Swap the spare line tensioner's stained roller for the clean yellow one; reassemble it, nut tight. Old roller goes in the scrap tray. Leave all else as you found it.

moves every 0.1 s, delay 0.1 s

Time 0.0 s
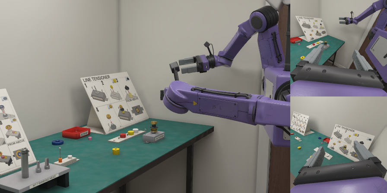C509 R544535705402517502497469595094e622481636 L532547558511511599599497489094e597546460

hold
R498503494499497497500 L495497501501497500500
R496507484498493494500 L488491504504493500500
R492512472496488489500 L475483507507486499500
R489516461495483484500e496502494 L462475510511479498500
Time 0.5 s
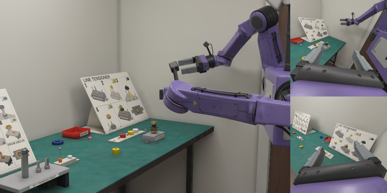C509 R543536701402522496490471595094e623481636 L529545559506508600600497494094e597545460

R488519454494480481500e494503493 L451471511512473497500
R489521451494478479500e495503496 L443471509513468497500
R492522449494478478500e498501500 L439476504510465496500
R494521449495478477500 L438484499508464494500
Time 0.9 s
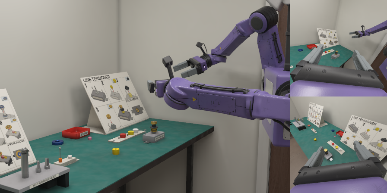C509 R539542687412540474464482592094e621482634 L513537562477496597597493523094e595541461

R497520449496478477500 L441493494504463492500
R499520449497478477500e492503498 L444503489501463489500
R501520449497478477500e494502501 L449513486497464487500
R503520449498479476500e495501504 L455522483494465485500
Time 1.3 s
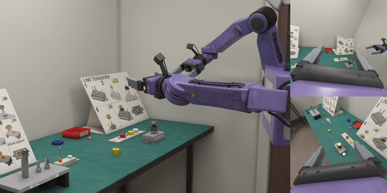C509 R538549671433558454442497581094e620482634 L496536560442497582581483557094e592537462

R505518449499479476500e498499508 L464530481491467483500
R507517450501479476500e497499510 L472537480489468481500
R508516451502478477500e496499511 L482544479486471479500
R509515452504478477500e495499513 L491549478484473477500
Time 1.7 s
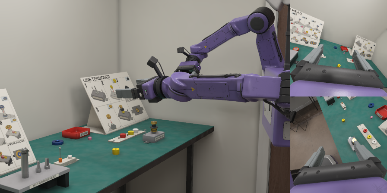C509 R540554655461571442427514566094e619482636 L486546555420518558554478581094e590528466

R510515453505478477500e493500515 L500552477482476475500e498439531
R511513453507478478500e491501516 L510554477481479474500e499436538
R511512455508478480500e488503511 L519554479481482472500e501436545
R510510456509479482500e486505509 L527552480481485471500e502439550
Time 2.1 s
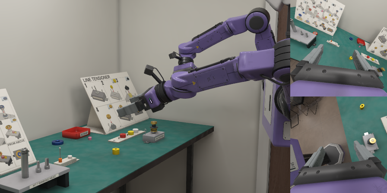C509 R542559641493580441418530549094e616482641 L487562549418547533529484594094e589510476

R508508462509481484500e485506507 L531547482482487472500
R506506469508485488500e487505506 L533542484484490474500
R504503479506489492500 L529533488487492478500
L524525492490495483500
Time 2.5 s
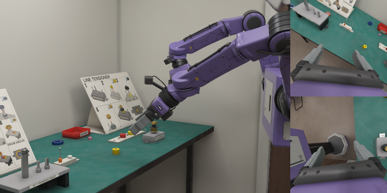C509 R544561631514584448416538538094e613483642 L495574544430570516516494599094e590498486

L516516495493497488500
R501500498500499499500 L510509498
L504504499498499497500
hold
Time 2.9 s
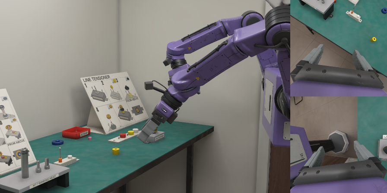C509 R545561629518585450415539536094e612484642 L500579543439579508512500599094e589495491

R500500500
hold
hold
B505500500
R500500500 B517500500
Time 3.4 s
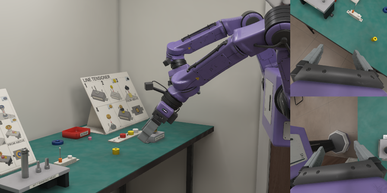C509 R545561629518585450415539536094e611484643 L500579543439579507511500599094e589494492

B532500500
B546500500
B555500500
B558500500
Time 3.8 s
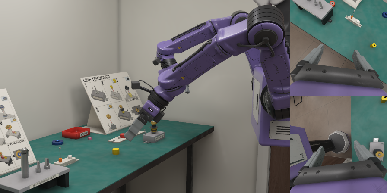C509 R527561632518585450415540536094e594484646 L483579546439579507511500599094e572494495

B554500500
B545500499
B531500499
L503498500 B515500499
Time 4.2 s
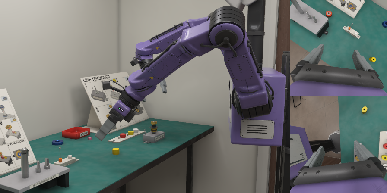C509 R508562636519584450416540536094e576484650 L463580550440579507512500599094e553494499

B504500494
B499500482
L502498501 B499500466
R499501502 B500500451
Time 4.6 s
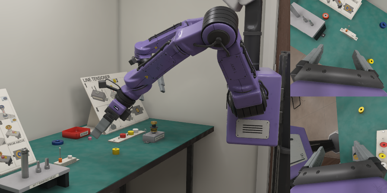C509 R511561641516585449417539540094e578484651 L462579557439579510516500599094e548494502

R499501503 L498501503 B500500439
L499500502 B500500431
B500500426
L501499501 B500500423
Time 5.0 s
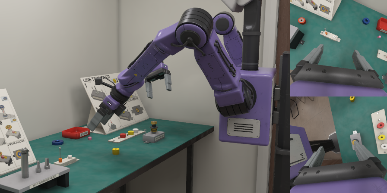C509 R519561657508585447425540553094e586484656 L457579583442579520532500595094e536494512

R500500501500501500500 L500500501 B500500424
B500500428
R500500500 B500500435
B500500444
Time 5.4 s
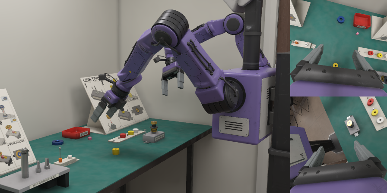C509 R535561676496585447438540568094e600484660 L458579616448579531552500586094e520494530

B500500457
L500500498 B500500471
R499500499 B500500486
R499500498500499500500 L499500497
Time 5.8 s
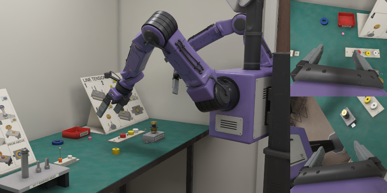C509 R545561684489584448447540575094e609484661 L462579633451579537561500579094e513494543

hold
R499500499
hold
hold
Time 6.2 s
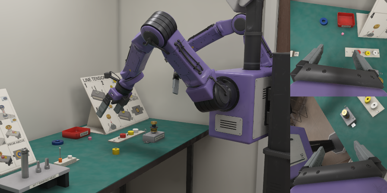C509 R545561683490585448446540574094e609484661 L462579633452579537561500579094e512494543

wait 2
R500502499501499499500
R499507497502498497500e497502502
R497515493505495493500e493504504
R495524488509491489500e488507507
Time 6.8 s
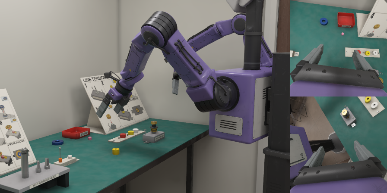C509 R545562683491585448446540574094e609484661 L462579633451579537561500579094e512494543

R491533483513487486500e482511509
R485538480517484486500e478514511
R478540477520482488500e475518512
R469538474522480493500e474520513
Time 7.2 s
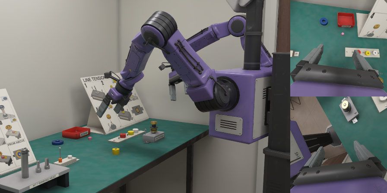C509 R543571679508590458443539572094e604487663 L462579633451579537561500579094e512494543

R461534471522480499500e474522512
R453527468521481506500e476522512
R448519465518484511500e478521511
R446511464515486515500e481520510
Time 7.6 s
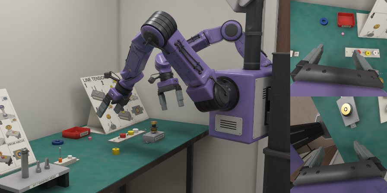C509 R532582671520596482430527566094e596494667 L462579633451579537561500579094e512494543

R449504466511489516500e484518508
R457500470507492516500e488514506
R468498477504495513500e492510505
R480497485e496506503
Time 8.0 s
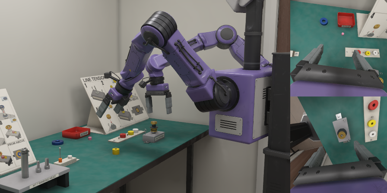C509 R517585661508600498419507559094e590500670 L462579633451579537561500579094e512494543

R490498493e498503502
Re499501501
hold
hold
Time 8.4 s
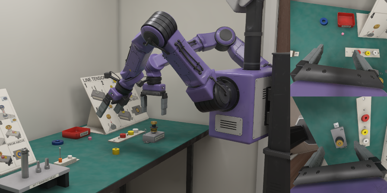C509 R511584657500600500418500557094e589501671 L462579633451579537561500579094e512494543

hold
R501507501500500500460
R501515503501500500460
R501522504501500500460
R501526505501500500489
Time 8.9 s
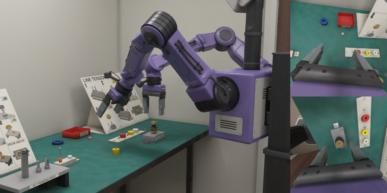C509 R511586658500600500418500557045e589502671 L462579633451579537561500579094e512494543

R501525504
R501523502
R501520501e495507504
R501516500
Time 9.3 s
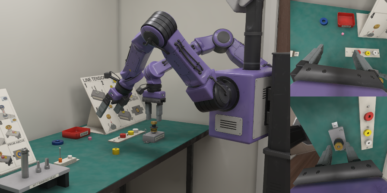C509 R512594659500600501418500557044e587504671 L462579633452579537561500579094e512494543

R500511500
hold
hold
R500500500500500501460
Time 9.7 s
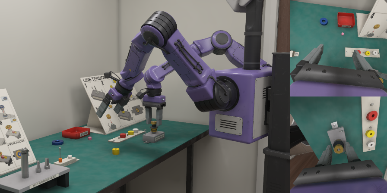C509 R512597659500600501418500557044e586505672 L462579633452579537561500579094e512494543

R500500500500500501460
R500500500500500500460
R501500500500500500490
R501500500500500500490
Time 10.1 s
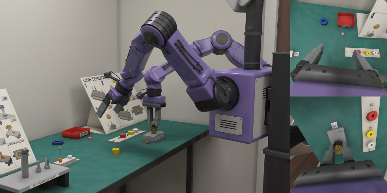C509 R512597659500600501418500557027e586505672 L462579633452579537561500579094e512494543

R501500500500500500490
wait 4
R500500500500489500500
R500500500500475500500
R500500500500455500500e501510519
R500500500500439500500
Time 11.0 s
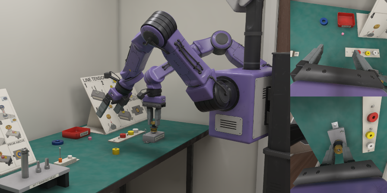C509 R512597659500600501411500546027e586506674 L462579633452579537561500579094e512494543

R500500500500429500500
R500500500500424500500e501520530
R500500500500422500500
R500500500499421500500e501525529
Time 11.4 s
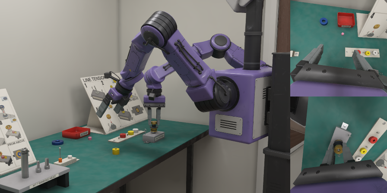C509 R512597659500600501403500475027e586511682 L462579633452579537561500579094e512494543

R500500500499421500500
R500500500500421500500e500528524
R500500500500421500500
R500500500500421500500e499529520
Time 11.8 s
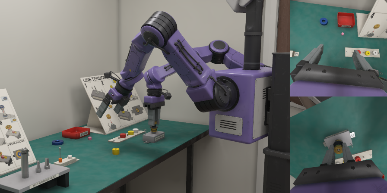C509 R512597659499600500453500411027e587519690 L462579633452579537561500579094e512495543

R500500500500421500500
R500500500500421500500e498529515
R500500499500421500500
R500500499500421500500e498529511
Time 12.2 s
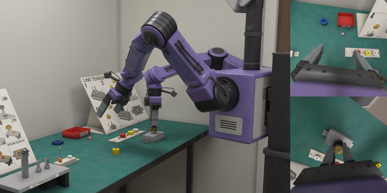C509 R512597659500600500534500406027e587527695 L462579633452579537561500579094e512495543

R500500499500421500500
R500500499500421500500e498529508
R500500499500421500500
R500500499500421500500e499529506
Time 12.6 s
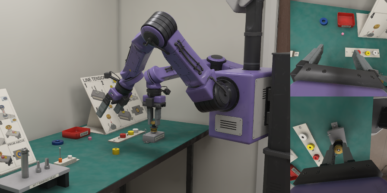C509 R512597659500600499588500453027e586534697 L462579633452579537561500579094e512495543

R500500499500421500500
R500500499500421500500e499527503
R501500499500421500500e499528502
R501500499500421500500
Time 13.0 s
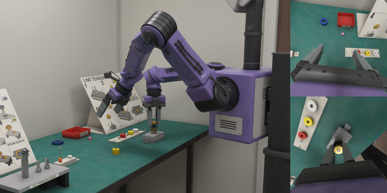C509 R512597659500600500594500534027e586542698 L462579633452579537561500579094e512494543

R501500499500421500500e499527499
R501500499500421500500
R501500499500421500500e497527496
R501500500500421500500
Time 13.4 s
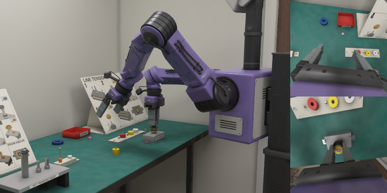C509 R512597659500600500538500592027e585550698 L462579633452579537561500579094e512494543

R501500500500421500500e497527494
R501500500500421500500
R501500500500421500500e498527492
R501500500500425500500
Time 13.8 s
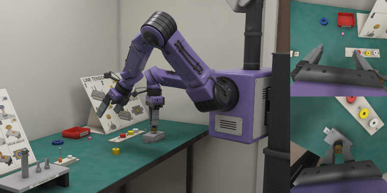C509 R512597659500600500448500586027e585559697 L462579633452579537561500579094e512494543

R501500500500444500500
R500500500500467500500
R500500500500485500500
hold
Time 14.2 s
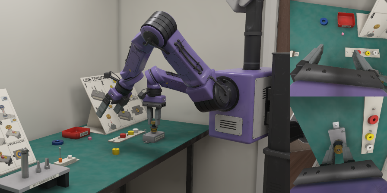C509 R512597659500600500410500544027e584564695 L462579633452579537561500579094e512494543

hold
hold
hold
R501500500500500500510
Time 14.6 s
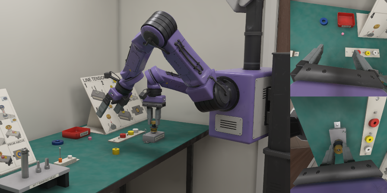C509 R512597659500600500409500542027e584564695 L462579633452579537561500579094e512494543

Re500503499
R500500500500504500500
R500500500500522500500
R500500500500544500500e501487505
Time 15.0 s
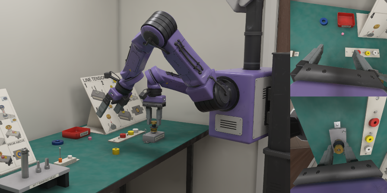C509 R512597659500600500410500543037e584564695 L462579633452579537561500579094e512494543

R500500500500562500500
R500499500500571500500e502479507
R500499501500574500500
R501499500500575500500e502476506
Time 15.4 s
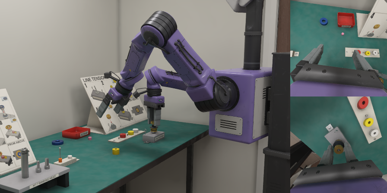C509 R512597659500600500460500592037e585558697 L462579633452579537561500579094e512494543

R501500500500576500500
R501500500500576500500e503476505
R500500500500576500500
R500500500500576500500e501477501
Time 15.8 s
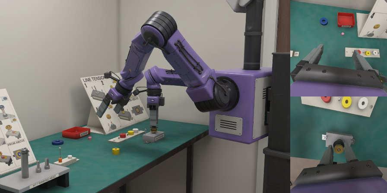C509 R512597659500600500538500593037e585550698 L462579633451579537561500579094e512494543

R500499500500576500500
R500499500500576500500e502478500
R500499500500576500500
R500500500500576500500
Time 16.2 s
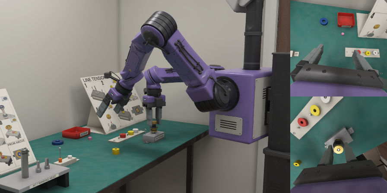C509 R512597659501600500593499537037e586542698 L462579633451579537561500579094e512494543

R500500500500576500500e501475496
R500500501500576500500
R500499500500576500500e502477495
R500499501500576500500
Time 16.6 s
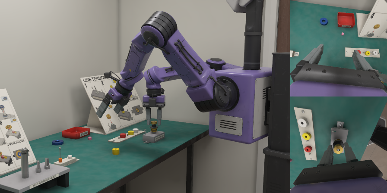C509 R512597659500600500591500459037e586534697 L462579633452579537561500579094e512494543

R500499500500576500500e502475492
R500500500500576500500
R500500500500576500500e502475489
R500500500500576500500
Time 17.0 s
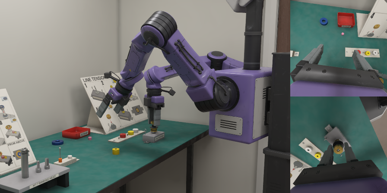C509 R512597659500600500534500406037e586526694 L462579633452579537561500579094e512494543

R500499501500576500500e502475486
R500499500500576500500
R500499500500576500500e501476482
R500499500500576500500
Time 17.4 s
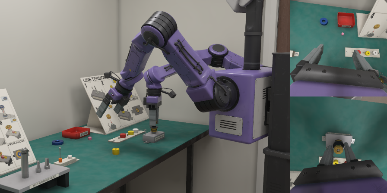C509 R512597659500600500456500410037e587518689 L462579633451579537561500579094e512494543

R500500501500576500500e501477479
R500500501500576501500
R500500501500576501500e500479476
R500499500500576500500
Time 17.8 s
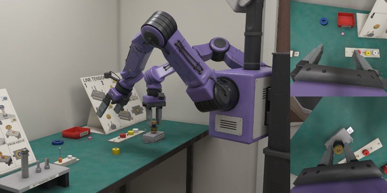C509 R512597659500600500405500469037e587511682 L462579633451579537561500579094e512494543

R500499500500576500500e500482473
R500499501500573500500
R500500501500554500500
R500500501500532500500
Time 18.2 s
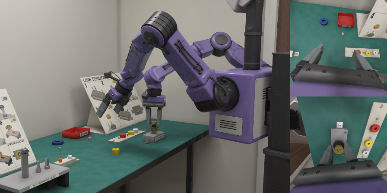C509 R512597659500600500410500543037e586506674 L462579633452579537561500579094e512494543

hold
hold
hold
hold
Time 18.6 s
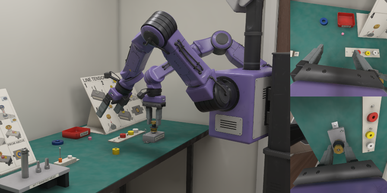C509 R512597659500600500416500554037e586505672 L462579633452579537561500579094e512494543

R500499499500500500484
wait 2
R500500500
R500500500500496500500
R500500500500478500494e501505511
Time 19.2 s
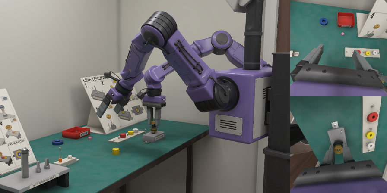C509 R512597659500600500416500554026e586505672 L462579633452579537561500579094e512494543

R500500500500456500500
R500500500500438500500e501514526
R500500500500429500500
R500500499500426500500e501520529
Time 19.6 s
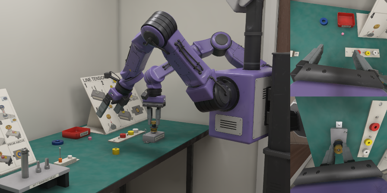C509 R512597659500600501401500513026e586509678 L462579633452579537561500579094e512494543

R500500499500425500500
R500500499500424500500e501524527
R500500499499424500500
R500500499500424500500e500526524
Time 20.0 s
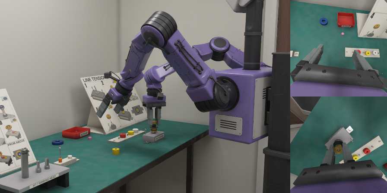C509 R512597659499600501415500447026e587513684 L462579633452579537561500579094e512494543

R500500499500424500500
R501500499500424500500e499527519
R501500499500424499500
R501500499500424499500e499528515
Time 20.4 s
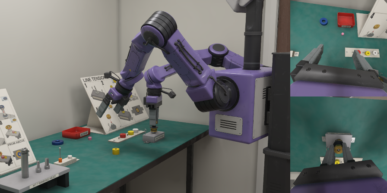C509 R512597659499600500489500401026e587523692 L462579633452579537561500579094e512494543

R501500499500424500500
R501500499500424500500e499527512
R501500500500424500500
R501500500500424500500e497528508
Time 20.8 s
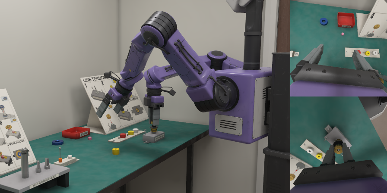C509 R512597659500600500564500423026e586531696 L462579633452579537561500579094e512494543

R501500500500424500500
R501500500500424500500e498528506
R501500500500424500500
R500500500500424500500e498527503
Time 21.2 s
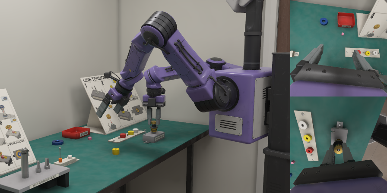C509 R512597659500600500600500493026e586539698 L462579633452579537561500579094e512494543

R500500500500424500500e497526501
R500500500500424500500e497527500
R500500500500424500500e497527500
R500500500500424500500
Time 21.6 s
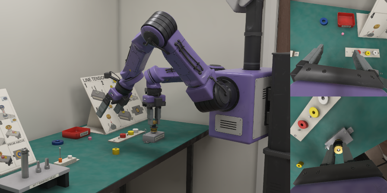C509 R512597659500600500581500559026e586545699 L462579633452579537561500579094e512494543

R500500500500424500500e499526498
R500500500500424500500
R500500500500424500500e498527495
R500500500500424500500
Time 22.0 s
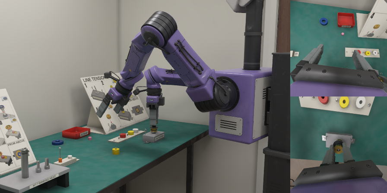C509 R512597659500600500514500599026e585552698 L462579633452579537561500579094e512494543

R500500500500424500500e498526493
R500500500500423500500
R500500500500427500500e498525491
R500500500500446500500
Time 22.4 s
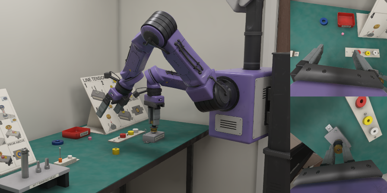C509 R512597659500600500438500579026e585560696 L462579633452579537561500579094e512494543

R500500500500468500500
hold
hold
hold
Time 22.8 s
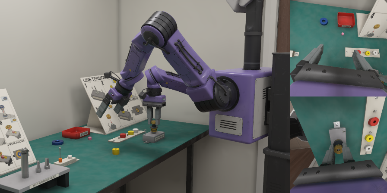C509 R512597659500600501409500542026e584564695 L462579633452579537561500579094e512494543

hold
R500500500500500500510
hold
R500500500500504500500
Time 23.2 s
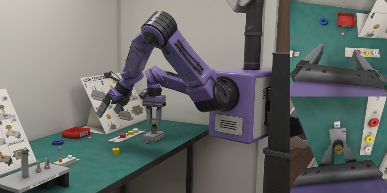C509 R512597659500600501409500542036e584564695 L462579633452579537561500579094e512494543

R500500499500522500500
R501500500500544500500e500486505
R501499500500562500500
R501499500500571500500e501477507
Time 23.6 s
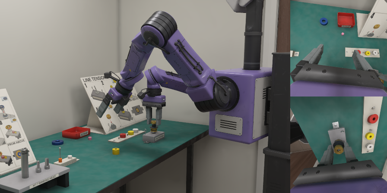C509 R512597659500600501422500563036e584561696 L462579633452579537561500579094e512494543

R500499500500574500500
R500500500500575500500e501477505
R500500500500576500500
R500500500500576500500e502477504
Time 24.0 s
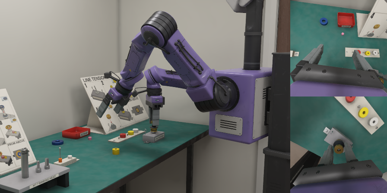C509 R512597659501600501489500599036e585553698 L462579633452579537561500579094e512494543

R500499501500576500500
R500499501500576500500e502477502
R500499501500576500500
R500500500500576500500e502477500
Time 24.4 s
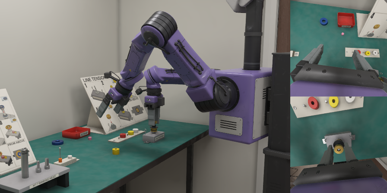C509 R512597659501600500556500583036e585548698 L462579633451579537561500579094e512494543

R500500500500576500500
R500500500500576500500e502476498
R500499500500576500500
R500499500500576500500e502476496
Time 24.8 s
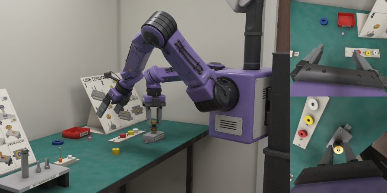C509 R512597659500600500600500508036e586538698 L462579633452579537561500579094e512494543

R500499500500576500500
R500500500500576500500e502475493
R500500500500576500500
R500500500500576500500e501475490
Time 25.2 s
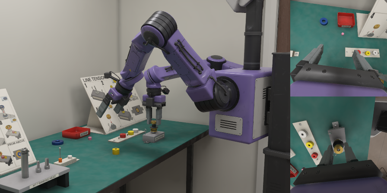C509 R512597659500600500581500442036e586532697 L462579633452579537561500579094e512494543

R500499500500576500500
R500499500500576500500e501477488
R500499501500576500500
R501500501500576500500
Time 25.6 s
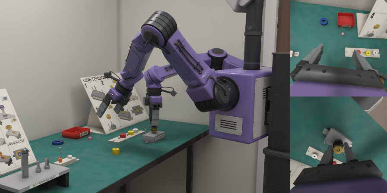C509 R512597659500600500504500400036e587522692 L462579633452579537561500579094e512494543

R500500500500576500500e501475482
R500499500500576500500
R500499500500576500500e501478479
R500499501500576500500
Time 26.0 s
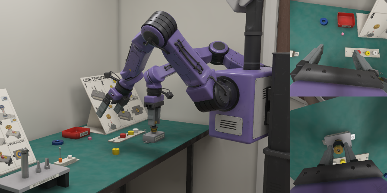C509 R512597659500600500431500427036e586515686 L462579633451579537561500579094e512494543

R500500501500576501500
R500500500500576501500e500480474
R500499500500576501500
R500499501500572500500
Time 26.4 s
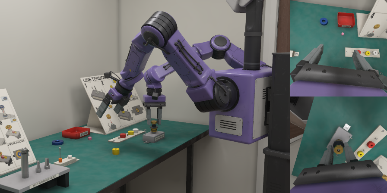C509 R512597659500600501400500499036e586508678 L462579633451579537561500579094e512494543

R500499501500554500500
hold
hold
hold
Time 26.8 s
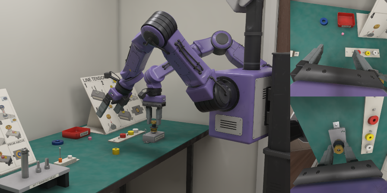C509 R512596659500600501415500552036e586505672 L462579633452579537561500579094e512494543

hold
hold
R500500500500500500485
hold
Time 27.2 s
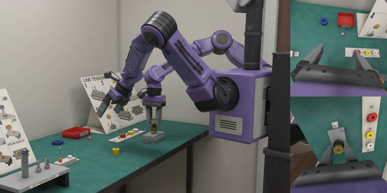C509 R512596659500600501416500554031e586505672 L462579633452579537561500579094e512494543

hold
hold
R500500500500496500500
R500500500500478500493e500506512
R500500500500456500504
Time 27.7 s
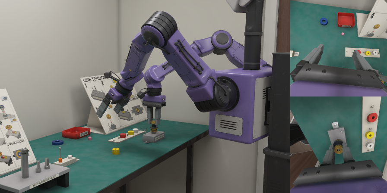C509 R512596659500600501413500549026e586505673 L462579633452579537561500579094e512494543

R500500500500438500500e501515528
R500500500500429500500
R500500500500426500500
R500500500499425500500e501522528
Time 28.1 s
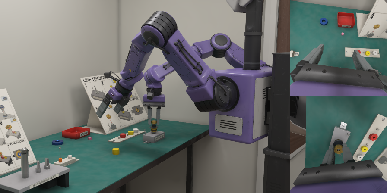C509 R512596659500600501401500484026e587510680 L462579633452579537561500579094e512494543

R500500500499425500500
R500500500499424500500e500526526
R500500500500424500500
R500500500500424500500e499527522
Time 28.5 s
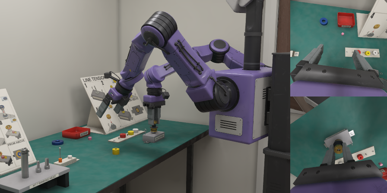C509 R512596659500600500435500424026e587515686 L462579633452579537561500579094e512494543

R500500500500424500500
R500500500500424500500e499528518
R500500500500424500500
R500500499500424500500e499528513
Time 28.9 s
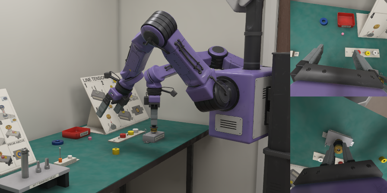C509 R512596659500600500520500402026e587525694 L462579633452579537561500579094e512494543

R500500499500424500500
R500500499500424500500e498529510
R500500499500424500500
R500500499500424500500e498528507
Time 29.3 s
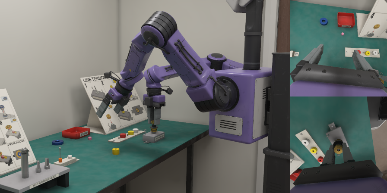C509 R512596659500600500584500446026e586533697 L462579633452579537561500579094e512494543

R500500499499424500500
R500500499499424500500e499528505
R500500499500424500500
R501500499500424500500e498527502
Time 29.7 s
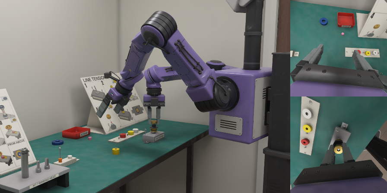C509 R512596659500600500597500523026e586541698 L462579633452579537561500579094e512494543

R501500499500424500500
R501500499500424500500e498527501
R501500499500424500500
R501500499500424500500e497526497
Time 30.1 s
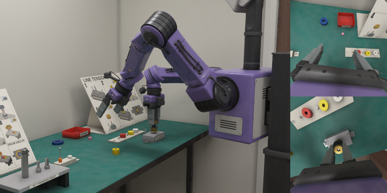C509 R512596659500600500551500586026e585548699 L462579633452579537561500579094e512494543

R501500500500424500500
R501500500500424499500e497528494
R501500500500424500500
R501500500500424500500
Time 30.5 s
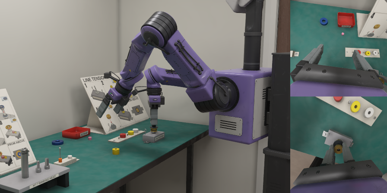C509 R512596659500600501474499597026e585556697 L462579633452579537561500579094e512494543

R500500500500424500500e498527491
R500500500500427500500
R500500500500446500500
R500501500500468500500
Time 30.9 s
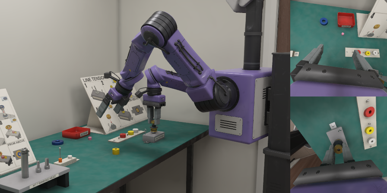C509 R512596659500600501415499552026e584563695 L462579633452579537561500579094e512494543

hold
hold
hold
hold
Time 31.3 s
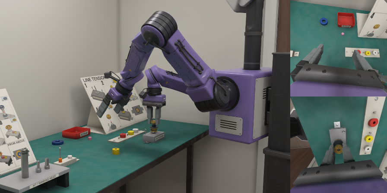C509 R512596659500600501409499542026e584564695 L462579633451579537561500579094e512494543

R500501500500500500510
hold
hold
hold
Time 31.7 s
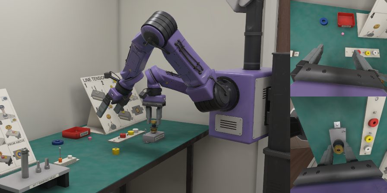C509 R512596659500600501409500542036e584565695 L462579633452579537561500579094e512494543

R501499500500503500500
R501499500500522500500
R501499500500544500500e500486505
R500500500500562500500
R500500500500571500500e502479507
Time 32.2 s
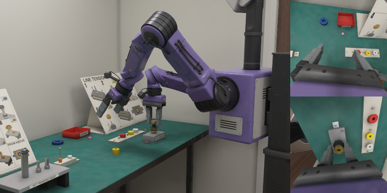C509 R512596659500600501422499563036e584561696 L462579633452579537561500579094e512494543

R500500500500574500500
R500499500500576500500e501476505
R500499500500576500500
R500499500500576500500e502476504
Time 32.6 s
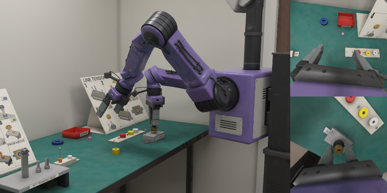C509 R512596659501600501489499599036e585554698 L462579633451579537561500579094e512494543

R500500501500576500500
R500500501500576500500e502476502
R500500501500576500500
R500499500500576500500e502476500
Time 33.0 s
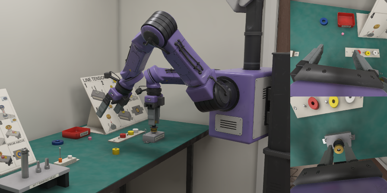C509 R512596659501600500564499577036e585546698 L462579633452579537561500579094e512494543

R500499500500576500500
R500499500500576500500e502476498
R500500500500576500500
R500500500500576500500e502476496
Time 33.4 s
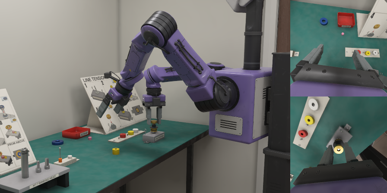C509 R512596659501600500598499518036e586540698 L462579633452579537561500579094e512494543

R500500500500576500500
R500499500500576500500e503475494
R500499500500576500500
R501499500500576500500e502475491
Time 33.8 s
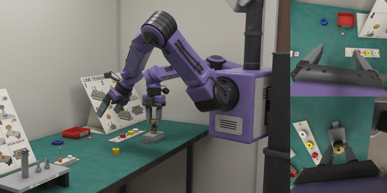C509 R512596659500600499575500434036e586530696 L462579633451579537561500579094e512494543

R500500500500576500500
R500500500500576500500e501475487
R500500500500576500500
R500499500500576500500e502475484
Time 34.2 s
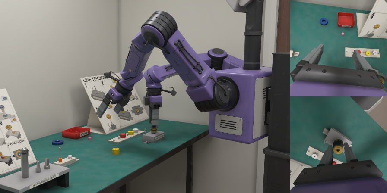C509 R512596659500600500504500400036e587522692 L462579633451579537561500579094e512494543

R500499500500576500500
R500499501500576500500e501477481
R500499501500576500500
R500500501500576500500e501478478
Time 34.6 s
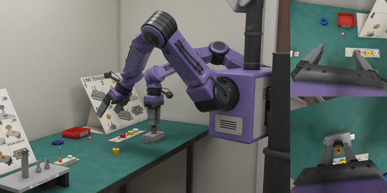C509 R512596659500600500431500428036e587515686 L462579633451579537561500579094e512494543

R500500501500576500500
R500500500500576500500e500480474
R500499500500576500500
R500499500500572501500e500484473
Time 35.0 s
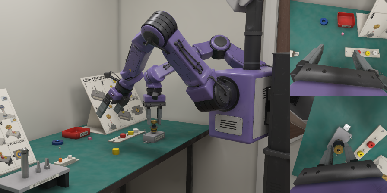C509 R512597659500600500400500499036e586508678 L462579633451579537561500579094e512494543

R500499501500554501500
hold
R500500501500514500500
R500500500
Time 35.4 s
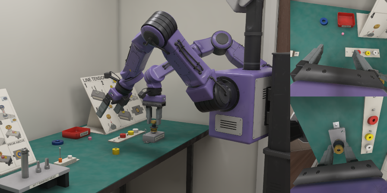C509 R512596659500600500414499550036e587505673 L462579633452579537561500579094e512494543

hold
hold
R500500500500500500485
hold
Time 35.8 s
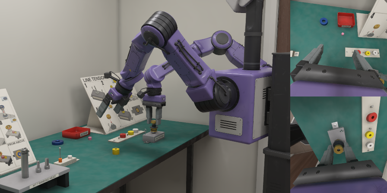C509 R512596659500600500416500554035e586505673 L462579633452579537561500579094e512494543

hold
hold
R500500500500496500493
R500500500500477500504
R500500500500455500500e500509518
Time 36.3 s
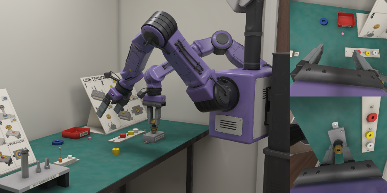C509 R512596659500600500413500550027e586506673 L462579633452579537561500579094e512494543

R500500500500437500500
R500500500500428500500e501518529
R500500500500425500500
R500500500500424500500e501523529
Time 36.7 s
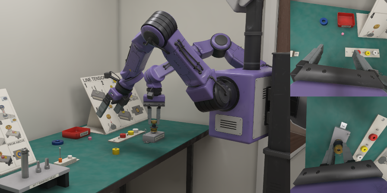C509 R512596659500600501402500483027e587510681 L462579633452579537561500579094e512494543

R500500500500423500500
R500500500500423500500e500526526
R500500500500423500500
R500500500500423500500e499527521
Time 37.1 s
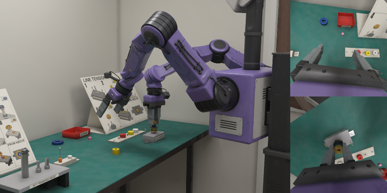C509 R512596659499600500445500417027e587517689 L462579633452579537561500579094e512494543

R500500500500423500500
R500500500500423500500e499528517
R500500499500423500500
R500500499500422499500e499529513
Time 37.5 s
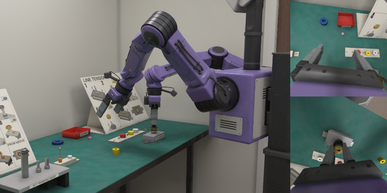C509 R512596659499600500513500401027e587523693 L462579633452579537561500579094e512494543

R500500499500422499500
R500500499500422500500e498529510
R500500499500423500500
R500500499499423500500e499527507
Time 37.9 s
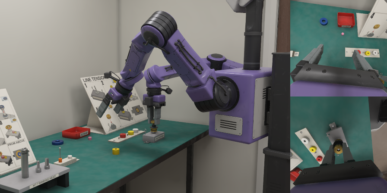C509 R512596659500600500587500450027e586533697 L462579633452579537561500579094e512494543

R500500499499423500500e498528505
R500500499500423500500
R500500499500423500500e497528502
R501500499500423500500
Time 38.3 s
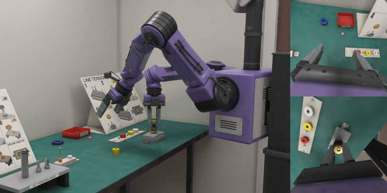C509 R512596659500600500596500529027e586541698 L462579633452579537561500579094e512494543

R501500499500423500500e498529501
R501500499500422500500
R501500500500422500500e499527499
R501500500500422500500
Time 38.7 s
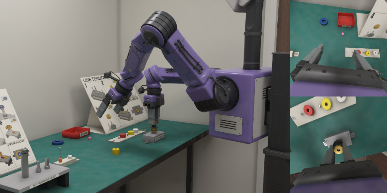C509 R512596659500600500553499585027e585547699 L462579633452579537561500579094e512494543

R501500500500423499500e499527496
R501500500500423499500
R501500500500423500500e497527493
R500500500500423500500
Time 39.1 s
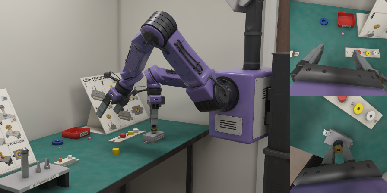C509 R512596659500600501465499594027e585557697 L462579633452579537561500579094e512494543

R500500500500422500500e498527491
R500500500500426500500
R500500500500445500500
R500499500
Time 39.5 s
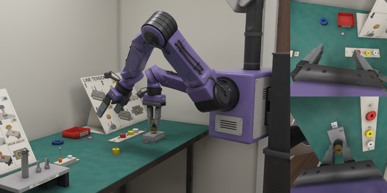C509 R512596659500600501410499543027e584564695 L462579633452579537561500579094e512494543

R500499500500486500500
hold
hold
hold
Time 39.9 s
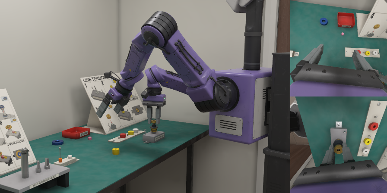C509 R512596659500600500405499532027e584565694 L462579633452579537561500579094e512494543

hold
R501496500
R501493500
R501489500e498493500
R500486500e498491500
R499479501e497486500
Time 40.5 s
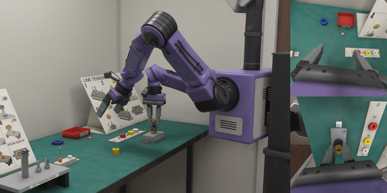C509 R512594659500600500405499532027e584563695 L462579633452579537561500579094e512494543

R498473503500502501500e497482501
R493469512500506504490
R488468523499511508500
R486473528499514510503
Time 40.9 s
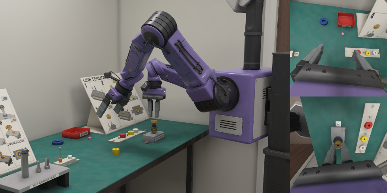C509 R511586661498600500406498535018e584558696 L462579633452579537561500579094e512494543

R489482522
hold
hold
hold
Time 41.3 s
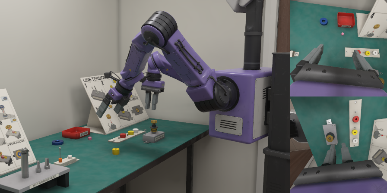C509 R508580667490600500411491544021e585557697 L462579633451579537561500579094e512494543

hold
R502502498500503499523
R503505495500507498500
R504508492499510497500
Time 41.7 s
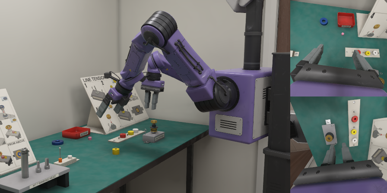C509 R508580667490599500411491545039e585557697 L462579633452579537561500579094e512494543

R505510490499513497500
R506511489499514496500
R507512489499515496500
R507512489499515496500
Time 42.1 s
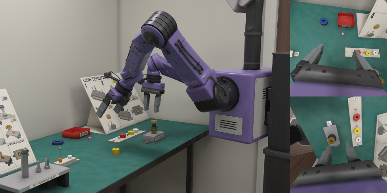C509 R509584664494600501418495557044e585555697 L462579633452579537561500579094e512494543

R506512489499516496500
R506512489499515496500
R505513490499514496500e498502497
R504516492500510497500e500507498
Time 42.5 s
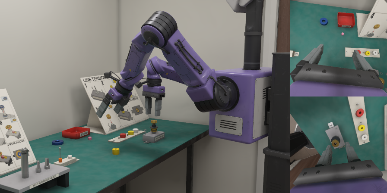C509 R511587661498600500427498568044e584555697 L462579633452579537561500579094e512494543

R503520495500506498500e500512498
R502521498500503499500e501514499
R501520499
R501514500
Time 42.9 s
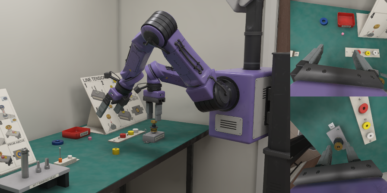C509 R512592659500600500433500575044e584557696 L462579633452579537561500579094e512494543

hold
R500503500
hold
hold
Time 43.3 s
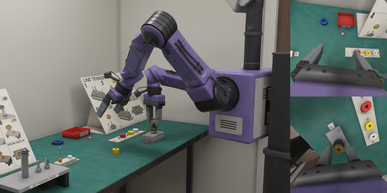C509 R512596659500600500434500575044e584560696 L462579633452579537561500579094e512494543

R500500500500500500477
hold
hold
hold
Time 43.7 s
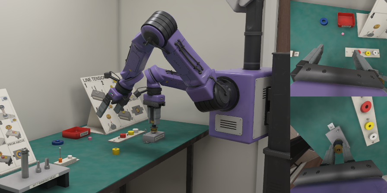C509 R512596659500600500434500575027e584560696 L462579633452579537561500579094e512494543

R500500500500497500500
R500500500500479500494
R500500500500462500500e499513495
R500499500500462500500
R500498500500473500500
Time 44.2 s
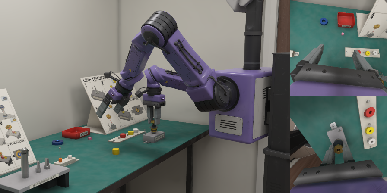C509 R512596659500600500420500559027e584561696 L462579633452579537561500579094e512494543

hold
hold
hold
hold
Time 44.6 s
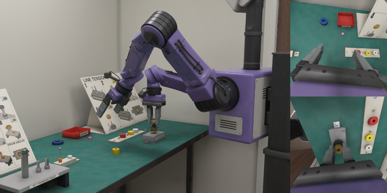C509 R512596659500600500411500545027e584563695 L462579633452579537561500579094e512494543

hold
hold
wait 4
R501497500
R501494500
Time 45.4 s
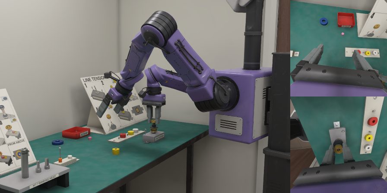C509 R512595659500600500411500545027e584563695 L462579633452579537561500579094e512494543

R500490500
R500486500
R499478501500501501500
R498471505500502502500
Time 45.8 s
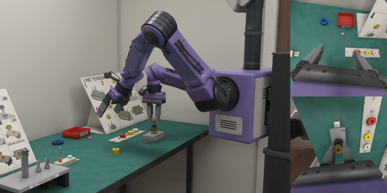C509 R512592659500600500411500545027e584560695 L462579633452579537561500579094e512494543

R492467515499507505500e503484506
R486466527499512509500e505489508
R481469537499516513500
R478472544499519515500 L501500501500500500460
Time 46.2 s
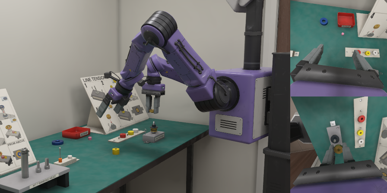C509 R508582665493600500416494553027e585555697 L462579633452579537561500579094e512494543

R477474546499520516500 L508501505500503500460
R476475547499521516500e508501509 L517502510500506500460
R476475547500521517500e508503508 L531504519500510500485
R476475548500521517500e507502507 L542505526500514500500
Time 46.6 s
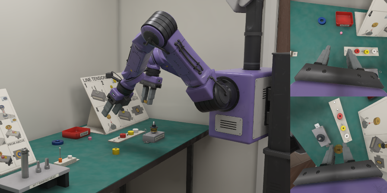C509 R502575678479598502429483568027e587555700 L465580634453579539564500577046e512494543

R476475549500521517500e507499507 L552507532499517500500
R477475549499521517500e506499506 L558508536499520500500
R477475549499521517500e505495506 L562508537500521499500
R477475548499521517500e507488508 L563509537500521499500
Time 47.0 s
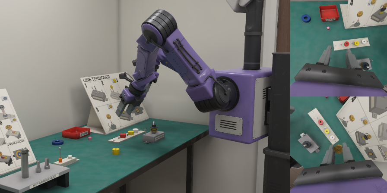C509 R494566694462592508452472583027e589555702 L482582645461579547578501563046e513493549

R477475549500521517500 L562509537500520499500
R477475548500520516500 L560510535500519499500
R479476543500518515500 L554510532500515499500
R482480538500516513500e504485503 L546511527500511499500
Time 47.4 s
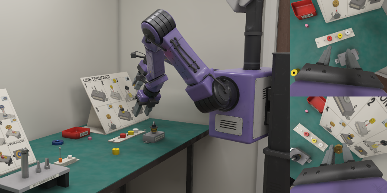C509 R488559709450585517476467591027e590550704 L501585656472580553589501546046e512492558

R486484529500512511500e503488503 L535510520
R490488522500509508500e503491502 L525508514
R494492514500506505500 L515505508
hold
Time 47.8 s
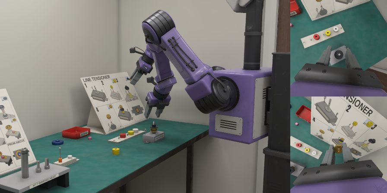C509 R484555717444580523490466593027e591547704 L510588661475580554591500542046e513492566

L503501502
hold
hold
hold
L500508500500500500488
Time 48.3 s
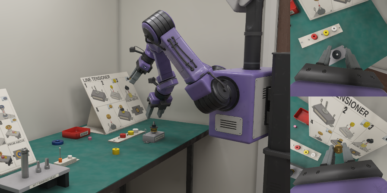C509 R484554717444579524492465593027e591546704 L511588661475580555591500542046e513492566

L500515499
L500521499
L500521499
L500519500
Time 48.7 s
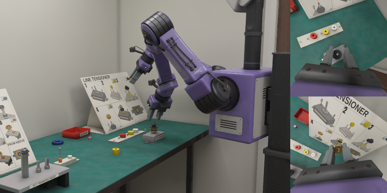C509 R484554717444579524491465593027e591546704 L511592661475580555591500542034e511494569

L500516500e494507509
L500511500
hold
hold
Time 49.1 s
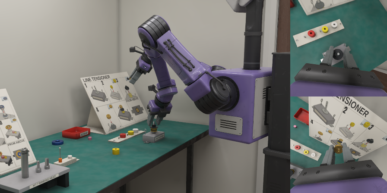C509 R484554717444579524491465593027e591546704 L511597661475580555591500542034e509496571

L500500500500500500478
hold
hold
hold
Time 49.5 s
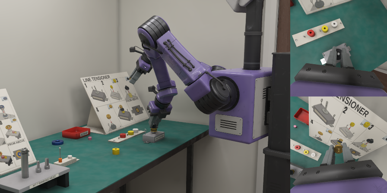C509 R484554717444579524491465593027e591546704 L511597661475580555591500542017e509496572

hold
L500500500500500500494
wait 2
L500494499
L500487499
L501478500
L500472499
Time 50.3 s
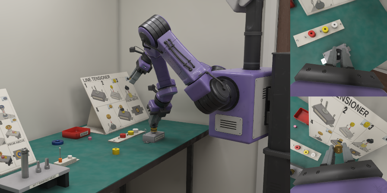C509 R484555717444579524491465593027e591546704 L511595661475580555591500542017e510495571

L494470494500498500500
L485472487500495500500
L471482475500490500500e508493469
L459493465500486500500e504497468
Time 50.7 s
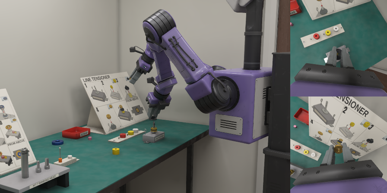C509 R484554717444579524491465593027e591546704 L507586658473580554589500545017e514491562

L451504458500483500500
L450514456500482500500
L457530463500485500500
L469544472499488500500
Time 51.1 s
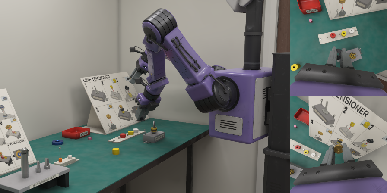C509 R484554717444579524491465593027e591546704 L494587647465580549581499558017e513491555

L481552483
L491552491
L497544496
L500535498
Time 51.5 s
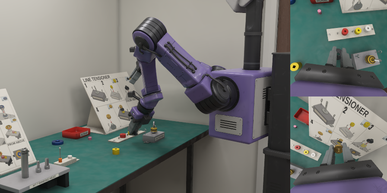C509 R484555718444579524491465593027e591546704 L487602642462580545576500564017e505498556

L500525499
L500518500
L500511500
hold
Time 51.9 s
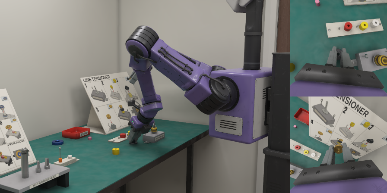C509 R484554717444579524491465593027e591546704 L487611642461580546576500565017e499506560

hold
hold
hold
L501500500500500500517
hold
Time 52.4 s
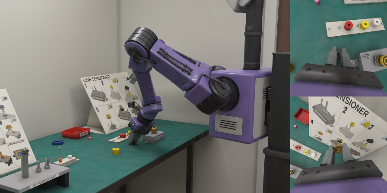C509 R484554717444579524491465593027e591546704 L487611642461580546576500565017e499506560

hold
L500500500
L500495500
L500485500e509488496
L500470500e519477491
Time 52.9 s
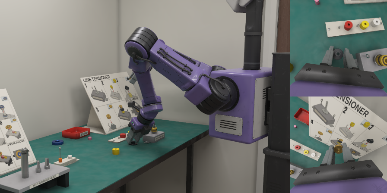C509 R484555717444579524491465593027e591546704 L487610642461580546576500565034e499505560

L500453500e531466485
L506443505500502501500e538462485
L517440514500506500500e541463488
L530450526500510500512e534471500
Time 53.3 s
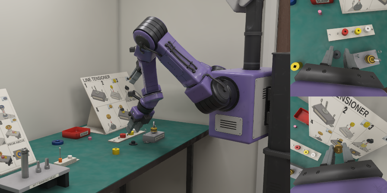C509 R484554717444579524491465593027e591546704 L489595643462580546577500563034e509495555

L542468537500514500500e522482515
L548485542500516500500e511491526
L548496541500517500500e505497531
R500500500 L541500535500514500500e502499528
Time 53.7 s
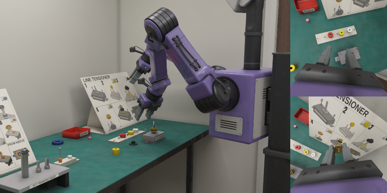C509 R484554717444579524491465593027e591546704 L500587653468580551585501553046e514490558

L532502526501511500500e501501522
L522502518501508499500
hold
hold
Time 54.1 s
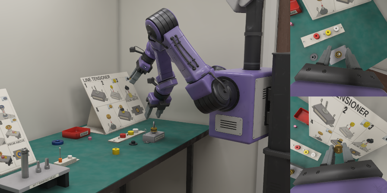C509 R484554717444579524491465593027e591546704 L510588661475580555591500542046e515490567

L502500501500501500500
hold
hold
hold
hold
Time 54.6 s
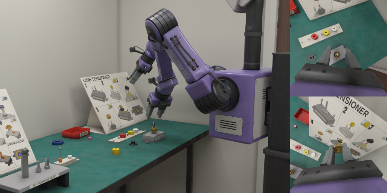C509 R484554717444579524491465593027e591546704 L511588661475580555591500541046e515490567

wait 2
L500508500500500500497
L500516500
L500525500
L499528500
L500527500
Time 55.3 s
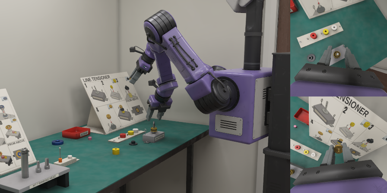C509 R484554717444579524491465593027e591546704 L511593661475580555591500541043e512493570

L500522500
L500518500
L500515500
L500510500
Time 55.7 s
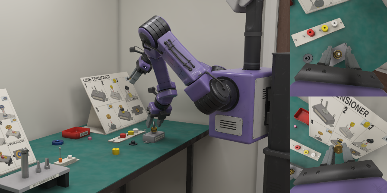C509 R484554717444579524491465593027e591546704 L510600661475580555591500541043e509497574

hold
hold
L501501500500500500478
hold
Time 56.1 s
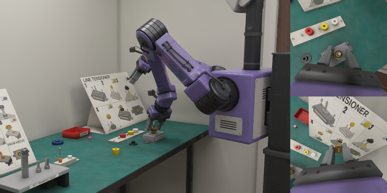C509 R484554717444579524491465593027e591546704 L510602661475580555591500541040e508498574

hold
hold
L500500500500500500494
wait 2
L500495500
L500488500
L500480500e514485492
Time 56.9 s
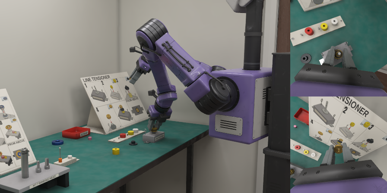C509 R484555717444579524491465593027e591546704 L511601661475580555591500541027e508498574

L500474500e518481489
L500471500e520480487
L499469500e519482485
L491470501500499500500e516486485
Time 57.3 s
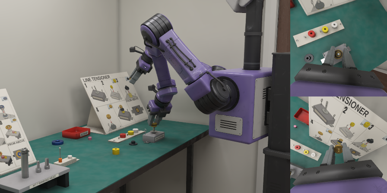C509 R484554717444579524491465593027e591546704 L511594661475580555591500541027e514492570

L480473502501497500500e510491486
L461483504501494501500
L445494505502492501500
L433502506502490502500
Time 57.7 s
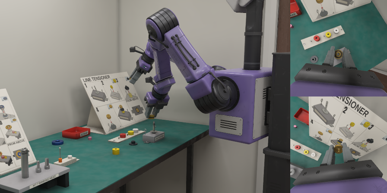C509 R484554717444579524491465593027e591546704 L506587662474580555590500543027e516490567

L427506506502489502500
L426507506502488502500
L425507506502488502500e482518512
L425507506502488502500e482519514
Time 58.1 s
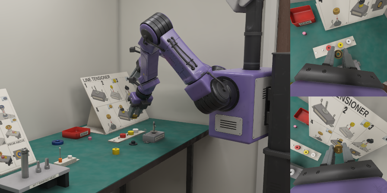C509 R484554717444579524491465593027e591546704 L482588665466578553584500554027e509496569

L424507506502489502500e482521515
L424508506502489503500
L424508506503489503500
L425507506503488503500
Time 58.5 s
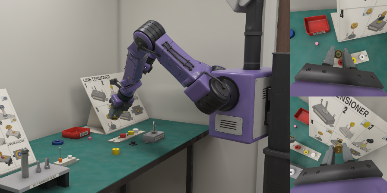C509 R484554717444579524491465593027e591546704 L462590667460577550578500562027e505501573

L425507506503488502500
L426508506502489502500
L429509508502490502500
L437511510502492502500
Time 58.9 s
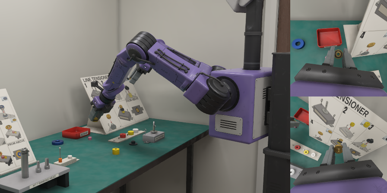C509 R484554717444579524491465593027e591546704 L437593669452575546569500572027e497514579

L448512514502494502500
L462512514501496501500
L474510513
L485507509
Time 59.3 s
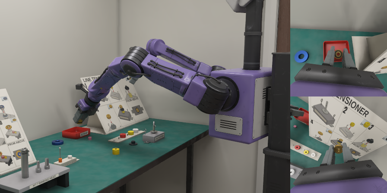C509 R484555717444579524491465593027e591546704 L421596673448573544564500577027e493526585

hold
hold
hold
hold
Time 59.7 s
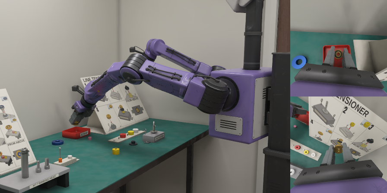C509 R484554717444579524491465593027e591546704 L419598675448573544564500577027e493529587

hold
L501510501
L501520502
L501529502
L500532502
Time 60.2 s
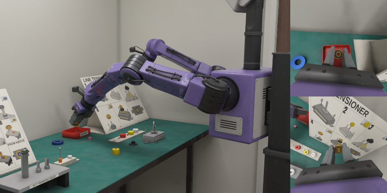C509 R484554717444579524491465593027e591546704 L419600675448573544564500577027e493530587

L500528501
L500521500
L501513500
hold
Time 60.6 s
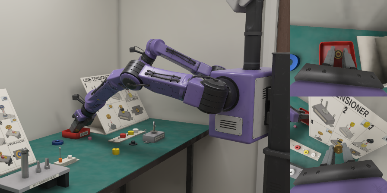C509 R484555717444579524491465593027e591546704 L419609676448573544564500577027e493535590

L500503500500501500500
hold
hold
hold
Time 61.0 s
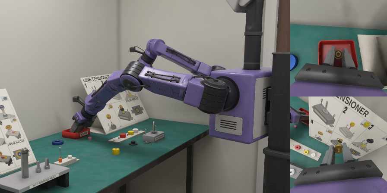C509 R484554717444579524491465593027e591546704 L419610676448573544564500577027e492536590

hold
L500501500500500500516
hold
L500500500
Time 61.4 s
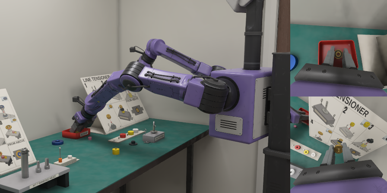C509 R484554717444579524491465593027e591546704 L419611676448573544565500576043e492536590

hold
L501497499
L502490498
L504481497
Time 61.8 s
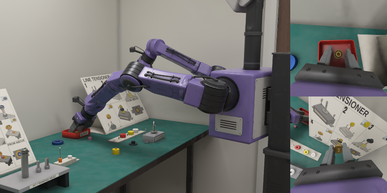C509 R484554717444579524491465593027e591546704 L419610676448573544565500576043e492535589

L509467495e504470489
L516457492500502500500e505461482
L533460490499508500500e506455474
L549470489499514499500
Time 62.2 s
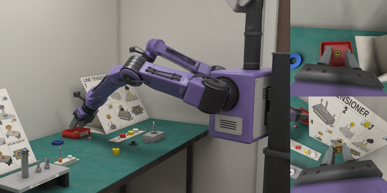C509 R484555717444579524491465593027e591546704 L422601674448573545565500576043e493525585

L563483490498519499500
L571491491498522499500
L575497494498523498500
L577500497498524498507
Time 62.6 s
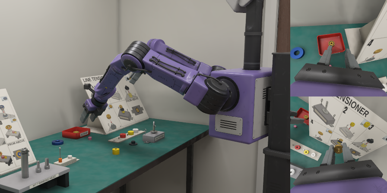C509 R484554717444579524491465593027e591546704 L439595671457574552578501562043e495514574

L577502501498524498500
L577503505498525498500e503491485
L575504509498524498500e503494492
L572506511498523498500e502497498
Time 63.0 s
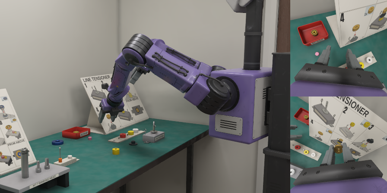C509 R484554717444579524491465593027e591546704 L462595671473576560591500541050e497510568

L562510515498519499500e501500507
L550515516499514499500
L535517516499509499500
L522516514
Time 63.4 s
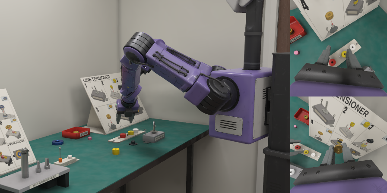C509 R484554717444579524491465593027e591546704 L479597674484577562597500524050e497510570

L512511510
hold
hold
hold
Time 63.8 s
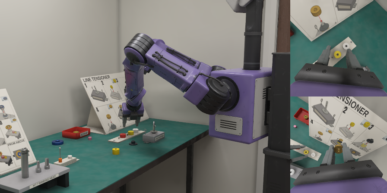C509 R484555717444579524491465593027e591546704 L484602678487577562598500521050e498511575

hold
L500507500500500500493
L500514500
L501519500
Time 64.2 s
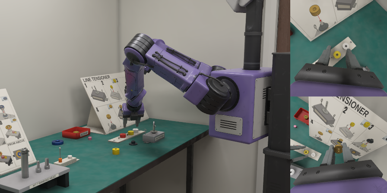C509 R484554717444579524491465593027e591546704 L485603678487577562598500520043e497511576

L501519500
L501517500
L500515500e499505508
hold
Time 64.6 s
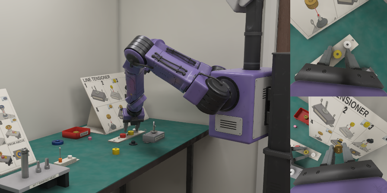C509 R484554717444579524491465593027e591546704 L485609678487577562598500520043e497513579

hold
L500502500
L500501500500500500479
hold
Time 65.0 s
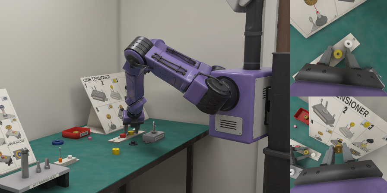C509 R484554717444579524491465593027e591546704 L485610678487577562598500520043e497513580

hold
hold
hold
L500500499500500500494
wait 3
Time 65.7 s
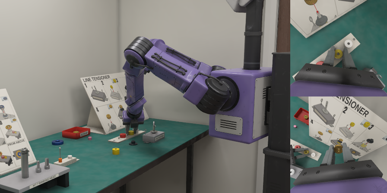C509 R484554717444579524491465593027e591546704 L485610678487577562598500520027e497513580

L500496500
L500492500
L500487500
L501482500
L501476500
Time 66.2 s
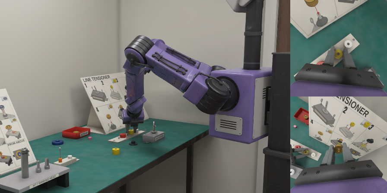C509 R484555717444579524491465593027e591546704 L485608678487577562598500520027e498511579

L501469500
L504458498
L509450495500498500500e509480475
L523452487500495500500e523466479
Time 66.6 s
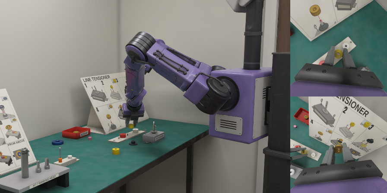C509 R484555717444579524491465593027e591546704 L485598678487577562598500521027e499508573

L537461479500492500500
L548478471499489500500
L552492467499488500500e546458497
L549502468499488500500
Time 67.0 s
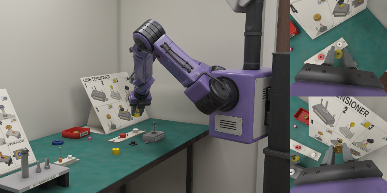C509 R484554717444579524491465593027e591546704 L495586672482577561596500528027e511494569

L543505472500489500500
L533505478500491500500
L524504484500494500500
L515502491
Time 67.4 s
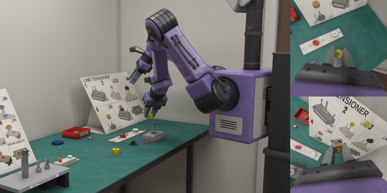C509 R484554717444579524491465593027e591546704 L508588663475577559592500539027e516490567

L508501495
hold
hold
hold
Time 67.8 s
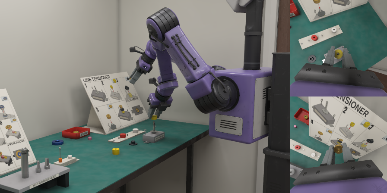C509 R484554717444579524491465593027e591546704 L511588661474577558591500541027e516490567

L500504500
L501508500
L500511500
L500512500
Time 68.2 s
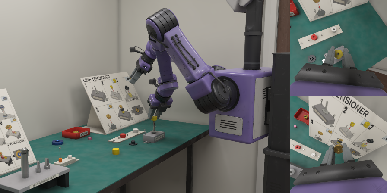C509 R484554717444579524491465593027e591546704 L511589661474577558591500541027e516490568

L500516500
L500520500
L500524500
L501525500e485516513
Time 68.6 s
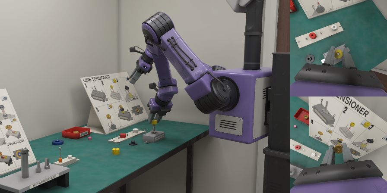C509 R484554717444579524491465593027e591546704 L511594661474577558591500541027e512493570

L500522500e487514512
L501518500e490512510
Le493508506
hold
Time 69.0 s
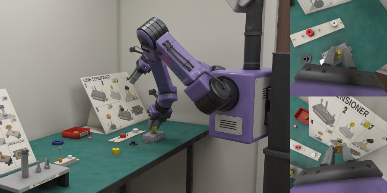C509 R484554717444579524491465593027e591546704 L511601661474577558591500541027e508498574

hold
hold
hold
L500501500500500500517
hold
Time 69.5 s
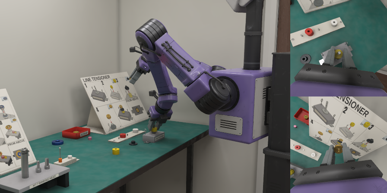C509 R484554717444579524491465593027e591546704 L511602661474577558591500541027e507498574

L500500500
hold
L500495500
L500488500
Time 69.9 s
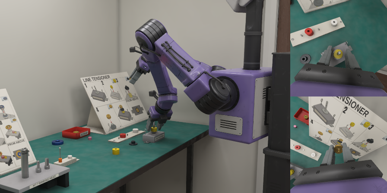C509 R484555717444579524491465593027e591546704 L511602661474577558591500541044e507499574

L500477500
L500467499
L495463495500498500500e528474479
L485465486499494499500e528475474
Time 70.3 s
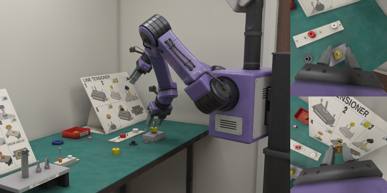C509 R484555717444579524491465593027e591546704 L510594661474577558591500541044e512493570

L471474475499489499507e522481470
L457486463498485498500e512489467
L449501457498483498500e502498471
L447516455498482498500
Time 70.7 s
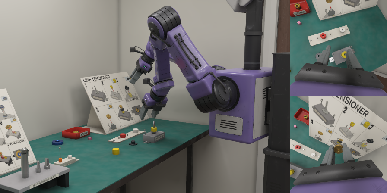C509 R484554717444579524491465593027e591546704 L500588652468578553585499552051e517488560

L456529461498484499500
L470539473
L483541484
L492536493499497500500
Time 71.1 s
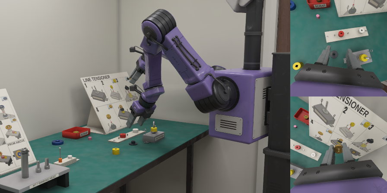C509 R484554717444579524491465593027e591546704 L489596643462580547578499563051e513492557

L497526497
hold
hold
hold
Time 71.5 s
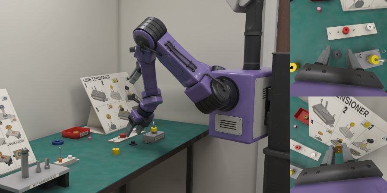C509 R484555717444579524491465593027e591546704 L487604642462580546577500564051e506498559

hold
hold
L500506500500500500483
L500512500
L500516500
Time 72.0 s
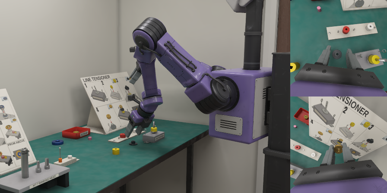C509 R484554717444579524491465593027e591546704 L488605642462580546577500564034e504499560

L500517500
L500515500
L500513500
hold
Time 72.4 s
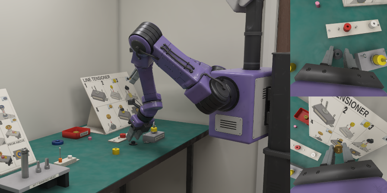C509 R484555717444579524491465593027e591546704 L488610642462580546577500564034e501503561

hold
hold
L500501500500500500478
hold
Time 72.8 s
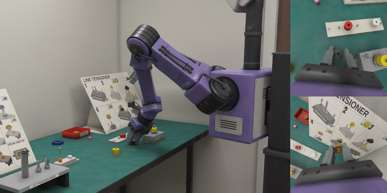C509 R484554717444579524491465593027e591546704 L487611642462580546577500564034e500504562

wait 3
L500500500500500500494
hold
hold
L500496500
L500492500
L500487500e510488498
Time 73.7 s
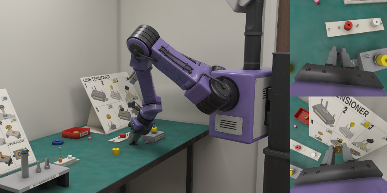C509 R484555717444579524491465593027e591546704 L487611642462580546577500564017e501503561

L501482499
L501476500
L501469500
L502458501
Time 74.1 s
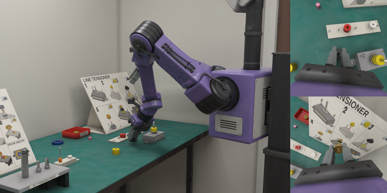C509 R484555717444579524491465593027e591546704 L487606642462580546577499564017e504500560

L505450504500502500500
L516449514500505501500
L529457525500510501500e537474504
L540473535500514500500e525483516
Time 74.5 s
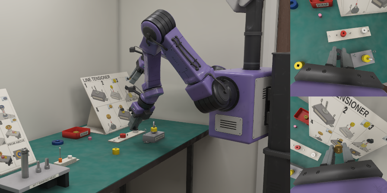C509 R484554717444579524491465593027e591546704 L490591644462580547578500562017e517489557

L546488541500516500500
L545498539500516499500
L541503534500514499500
L532503526500511499500
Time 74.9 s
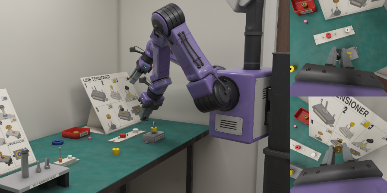C509 R484554717444579524491465593027e591546704 L503587655470580552587501549017e520487565

L524503519501508500500
L514502512501505500500
L507501506
hold
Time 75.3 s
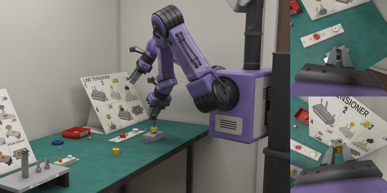C509 R484554717444579524491465593027e591546704 L510588661475580555591500542017e520487569

hold
hold
L500504500
L500508500
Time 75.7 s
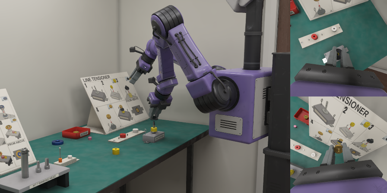C509 R484554717444579524491465593027e591546704 L511588661475580555591500541017e520487569

L500511500
L500512500
L501516500
L501519500
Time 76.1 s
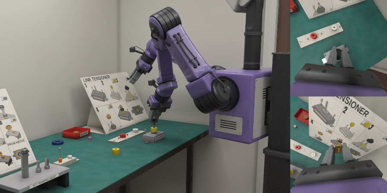C509 R484554717444579524491465593027e591546704 L511591661475580555591500541017e518489571

L500520500
L500517500e490510509
L500512500
hold
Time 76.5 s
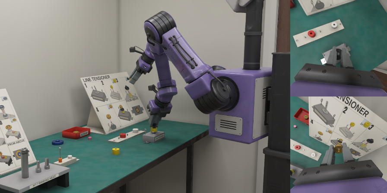C509 R484555717444579524491465593027e591546704 L511597661475580555591500541017e514492574

hold
hold
hold
L500501500500500500517
hold
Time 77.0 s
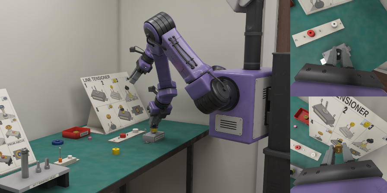C509 R484554717444579524491465593027e591546704 L511597661475580555591500541017e514493574

hold
hold
L500499500
L500495500
L500490500
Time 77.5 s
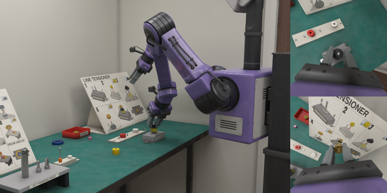C509 R484555717444579524491465593027e591546704 L511597661475580555591500541034e514493574

L501483499
L500478499
L496472497499499500500
R501500499500499500500 L489469494500497500540
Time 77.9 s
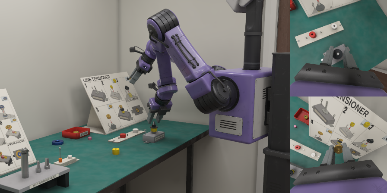C509 R484554717444579524491465593027e591546704 L510592661475580555591500542034e518489571

R503503494500497499500 L475472485500493500540
R506506488501494496500 L459480476500488500540
R510512478501490493500 L447487468500485500520
R513517469501487490500 L440491464500483500500
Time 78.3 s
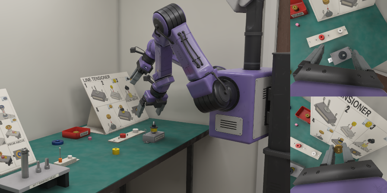C509 R485556715445581522486465593027e591547705 L501584655470580552587500550094e521486562

R517522462501484487500e500509501 L438493461500482500500
R520524458501482486500 L438493461500481501500
R521524457501480485500 L438494461500481501500
R522524456501480485500 L440495463500482501500
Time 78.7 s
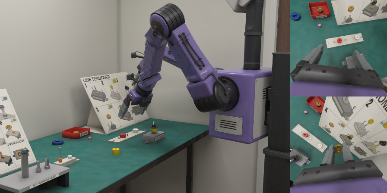C509 R490563703453587514465467588027e592550705 L482582644460579546576500565094e519488554

R522525456501480484500e496507496 L446495466500484501500
R522525456501480484500 L453496470500486500500e498503489
R522525456501480484500 L464496477500489500500e499502493
R523524456501479484500 L474497483500492500500e499501497
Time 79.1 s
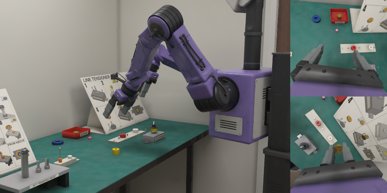C509 R497570689465594506443474578027e591552704 L466581635454579540565499576094e518489549

R523524456501479485500 L484498490e499501499
R523524456501479484500 L492499495500497501500
R523523457501480485500
R523523457501480485500
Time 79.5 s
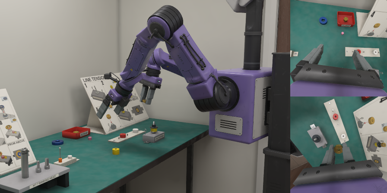C509 R502577677478597502426482565027e589553703 L462580633452579538562499579094e517489549

R522522459501481485500
R521522461501482486500e487502486
R518521467501484488500
R514521474501487490500
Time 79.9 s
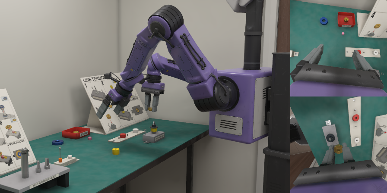C509 R509584664494600500412495547027e585553699 L462580632451579538561500579094e518489549

R510521483
R506519490500496496500
R503514495500498498500
hold
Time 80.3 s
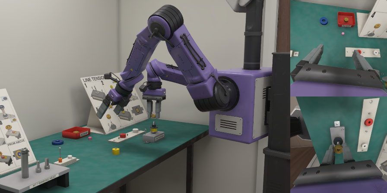C509 R512590659500600500409500541027e584555697 L462580632451579538561500579094e518489549

hold
hold
hold
R500504500
R500507500
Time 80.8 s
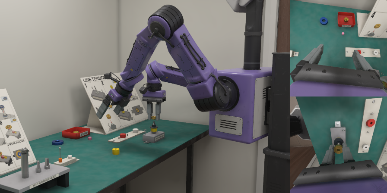C509 R512591659500600500408500540027e584555697 L462580632451579538561500579094e518489549

R500510500
R500510500
R500510500
R500509500
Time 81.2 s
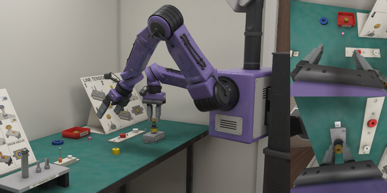C509 R512594659500600500408500540027e584557697 L462580632451579538561500579094e518489549

R500507500
hold
hold
hold
R500501500500523500500e500497501
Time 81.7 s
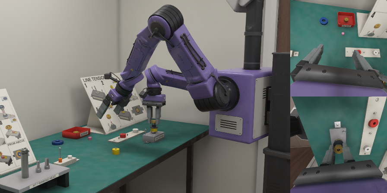C509 R512596659500600500408500540027e584558697 L462580632451579538561500579094e518489549

R500501500500546500500
R500501500500566500500e502482505
R500501500500574500500
R500501500500577500500e503476505
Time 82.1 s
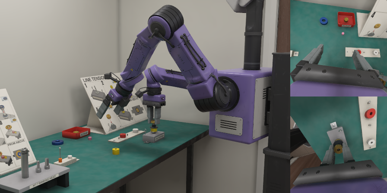C509 R512596659500600500435500576027e585554698 L462580632451579538561500579094e518489549

R500501500500578500500
R500501500500578500500e503476503
R500501500500578500500
R500501500500579500500e502476500
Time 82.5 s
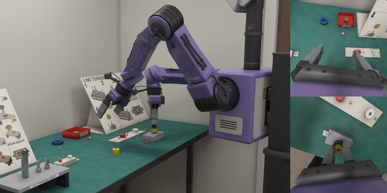C509 R512596659500600500511500599027e586546699 L462580632451579538561500579094e518489549

R500501500500576500500
R500501500500563500500
R500501500500548500500e501484498
R500501500500536500500
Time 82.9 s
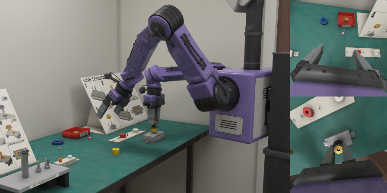C509 R512596659500600500572500570027e586540698 L462580632451579538561500579094e518489549

R500501500500530500500
R500501500500527500500
R500501500500526500500e499494498
R500501500500526500500
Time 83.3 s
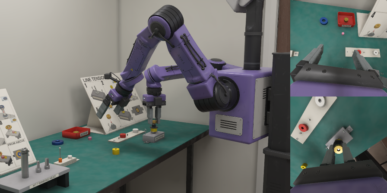C509 R512596659500600500592500539027e586536698 L462580632451579538561500579094e518489549

R500501500500526500500
R500501500500526500500
R500501500500526500500
R500501500500526500500
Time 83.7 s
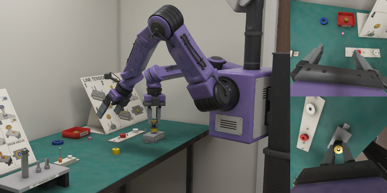C509 R512596659500600500599500513027e586534697 L462580632451579538561500579094e518489549

R500501500500528500500e500492497
R500501500500541500500
R500501500500555500500e500484493
R500501500500568500500
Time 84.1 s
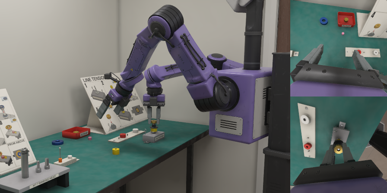C509 R512596659500600500597500475027e587529696 L462580632451579538561500579094e518489549

R500501500500574500500e500477488
R500501500500577500500
R500501500500578500500e500476484
R500501500500578500500
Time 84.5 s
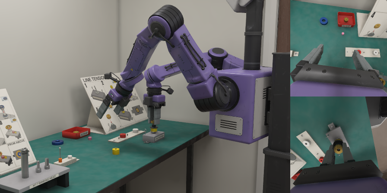C509 R512596659500600500552500415027e587521692 L462580632451579538561500579094e518489549

R500501500500578500500
R500501500500579500500e500476479
R500501500500579500500
R500501500500579500500
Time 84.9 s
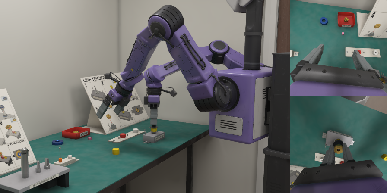C509 R512596659500600500483500402027e587515687 L462580632451579538561500579094e518489549

R500501500500578500500e500479474
R500501500500578500500
R500501500500578500500
R500501500500578500500e499484470
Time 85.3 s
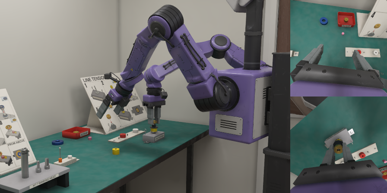C509 R512596659500600500411500455027e586507677 L462580632451579538561500579094e518489549

R500501500500575500500
R500501500500556500500
hold
hold
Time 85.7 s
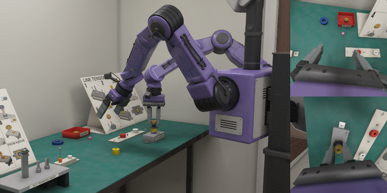C509 R512596659500600500403500526027e586504669 L462580632451579538561500579094e518489549

hold
hold
hold
R500501500500500500510
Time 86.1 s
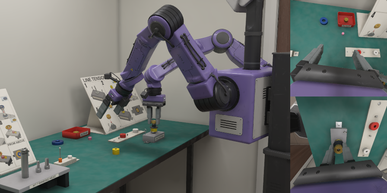C509 R512596659500600500406500533027e586504669 L462580632451579538561500579094e518489549

hold
hold
hold
R500500500500496500500
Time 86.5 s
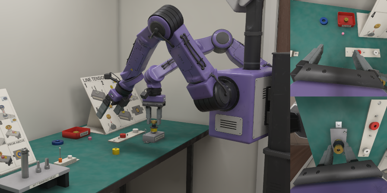C509 R512596659500600500406500534037e586504669 L462580632451579538561500579094e518489549

R500500500500477500500
R500500500500455500500e501508520
R500500500500437500500
R500500500500428500500e501516531
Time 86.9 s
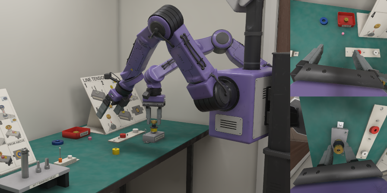C509 R512597659500600500400500508037e586505673 L462580632451579538561500579094e518489549

R500500500500424500500
R500500500500423500500
R500500501500423501500e501521528
R500500500500423500500
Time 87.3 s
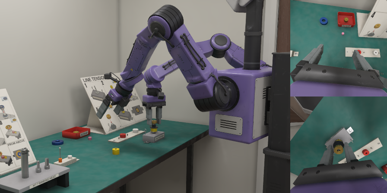C509 R512597659500600500424500435037e586511681 L462580632451579538561500579094e518489549

R500500501500423500500e500525526
R500499500500423500500
R500500500500423500500e500526523
R500500500500423500500
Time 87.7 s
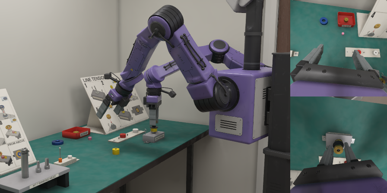C509 R512596659500600500496500400037e587518689 L462580632451579538561500579094e518489549

R500500500500423500500e500527518
R500500501500423500500
R500500501500423500500e500528515
R500500500500423500500
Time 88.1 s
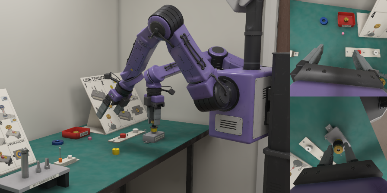C509 R512596659500600500570500428037e586526694 L462580632451579538561500579094e518489549

R500500500500424500500e499528511
R500500500500424500500
R500500500500423500500e499528508
R500500500500423501500
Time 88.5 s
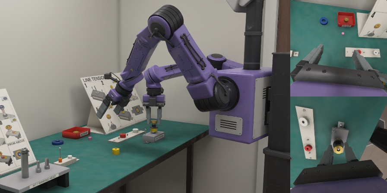C509 R512596659500600500600500501037e586534697 L462580632451579538561500579094e518489549

R500500501500423501500e499527506
R500500501500423500500
R500500500500423500500e498527502
R500500500500423500500
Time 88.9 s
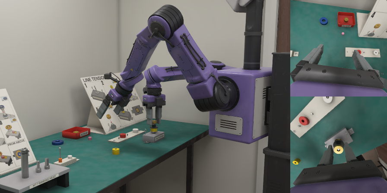C509 R512596659500600500568500574037e586542698 L462580632451579538561500579094e518489549

R500500500500423500500e497528500
R500500500500423500500
R500500500500423500500e499528498
R500500500500423500500
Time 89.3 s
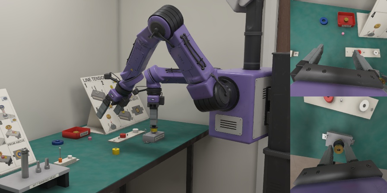C509 R512596659500600500503500600037e585548699 L462580632451579538561500579094e518489549

R500500500500423500500e499527496
R500500500500424500500
R500500500500429500500e499525494
R501500499500435500500e497541485
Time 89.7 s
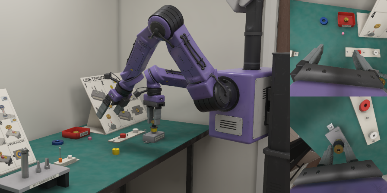C509 R512596659500600500430500571037e585556697 L462580632451579538561500579094e518489549

R501500499500445500500e495556473
R500501501500463500500
hold
hold
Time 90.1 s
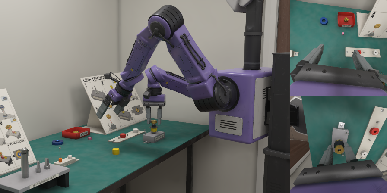C509 R512596659500600500401500514037e583571691 L462580632451579538561500579094e518489549

hold
hold
hold
R500500499500500500484
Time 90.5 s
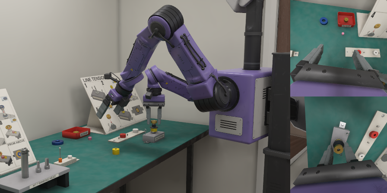C509 R512596659500600500401500510037e583572690 L462580632451579538561500579094e518489549

hold
hold
hold
R500500500500507500494
R500500500500527500500e501495504
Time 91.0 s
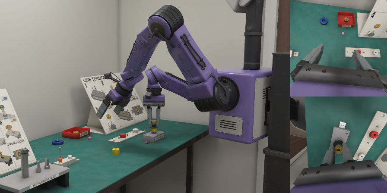C509 R512596659500600500401500510026e583572690 L462580633451579538561500579094e518489549

R500500500500549500500
R500500500500565500500e502483511
R500500500500573500500
R500500500500575500500e502477512
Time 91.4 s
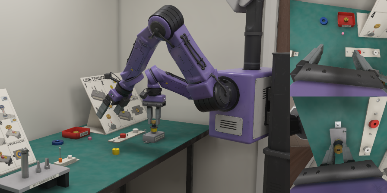C509 R512596659500600500412500547026e584569692 L462580633451579538561500579094e518489549

R500500500500577500500
R500500500500577500500e502476510
R500500500500577500500
R500500500500577500500e501475507
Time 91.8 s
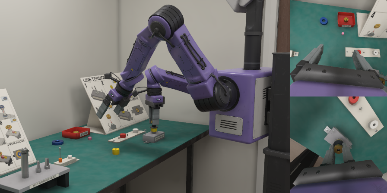C509 R512596659500600500482500598026e585560696 L462580632451579538561500579094e518489549

R500500500500577500500e501475506
R500500500500577500500e502478505
R500500500500573500500
R500500500500560500500
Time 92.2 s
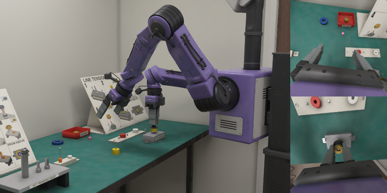C509 R512596659500600500559500581026e585553698 L462580632451579538561500579094e518489549

R500500500500545500500
R500500500500534500500e501490501
R500500500500528500500
R500500500500526500500
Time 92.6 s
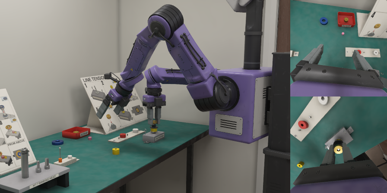C509 R512596659500600500590500543026e585548699 L462580632451579538561500579094e518489549

R500500500500526500500
R500500500500526500500e499493499
R500500500500526500500
R500500500500525500500
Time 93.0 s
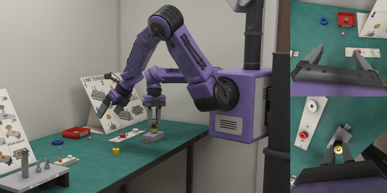C509 R512596659500600500599500516026e586546699 L462580632451579538561500579094e518489549

R500500500500525500500
R500500500500525500500
R500500500500530500500e501492500
R500500500500544500500
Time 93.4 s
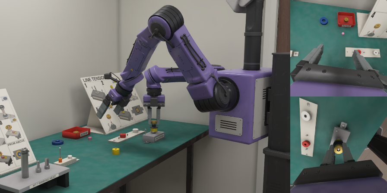C509 R512596659500600500599500489026e586543699 L462580632451579538561500579094e518489549

R500500500500558500500e501483498
R500500500500569500500
R500500500500574500500e501476495
R500500500500576500500
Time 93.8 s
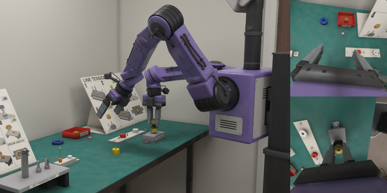C509 R512597659500600500577500436026e586536698 L462580633451579538561500579094e518489549

R500500500500577500500e502475493
R501500500500577500500
R501500500500577500500e502474490
R501500500500577500500
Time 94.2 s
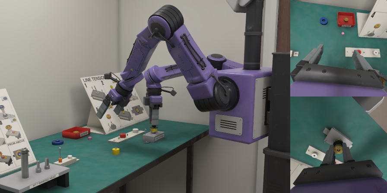C509 R512597659500600500506500400026e586528695 L462580632451579538561500579094e518489549

R501500500500577500500e501475487
R501500500500578500500
R501500500500578500500e501476484
R501500500500578500500
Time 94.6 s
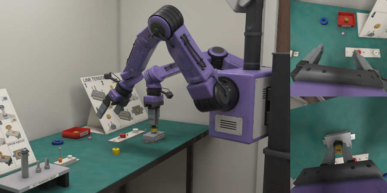C509 R512597659500600500440500420026e586522692 L462580632451579538561500579094e518489549

R500500500500577500500e500477480
R500500500500577500500
R500500500500570500500e500480479
R500500500500550500500
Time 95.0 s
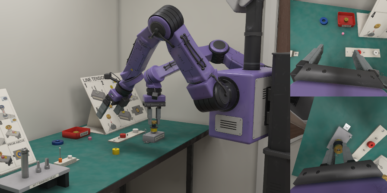C509 R512597659500600500400500500026e586513684 L462580632451579538561500579094e518489549

R500500500500529500500
hold
hold
hold
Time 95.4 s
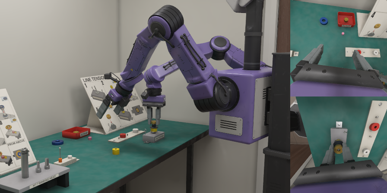C509 R512597659500600500405500532026e587511682 L462580632451579538561500579094e518489549

hold
R500500500500500500510
hold
hold
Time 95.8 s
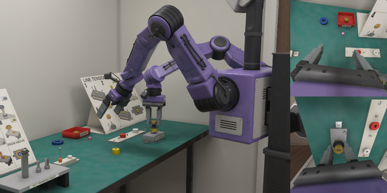C509 R512597659500600500406500534036e587511682 L462580632451579538561500579094e518489549

hold
R500500500500493500500
R500500500500473500500e500508510
R500500500500451500500
R500500500500435500500e500520521
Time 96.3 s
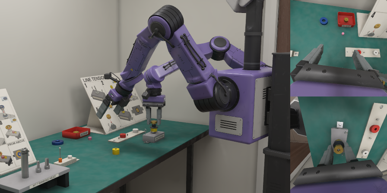C509 R512597659500600500402500521036e586512682 L462580632451579538561500579094e518489549

R500500500500427500500
R500500500500424500500e500526522
R500500500500423500500
R500500500500423500500e500527519
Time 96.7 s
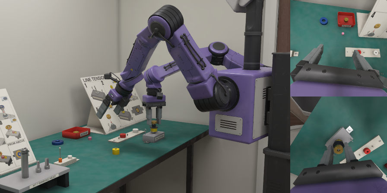C509 R512597659500600500420500440036e586520690 L462580632451579538561500579094e518489549

R500500501500423500500
R500500501500423500500e501528516
R500500501500423500500
R500500500500423500500e500528512
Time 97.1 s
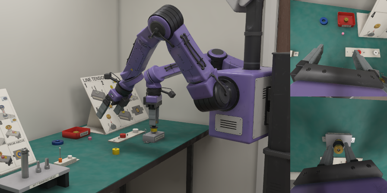C509 R512597659500600500489500401036e586528695 L462580632451579538561500579094e518489549

R500500500500423500500
R500500500500423500500e500528509
R500500500500423500500
R500500500500423500500e500527506
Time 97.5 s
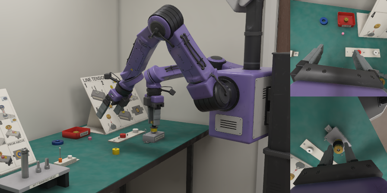C509 R512597659500600500565500424036e586536698 L462580632451579538561500579094e518489549

R500500500500423500500
R500500500500423500500e499528503
R500500500500423501500
R500500500500423500500e499528501
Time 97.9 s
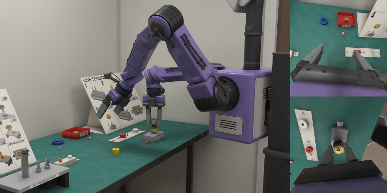C509 R512597659500600500599500485036e586542698 L462580632451579538561500579094e518489549

R500500501500423500500
R500500500500423500500e499528498
R500500500500423500500
R500501500500423500500e499527496
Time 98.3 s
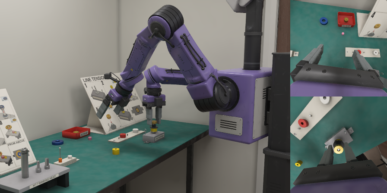C509 R512597659500600500572500569036e585552698 L462580632451579538561500579094e518489549

R500500500500423500500
R500500500500423500500e498526493
R500500500500423500500
R500500500500423500500e499527491
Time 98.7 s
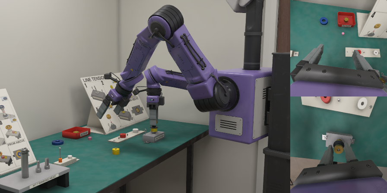C509 R512596659501600500509500600036e585557697 L462580632451579538561500579094e518489549

R500500500500423500500
R500500500500423500500e499526489
R500501500500423500500
R500501500500423500500e499526486
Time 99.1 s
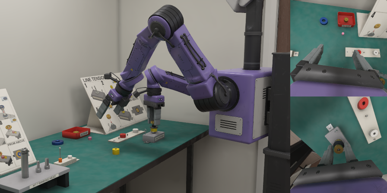C509 R512596659500600500427500568036e584567693 L462580632451579538561500579094e518489549

R500501501500429500500
R500500500500450500500
R500500500500472500500
hold
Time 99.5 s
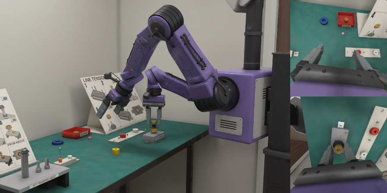C509 R512597659500600500401500516036e583572690 L462580632451579538561500579094e518489549

R500500500500496500500
hold
hold
hold
R501500500500500500485
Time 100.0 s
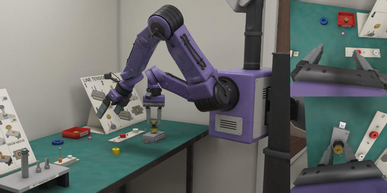C509 R512597659500600500400500510036e583572690 L462580632451579538561500579094e518489549

hold
hold
hold
R500500500500507500493
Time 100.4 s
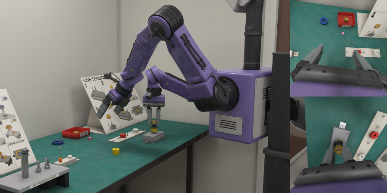C509 R512597659500600500400500510027e583572690 L462580632451579538561500579094e518489549

R500500500500527500504e500494504
R500500500500549500500
R500500500500565500500e502482512
R500500500500573500500
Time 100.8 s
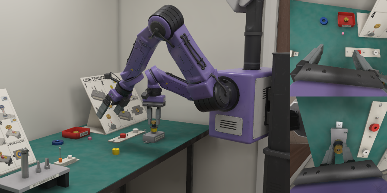C509 R512597659500600500411500547027e584569692 L462580633451579538561500579094e518489549

R500500500500576500500e502477512
R500500500500577500500
R500500500500577500500e502476510
R500500500500577500500
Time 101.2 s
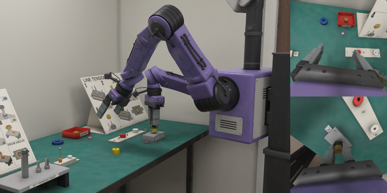C509 R512597659500600500472500596027e584562696 L462580633451579538561500579094e518489549

R500500500500577500500e501476507
R500500500500577500500
R500500500500577500500e503477506
R500500500500573500500
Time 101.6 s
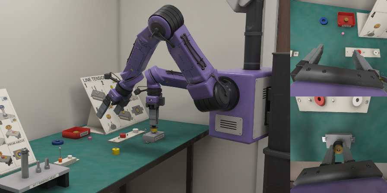C509 R512597659500600500550500586027e585554698 L462580633451579538561500579094e518489549

R500500500500560499500e500483501
R500500500500545500500
R500500500500534500500
R500500500500528500500
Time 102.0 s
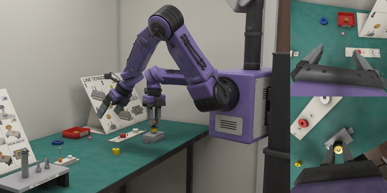C509 R512597659500600500589500546027e585549699 L462580632451579538561500579094e518489549

R500500500500526500500
R500500500500526500500
R500500500500526500500e500494500
R500500500500526500500
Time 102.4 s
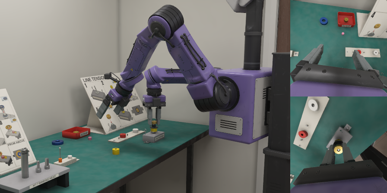C509 R512597659500600500598500520027e586546699 L462580632451579538561500579094e518489549

R500500500500525500500
R500500500500525500500
R500500500500525500500
R500500500500530500500e500491499
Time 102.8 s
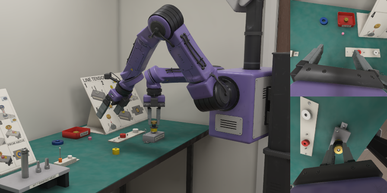C509 R512597659500600500600500496027e586545699 L462580632451579538561500579094e518489549

R500500500500544500500
R500500500500558500500e501483498
R500500500500569500500
R500500500500574500500e502476496
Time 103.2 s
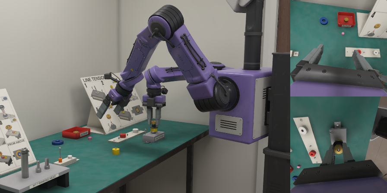C509 R512597659500600500588500452027e586541698 L462580632451579538561500579094e518489549

R500500500500576500500
R500500500500577500500e501475493
R500500500500577500500
R500500500500577500500e501475490
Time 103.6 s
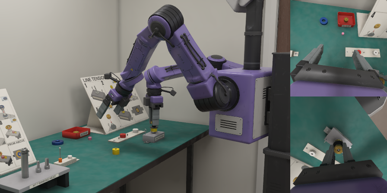C509 R512597659500600500517500401027e586531696 L462580633451579538561500579094e518489549

R500500500500577500500
R500500500500578500500e501475487
R500500500500578500500
R500500500500578500500e501475484
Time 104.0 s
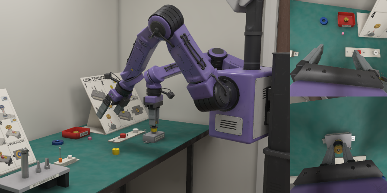C509 R512597659500600500448500415027e586525693 L462580632451579538561500579094e518489549

R500500500500577500500
R500500500500577500500e501476480
R500500500500577500500
R500500500500571500500e500480479
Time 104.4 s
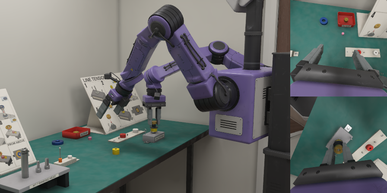C509 R512597659500600500401500489027e586515686 L462580632451579538561500579094e518489549

R500500500501550500500
R500500500501528500500
hold
R500500500500504500500
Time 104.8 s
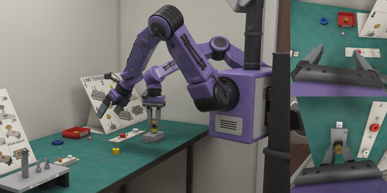C509 R512597659500600500405500532027e586512682 L462580632451579538561500579094e518489549

hold
hold
R500500500500500500510
hold
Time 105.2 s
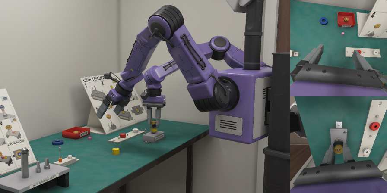C509 R512597659500600500406500533028e586511682 L462580632451579538561500579094e518489549

hold
hold
R500500500500493500500
R500500500500473500500e500508510
R500500500500451500500
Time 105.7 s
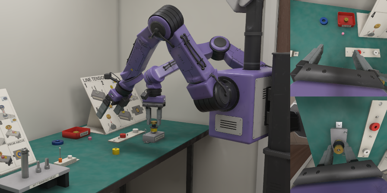C509 R512597659500600500403500526037e586512683 L462580632451579538561500579094e518489549

R500500500500435500500e501521522
R500500501500427500500
R500500501500425500500e500526522
R500499500500424500500
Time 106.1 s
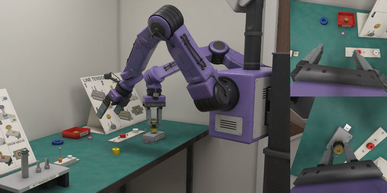C509 R512597659500600500410500457037e586518689 L462580632451579538561500579094e518489549

R500500500500423500500e500527518
R500500500500423500500
R500500501500423500500e500528515
R500500501500423500500
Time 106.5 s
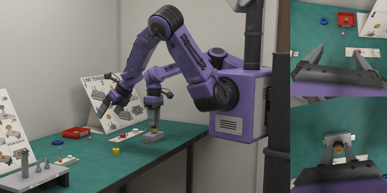C509 R512597659500600500460500408037e586524693 L462580632451579538561500579094e518489549

R500500501500423500500e500528512
R500500500500423500500
R500500500500423500500e499528508
R500500500500423500500
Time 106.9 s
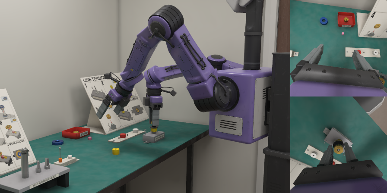C509 R512597659500600500548500412037e586534697 L462580632451579538561500579094e518489549

R500500500500423500500e500528506
R500500500500423500500
R500500500500423500500e499529503
R500500500500423501500 Le498502498
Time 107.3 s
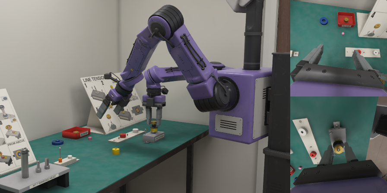C509 R512597659500600500597500475037e586542698 L462580632451579538561500579094e518489549

R500501500500423501500
R500501500500423500500e499524499
R500500500500423500500e498525497
R500500500500423500500
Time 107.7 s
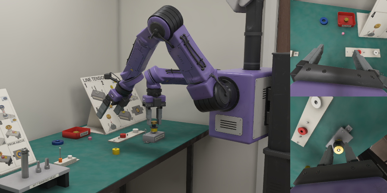C509 R512597659500600500585500553037e585550698 L462580632451579538561500579094e517489549

R500500500500423500500e499524496
R500500501500423501500e498524495
R500500500500423500500e500526494
R500500500500423500500
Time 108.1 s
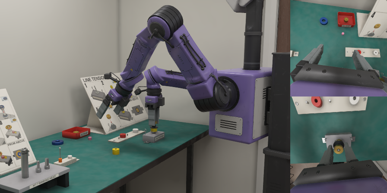C509 R512597659500600500519500598037e585558697 L462580632451579538561500579094e517489549

R500500500500423500500e498524491
R500500500500423500500
R501500500500423500500e499526489
R501500500500423500500
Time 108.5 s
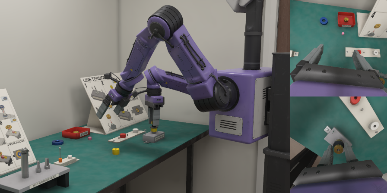C509 R512597659501600500442500581037e584565694 L462580632451579538561500579094e517489549

R500501500500423500500e498526485
R500501500500429500500
R500501500500450500500
R500500500500472500500
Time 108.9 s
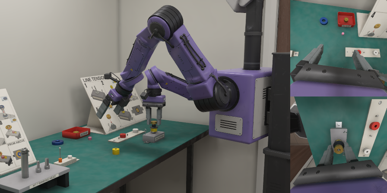C509 R512597659500600500402500520037e583572690 L462580632451579538561500579094e517489549

hold
R500500500500496500500
R500500500
hold
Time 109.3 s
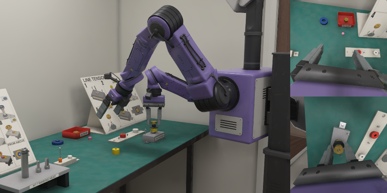C509 R512597659500600500400500510037e583573690 L462580632451579538561500579094e517489549

hold
R500500500500500500481
hold
hold
hold
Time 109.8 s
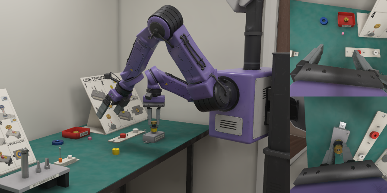C509 R512597659500600500400500510026e583573690 L462580632451579538561500579094e517489549

R500500500500507500500
R500500500500526500500e501495504
R500500500500547500500
R500500500500563500500e502484511
R500500500500571500500
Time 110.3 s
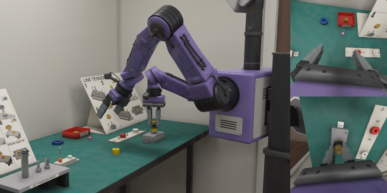C509 R512597659500600500404500529026e584571691 L462580632451579538561500579094e517489549

R500500500500574500500e502479512
R500500500500575500500
R500500500500575500500e502478510
R500500500500575500500
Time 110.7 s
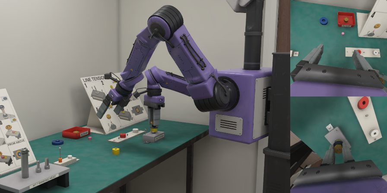C509 R512597659500600500460500591026e584563695 L462580633451579538561500579094e517489549

R500500500500575500500e502477508
R500500500500575500500
R500500500500575500500e500475505
R500500500500575500500e502476505
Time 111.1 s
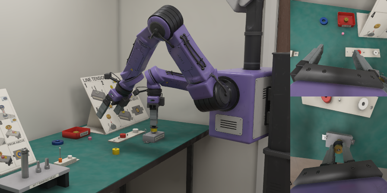C509 R512597659500600500537500593026e585555698 L462580632451579538561500579094e517489549

R500500500500575500500
R500500500500575500500e501477502
R500500500500575500500
R500500500500575500500e501476500
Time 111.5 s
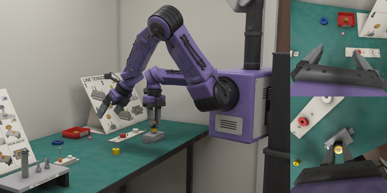C509 R512597659500600500588500548026e585550699 L462580632451579538561500579094e517489549

R500500500500575500500
R500500500500575500500e502477499
R500500500500575500500
R500500500500575500500e501477496
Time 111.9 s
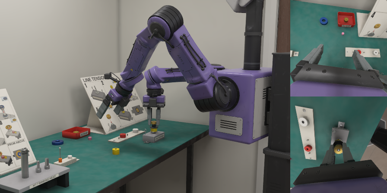C509 R512597659500600500596500472026e586542699 L462580632451579538561500579094e517489549

R500500500500575500500
R500500500500575500500e501476494
R500500500500575500500
R500500500500575500500e501476492
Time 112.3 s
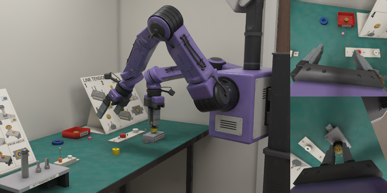C509 R512597659500600500547500412026e586534697 L462580632451579538561500579094e517489549

R500500500500575500500
R500500500500575500500e501476489
R500500500500575500500
R500500500500575500500e501476486
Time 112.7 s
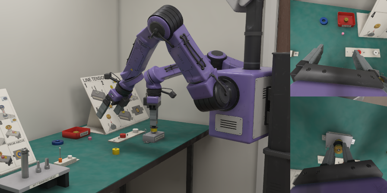C509 R512597659500600500471500404026e586527694 L462580633451579538561500579094e517489549

R500500500500575500500
R500500500500573500500e502477484
R500500500500569500500
R500500500500564500500e501481484
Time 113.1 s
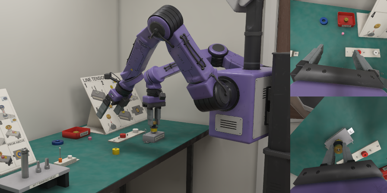C509 R512597659500600500408500461026e586518688 L462580632451579538561500579094e517489549

R500500500500556500500
R500500500501546500500
R500499501501530500500
hold
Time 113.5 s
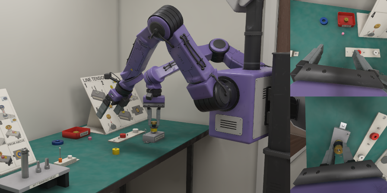C509 R512597659500600500402500518027e586513683 L462580632451579538561500579094e517489549

R500499501500507500500
hold
hold
hold
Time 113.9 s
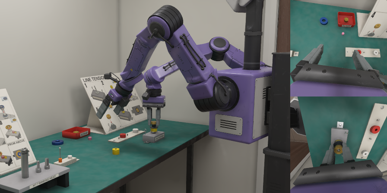C509 R512597659500600500403500526026e586512683 L462580632451579538561500579094e517489549

R500499500500508500500
R500499500500514500500e501498498
R500499500500514500500
hold
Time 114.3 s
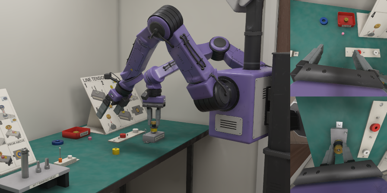C509 R512597659500600500406500534027e586512682 L462580632451579538561500579094e517489549

hold
hold
hold
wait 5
R500499500500502500523
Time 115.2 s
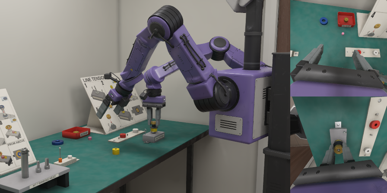C509 R512597659500600500407500537027e586512682 L462580633451579538561500579094e517489549

hold
hold
hold
R501498500
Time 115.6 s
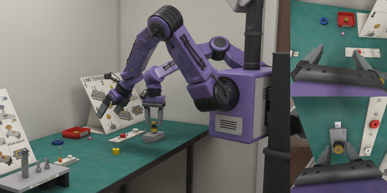C509 R512597659500600500408500539050e586512682 L462580632451579538561500579094e517489549

R501494500
R501489500
R500485500
R500479500500499501500
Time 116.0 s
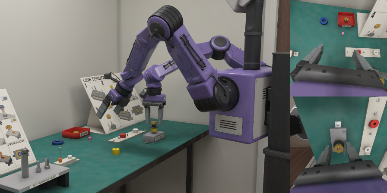C509 R512595659500600500408500539050e587510682 L462580632451579538561500579094e517489549

R500473500500499502500
R501470500501498506540
R502470500502497512540e523479507
R503474500503496517539
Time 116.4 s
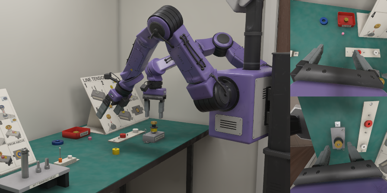C509 R512586659495600501407495537086e591506682 L462580632451579538561500579094e517489549

R504476501503494521500
R504478500503494523500
R504479499503493523500e538471502
R505480499503493523500e538471496
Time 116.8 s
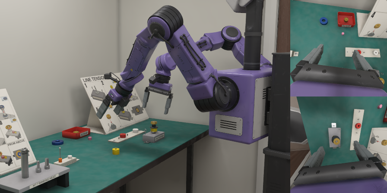C509 R513579659472596504409473531094e602498685 L462580633451579538561500579094e517489549

R505480499503493523500
R505481499502494521500
R504482499502495519500
R504486499502496515500
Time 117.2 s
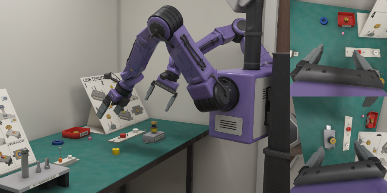C509 R514574659451587504416451524094e613490683 L462580632451579538561500579094e517489549

R503489499501496512500
R502493499501497508500
hold
hold
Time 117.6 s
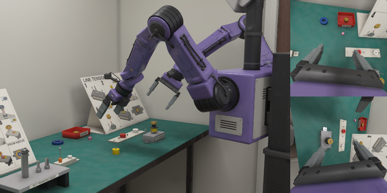C509 R515571659442581504421442521094e617487680 L462580632451579538561500579094e517489549

hold
hold
hold
hold
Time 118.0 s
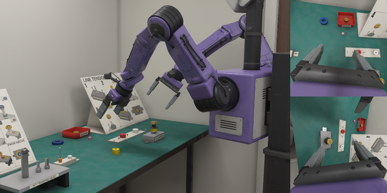C509 R515571659441581504421442520094e617487680 L462580632451579538561500579094e517489549

hold
hold
R500501501
hold
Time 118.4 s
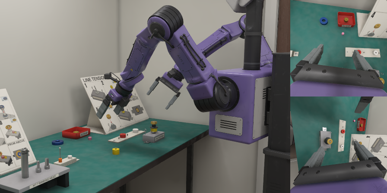C509 R515571659441581504421442520094e617487680 L462580632451579538561500579094e517489549

hold
R500500500
hold
hold
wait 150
done
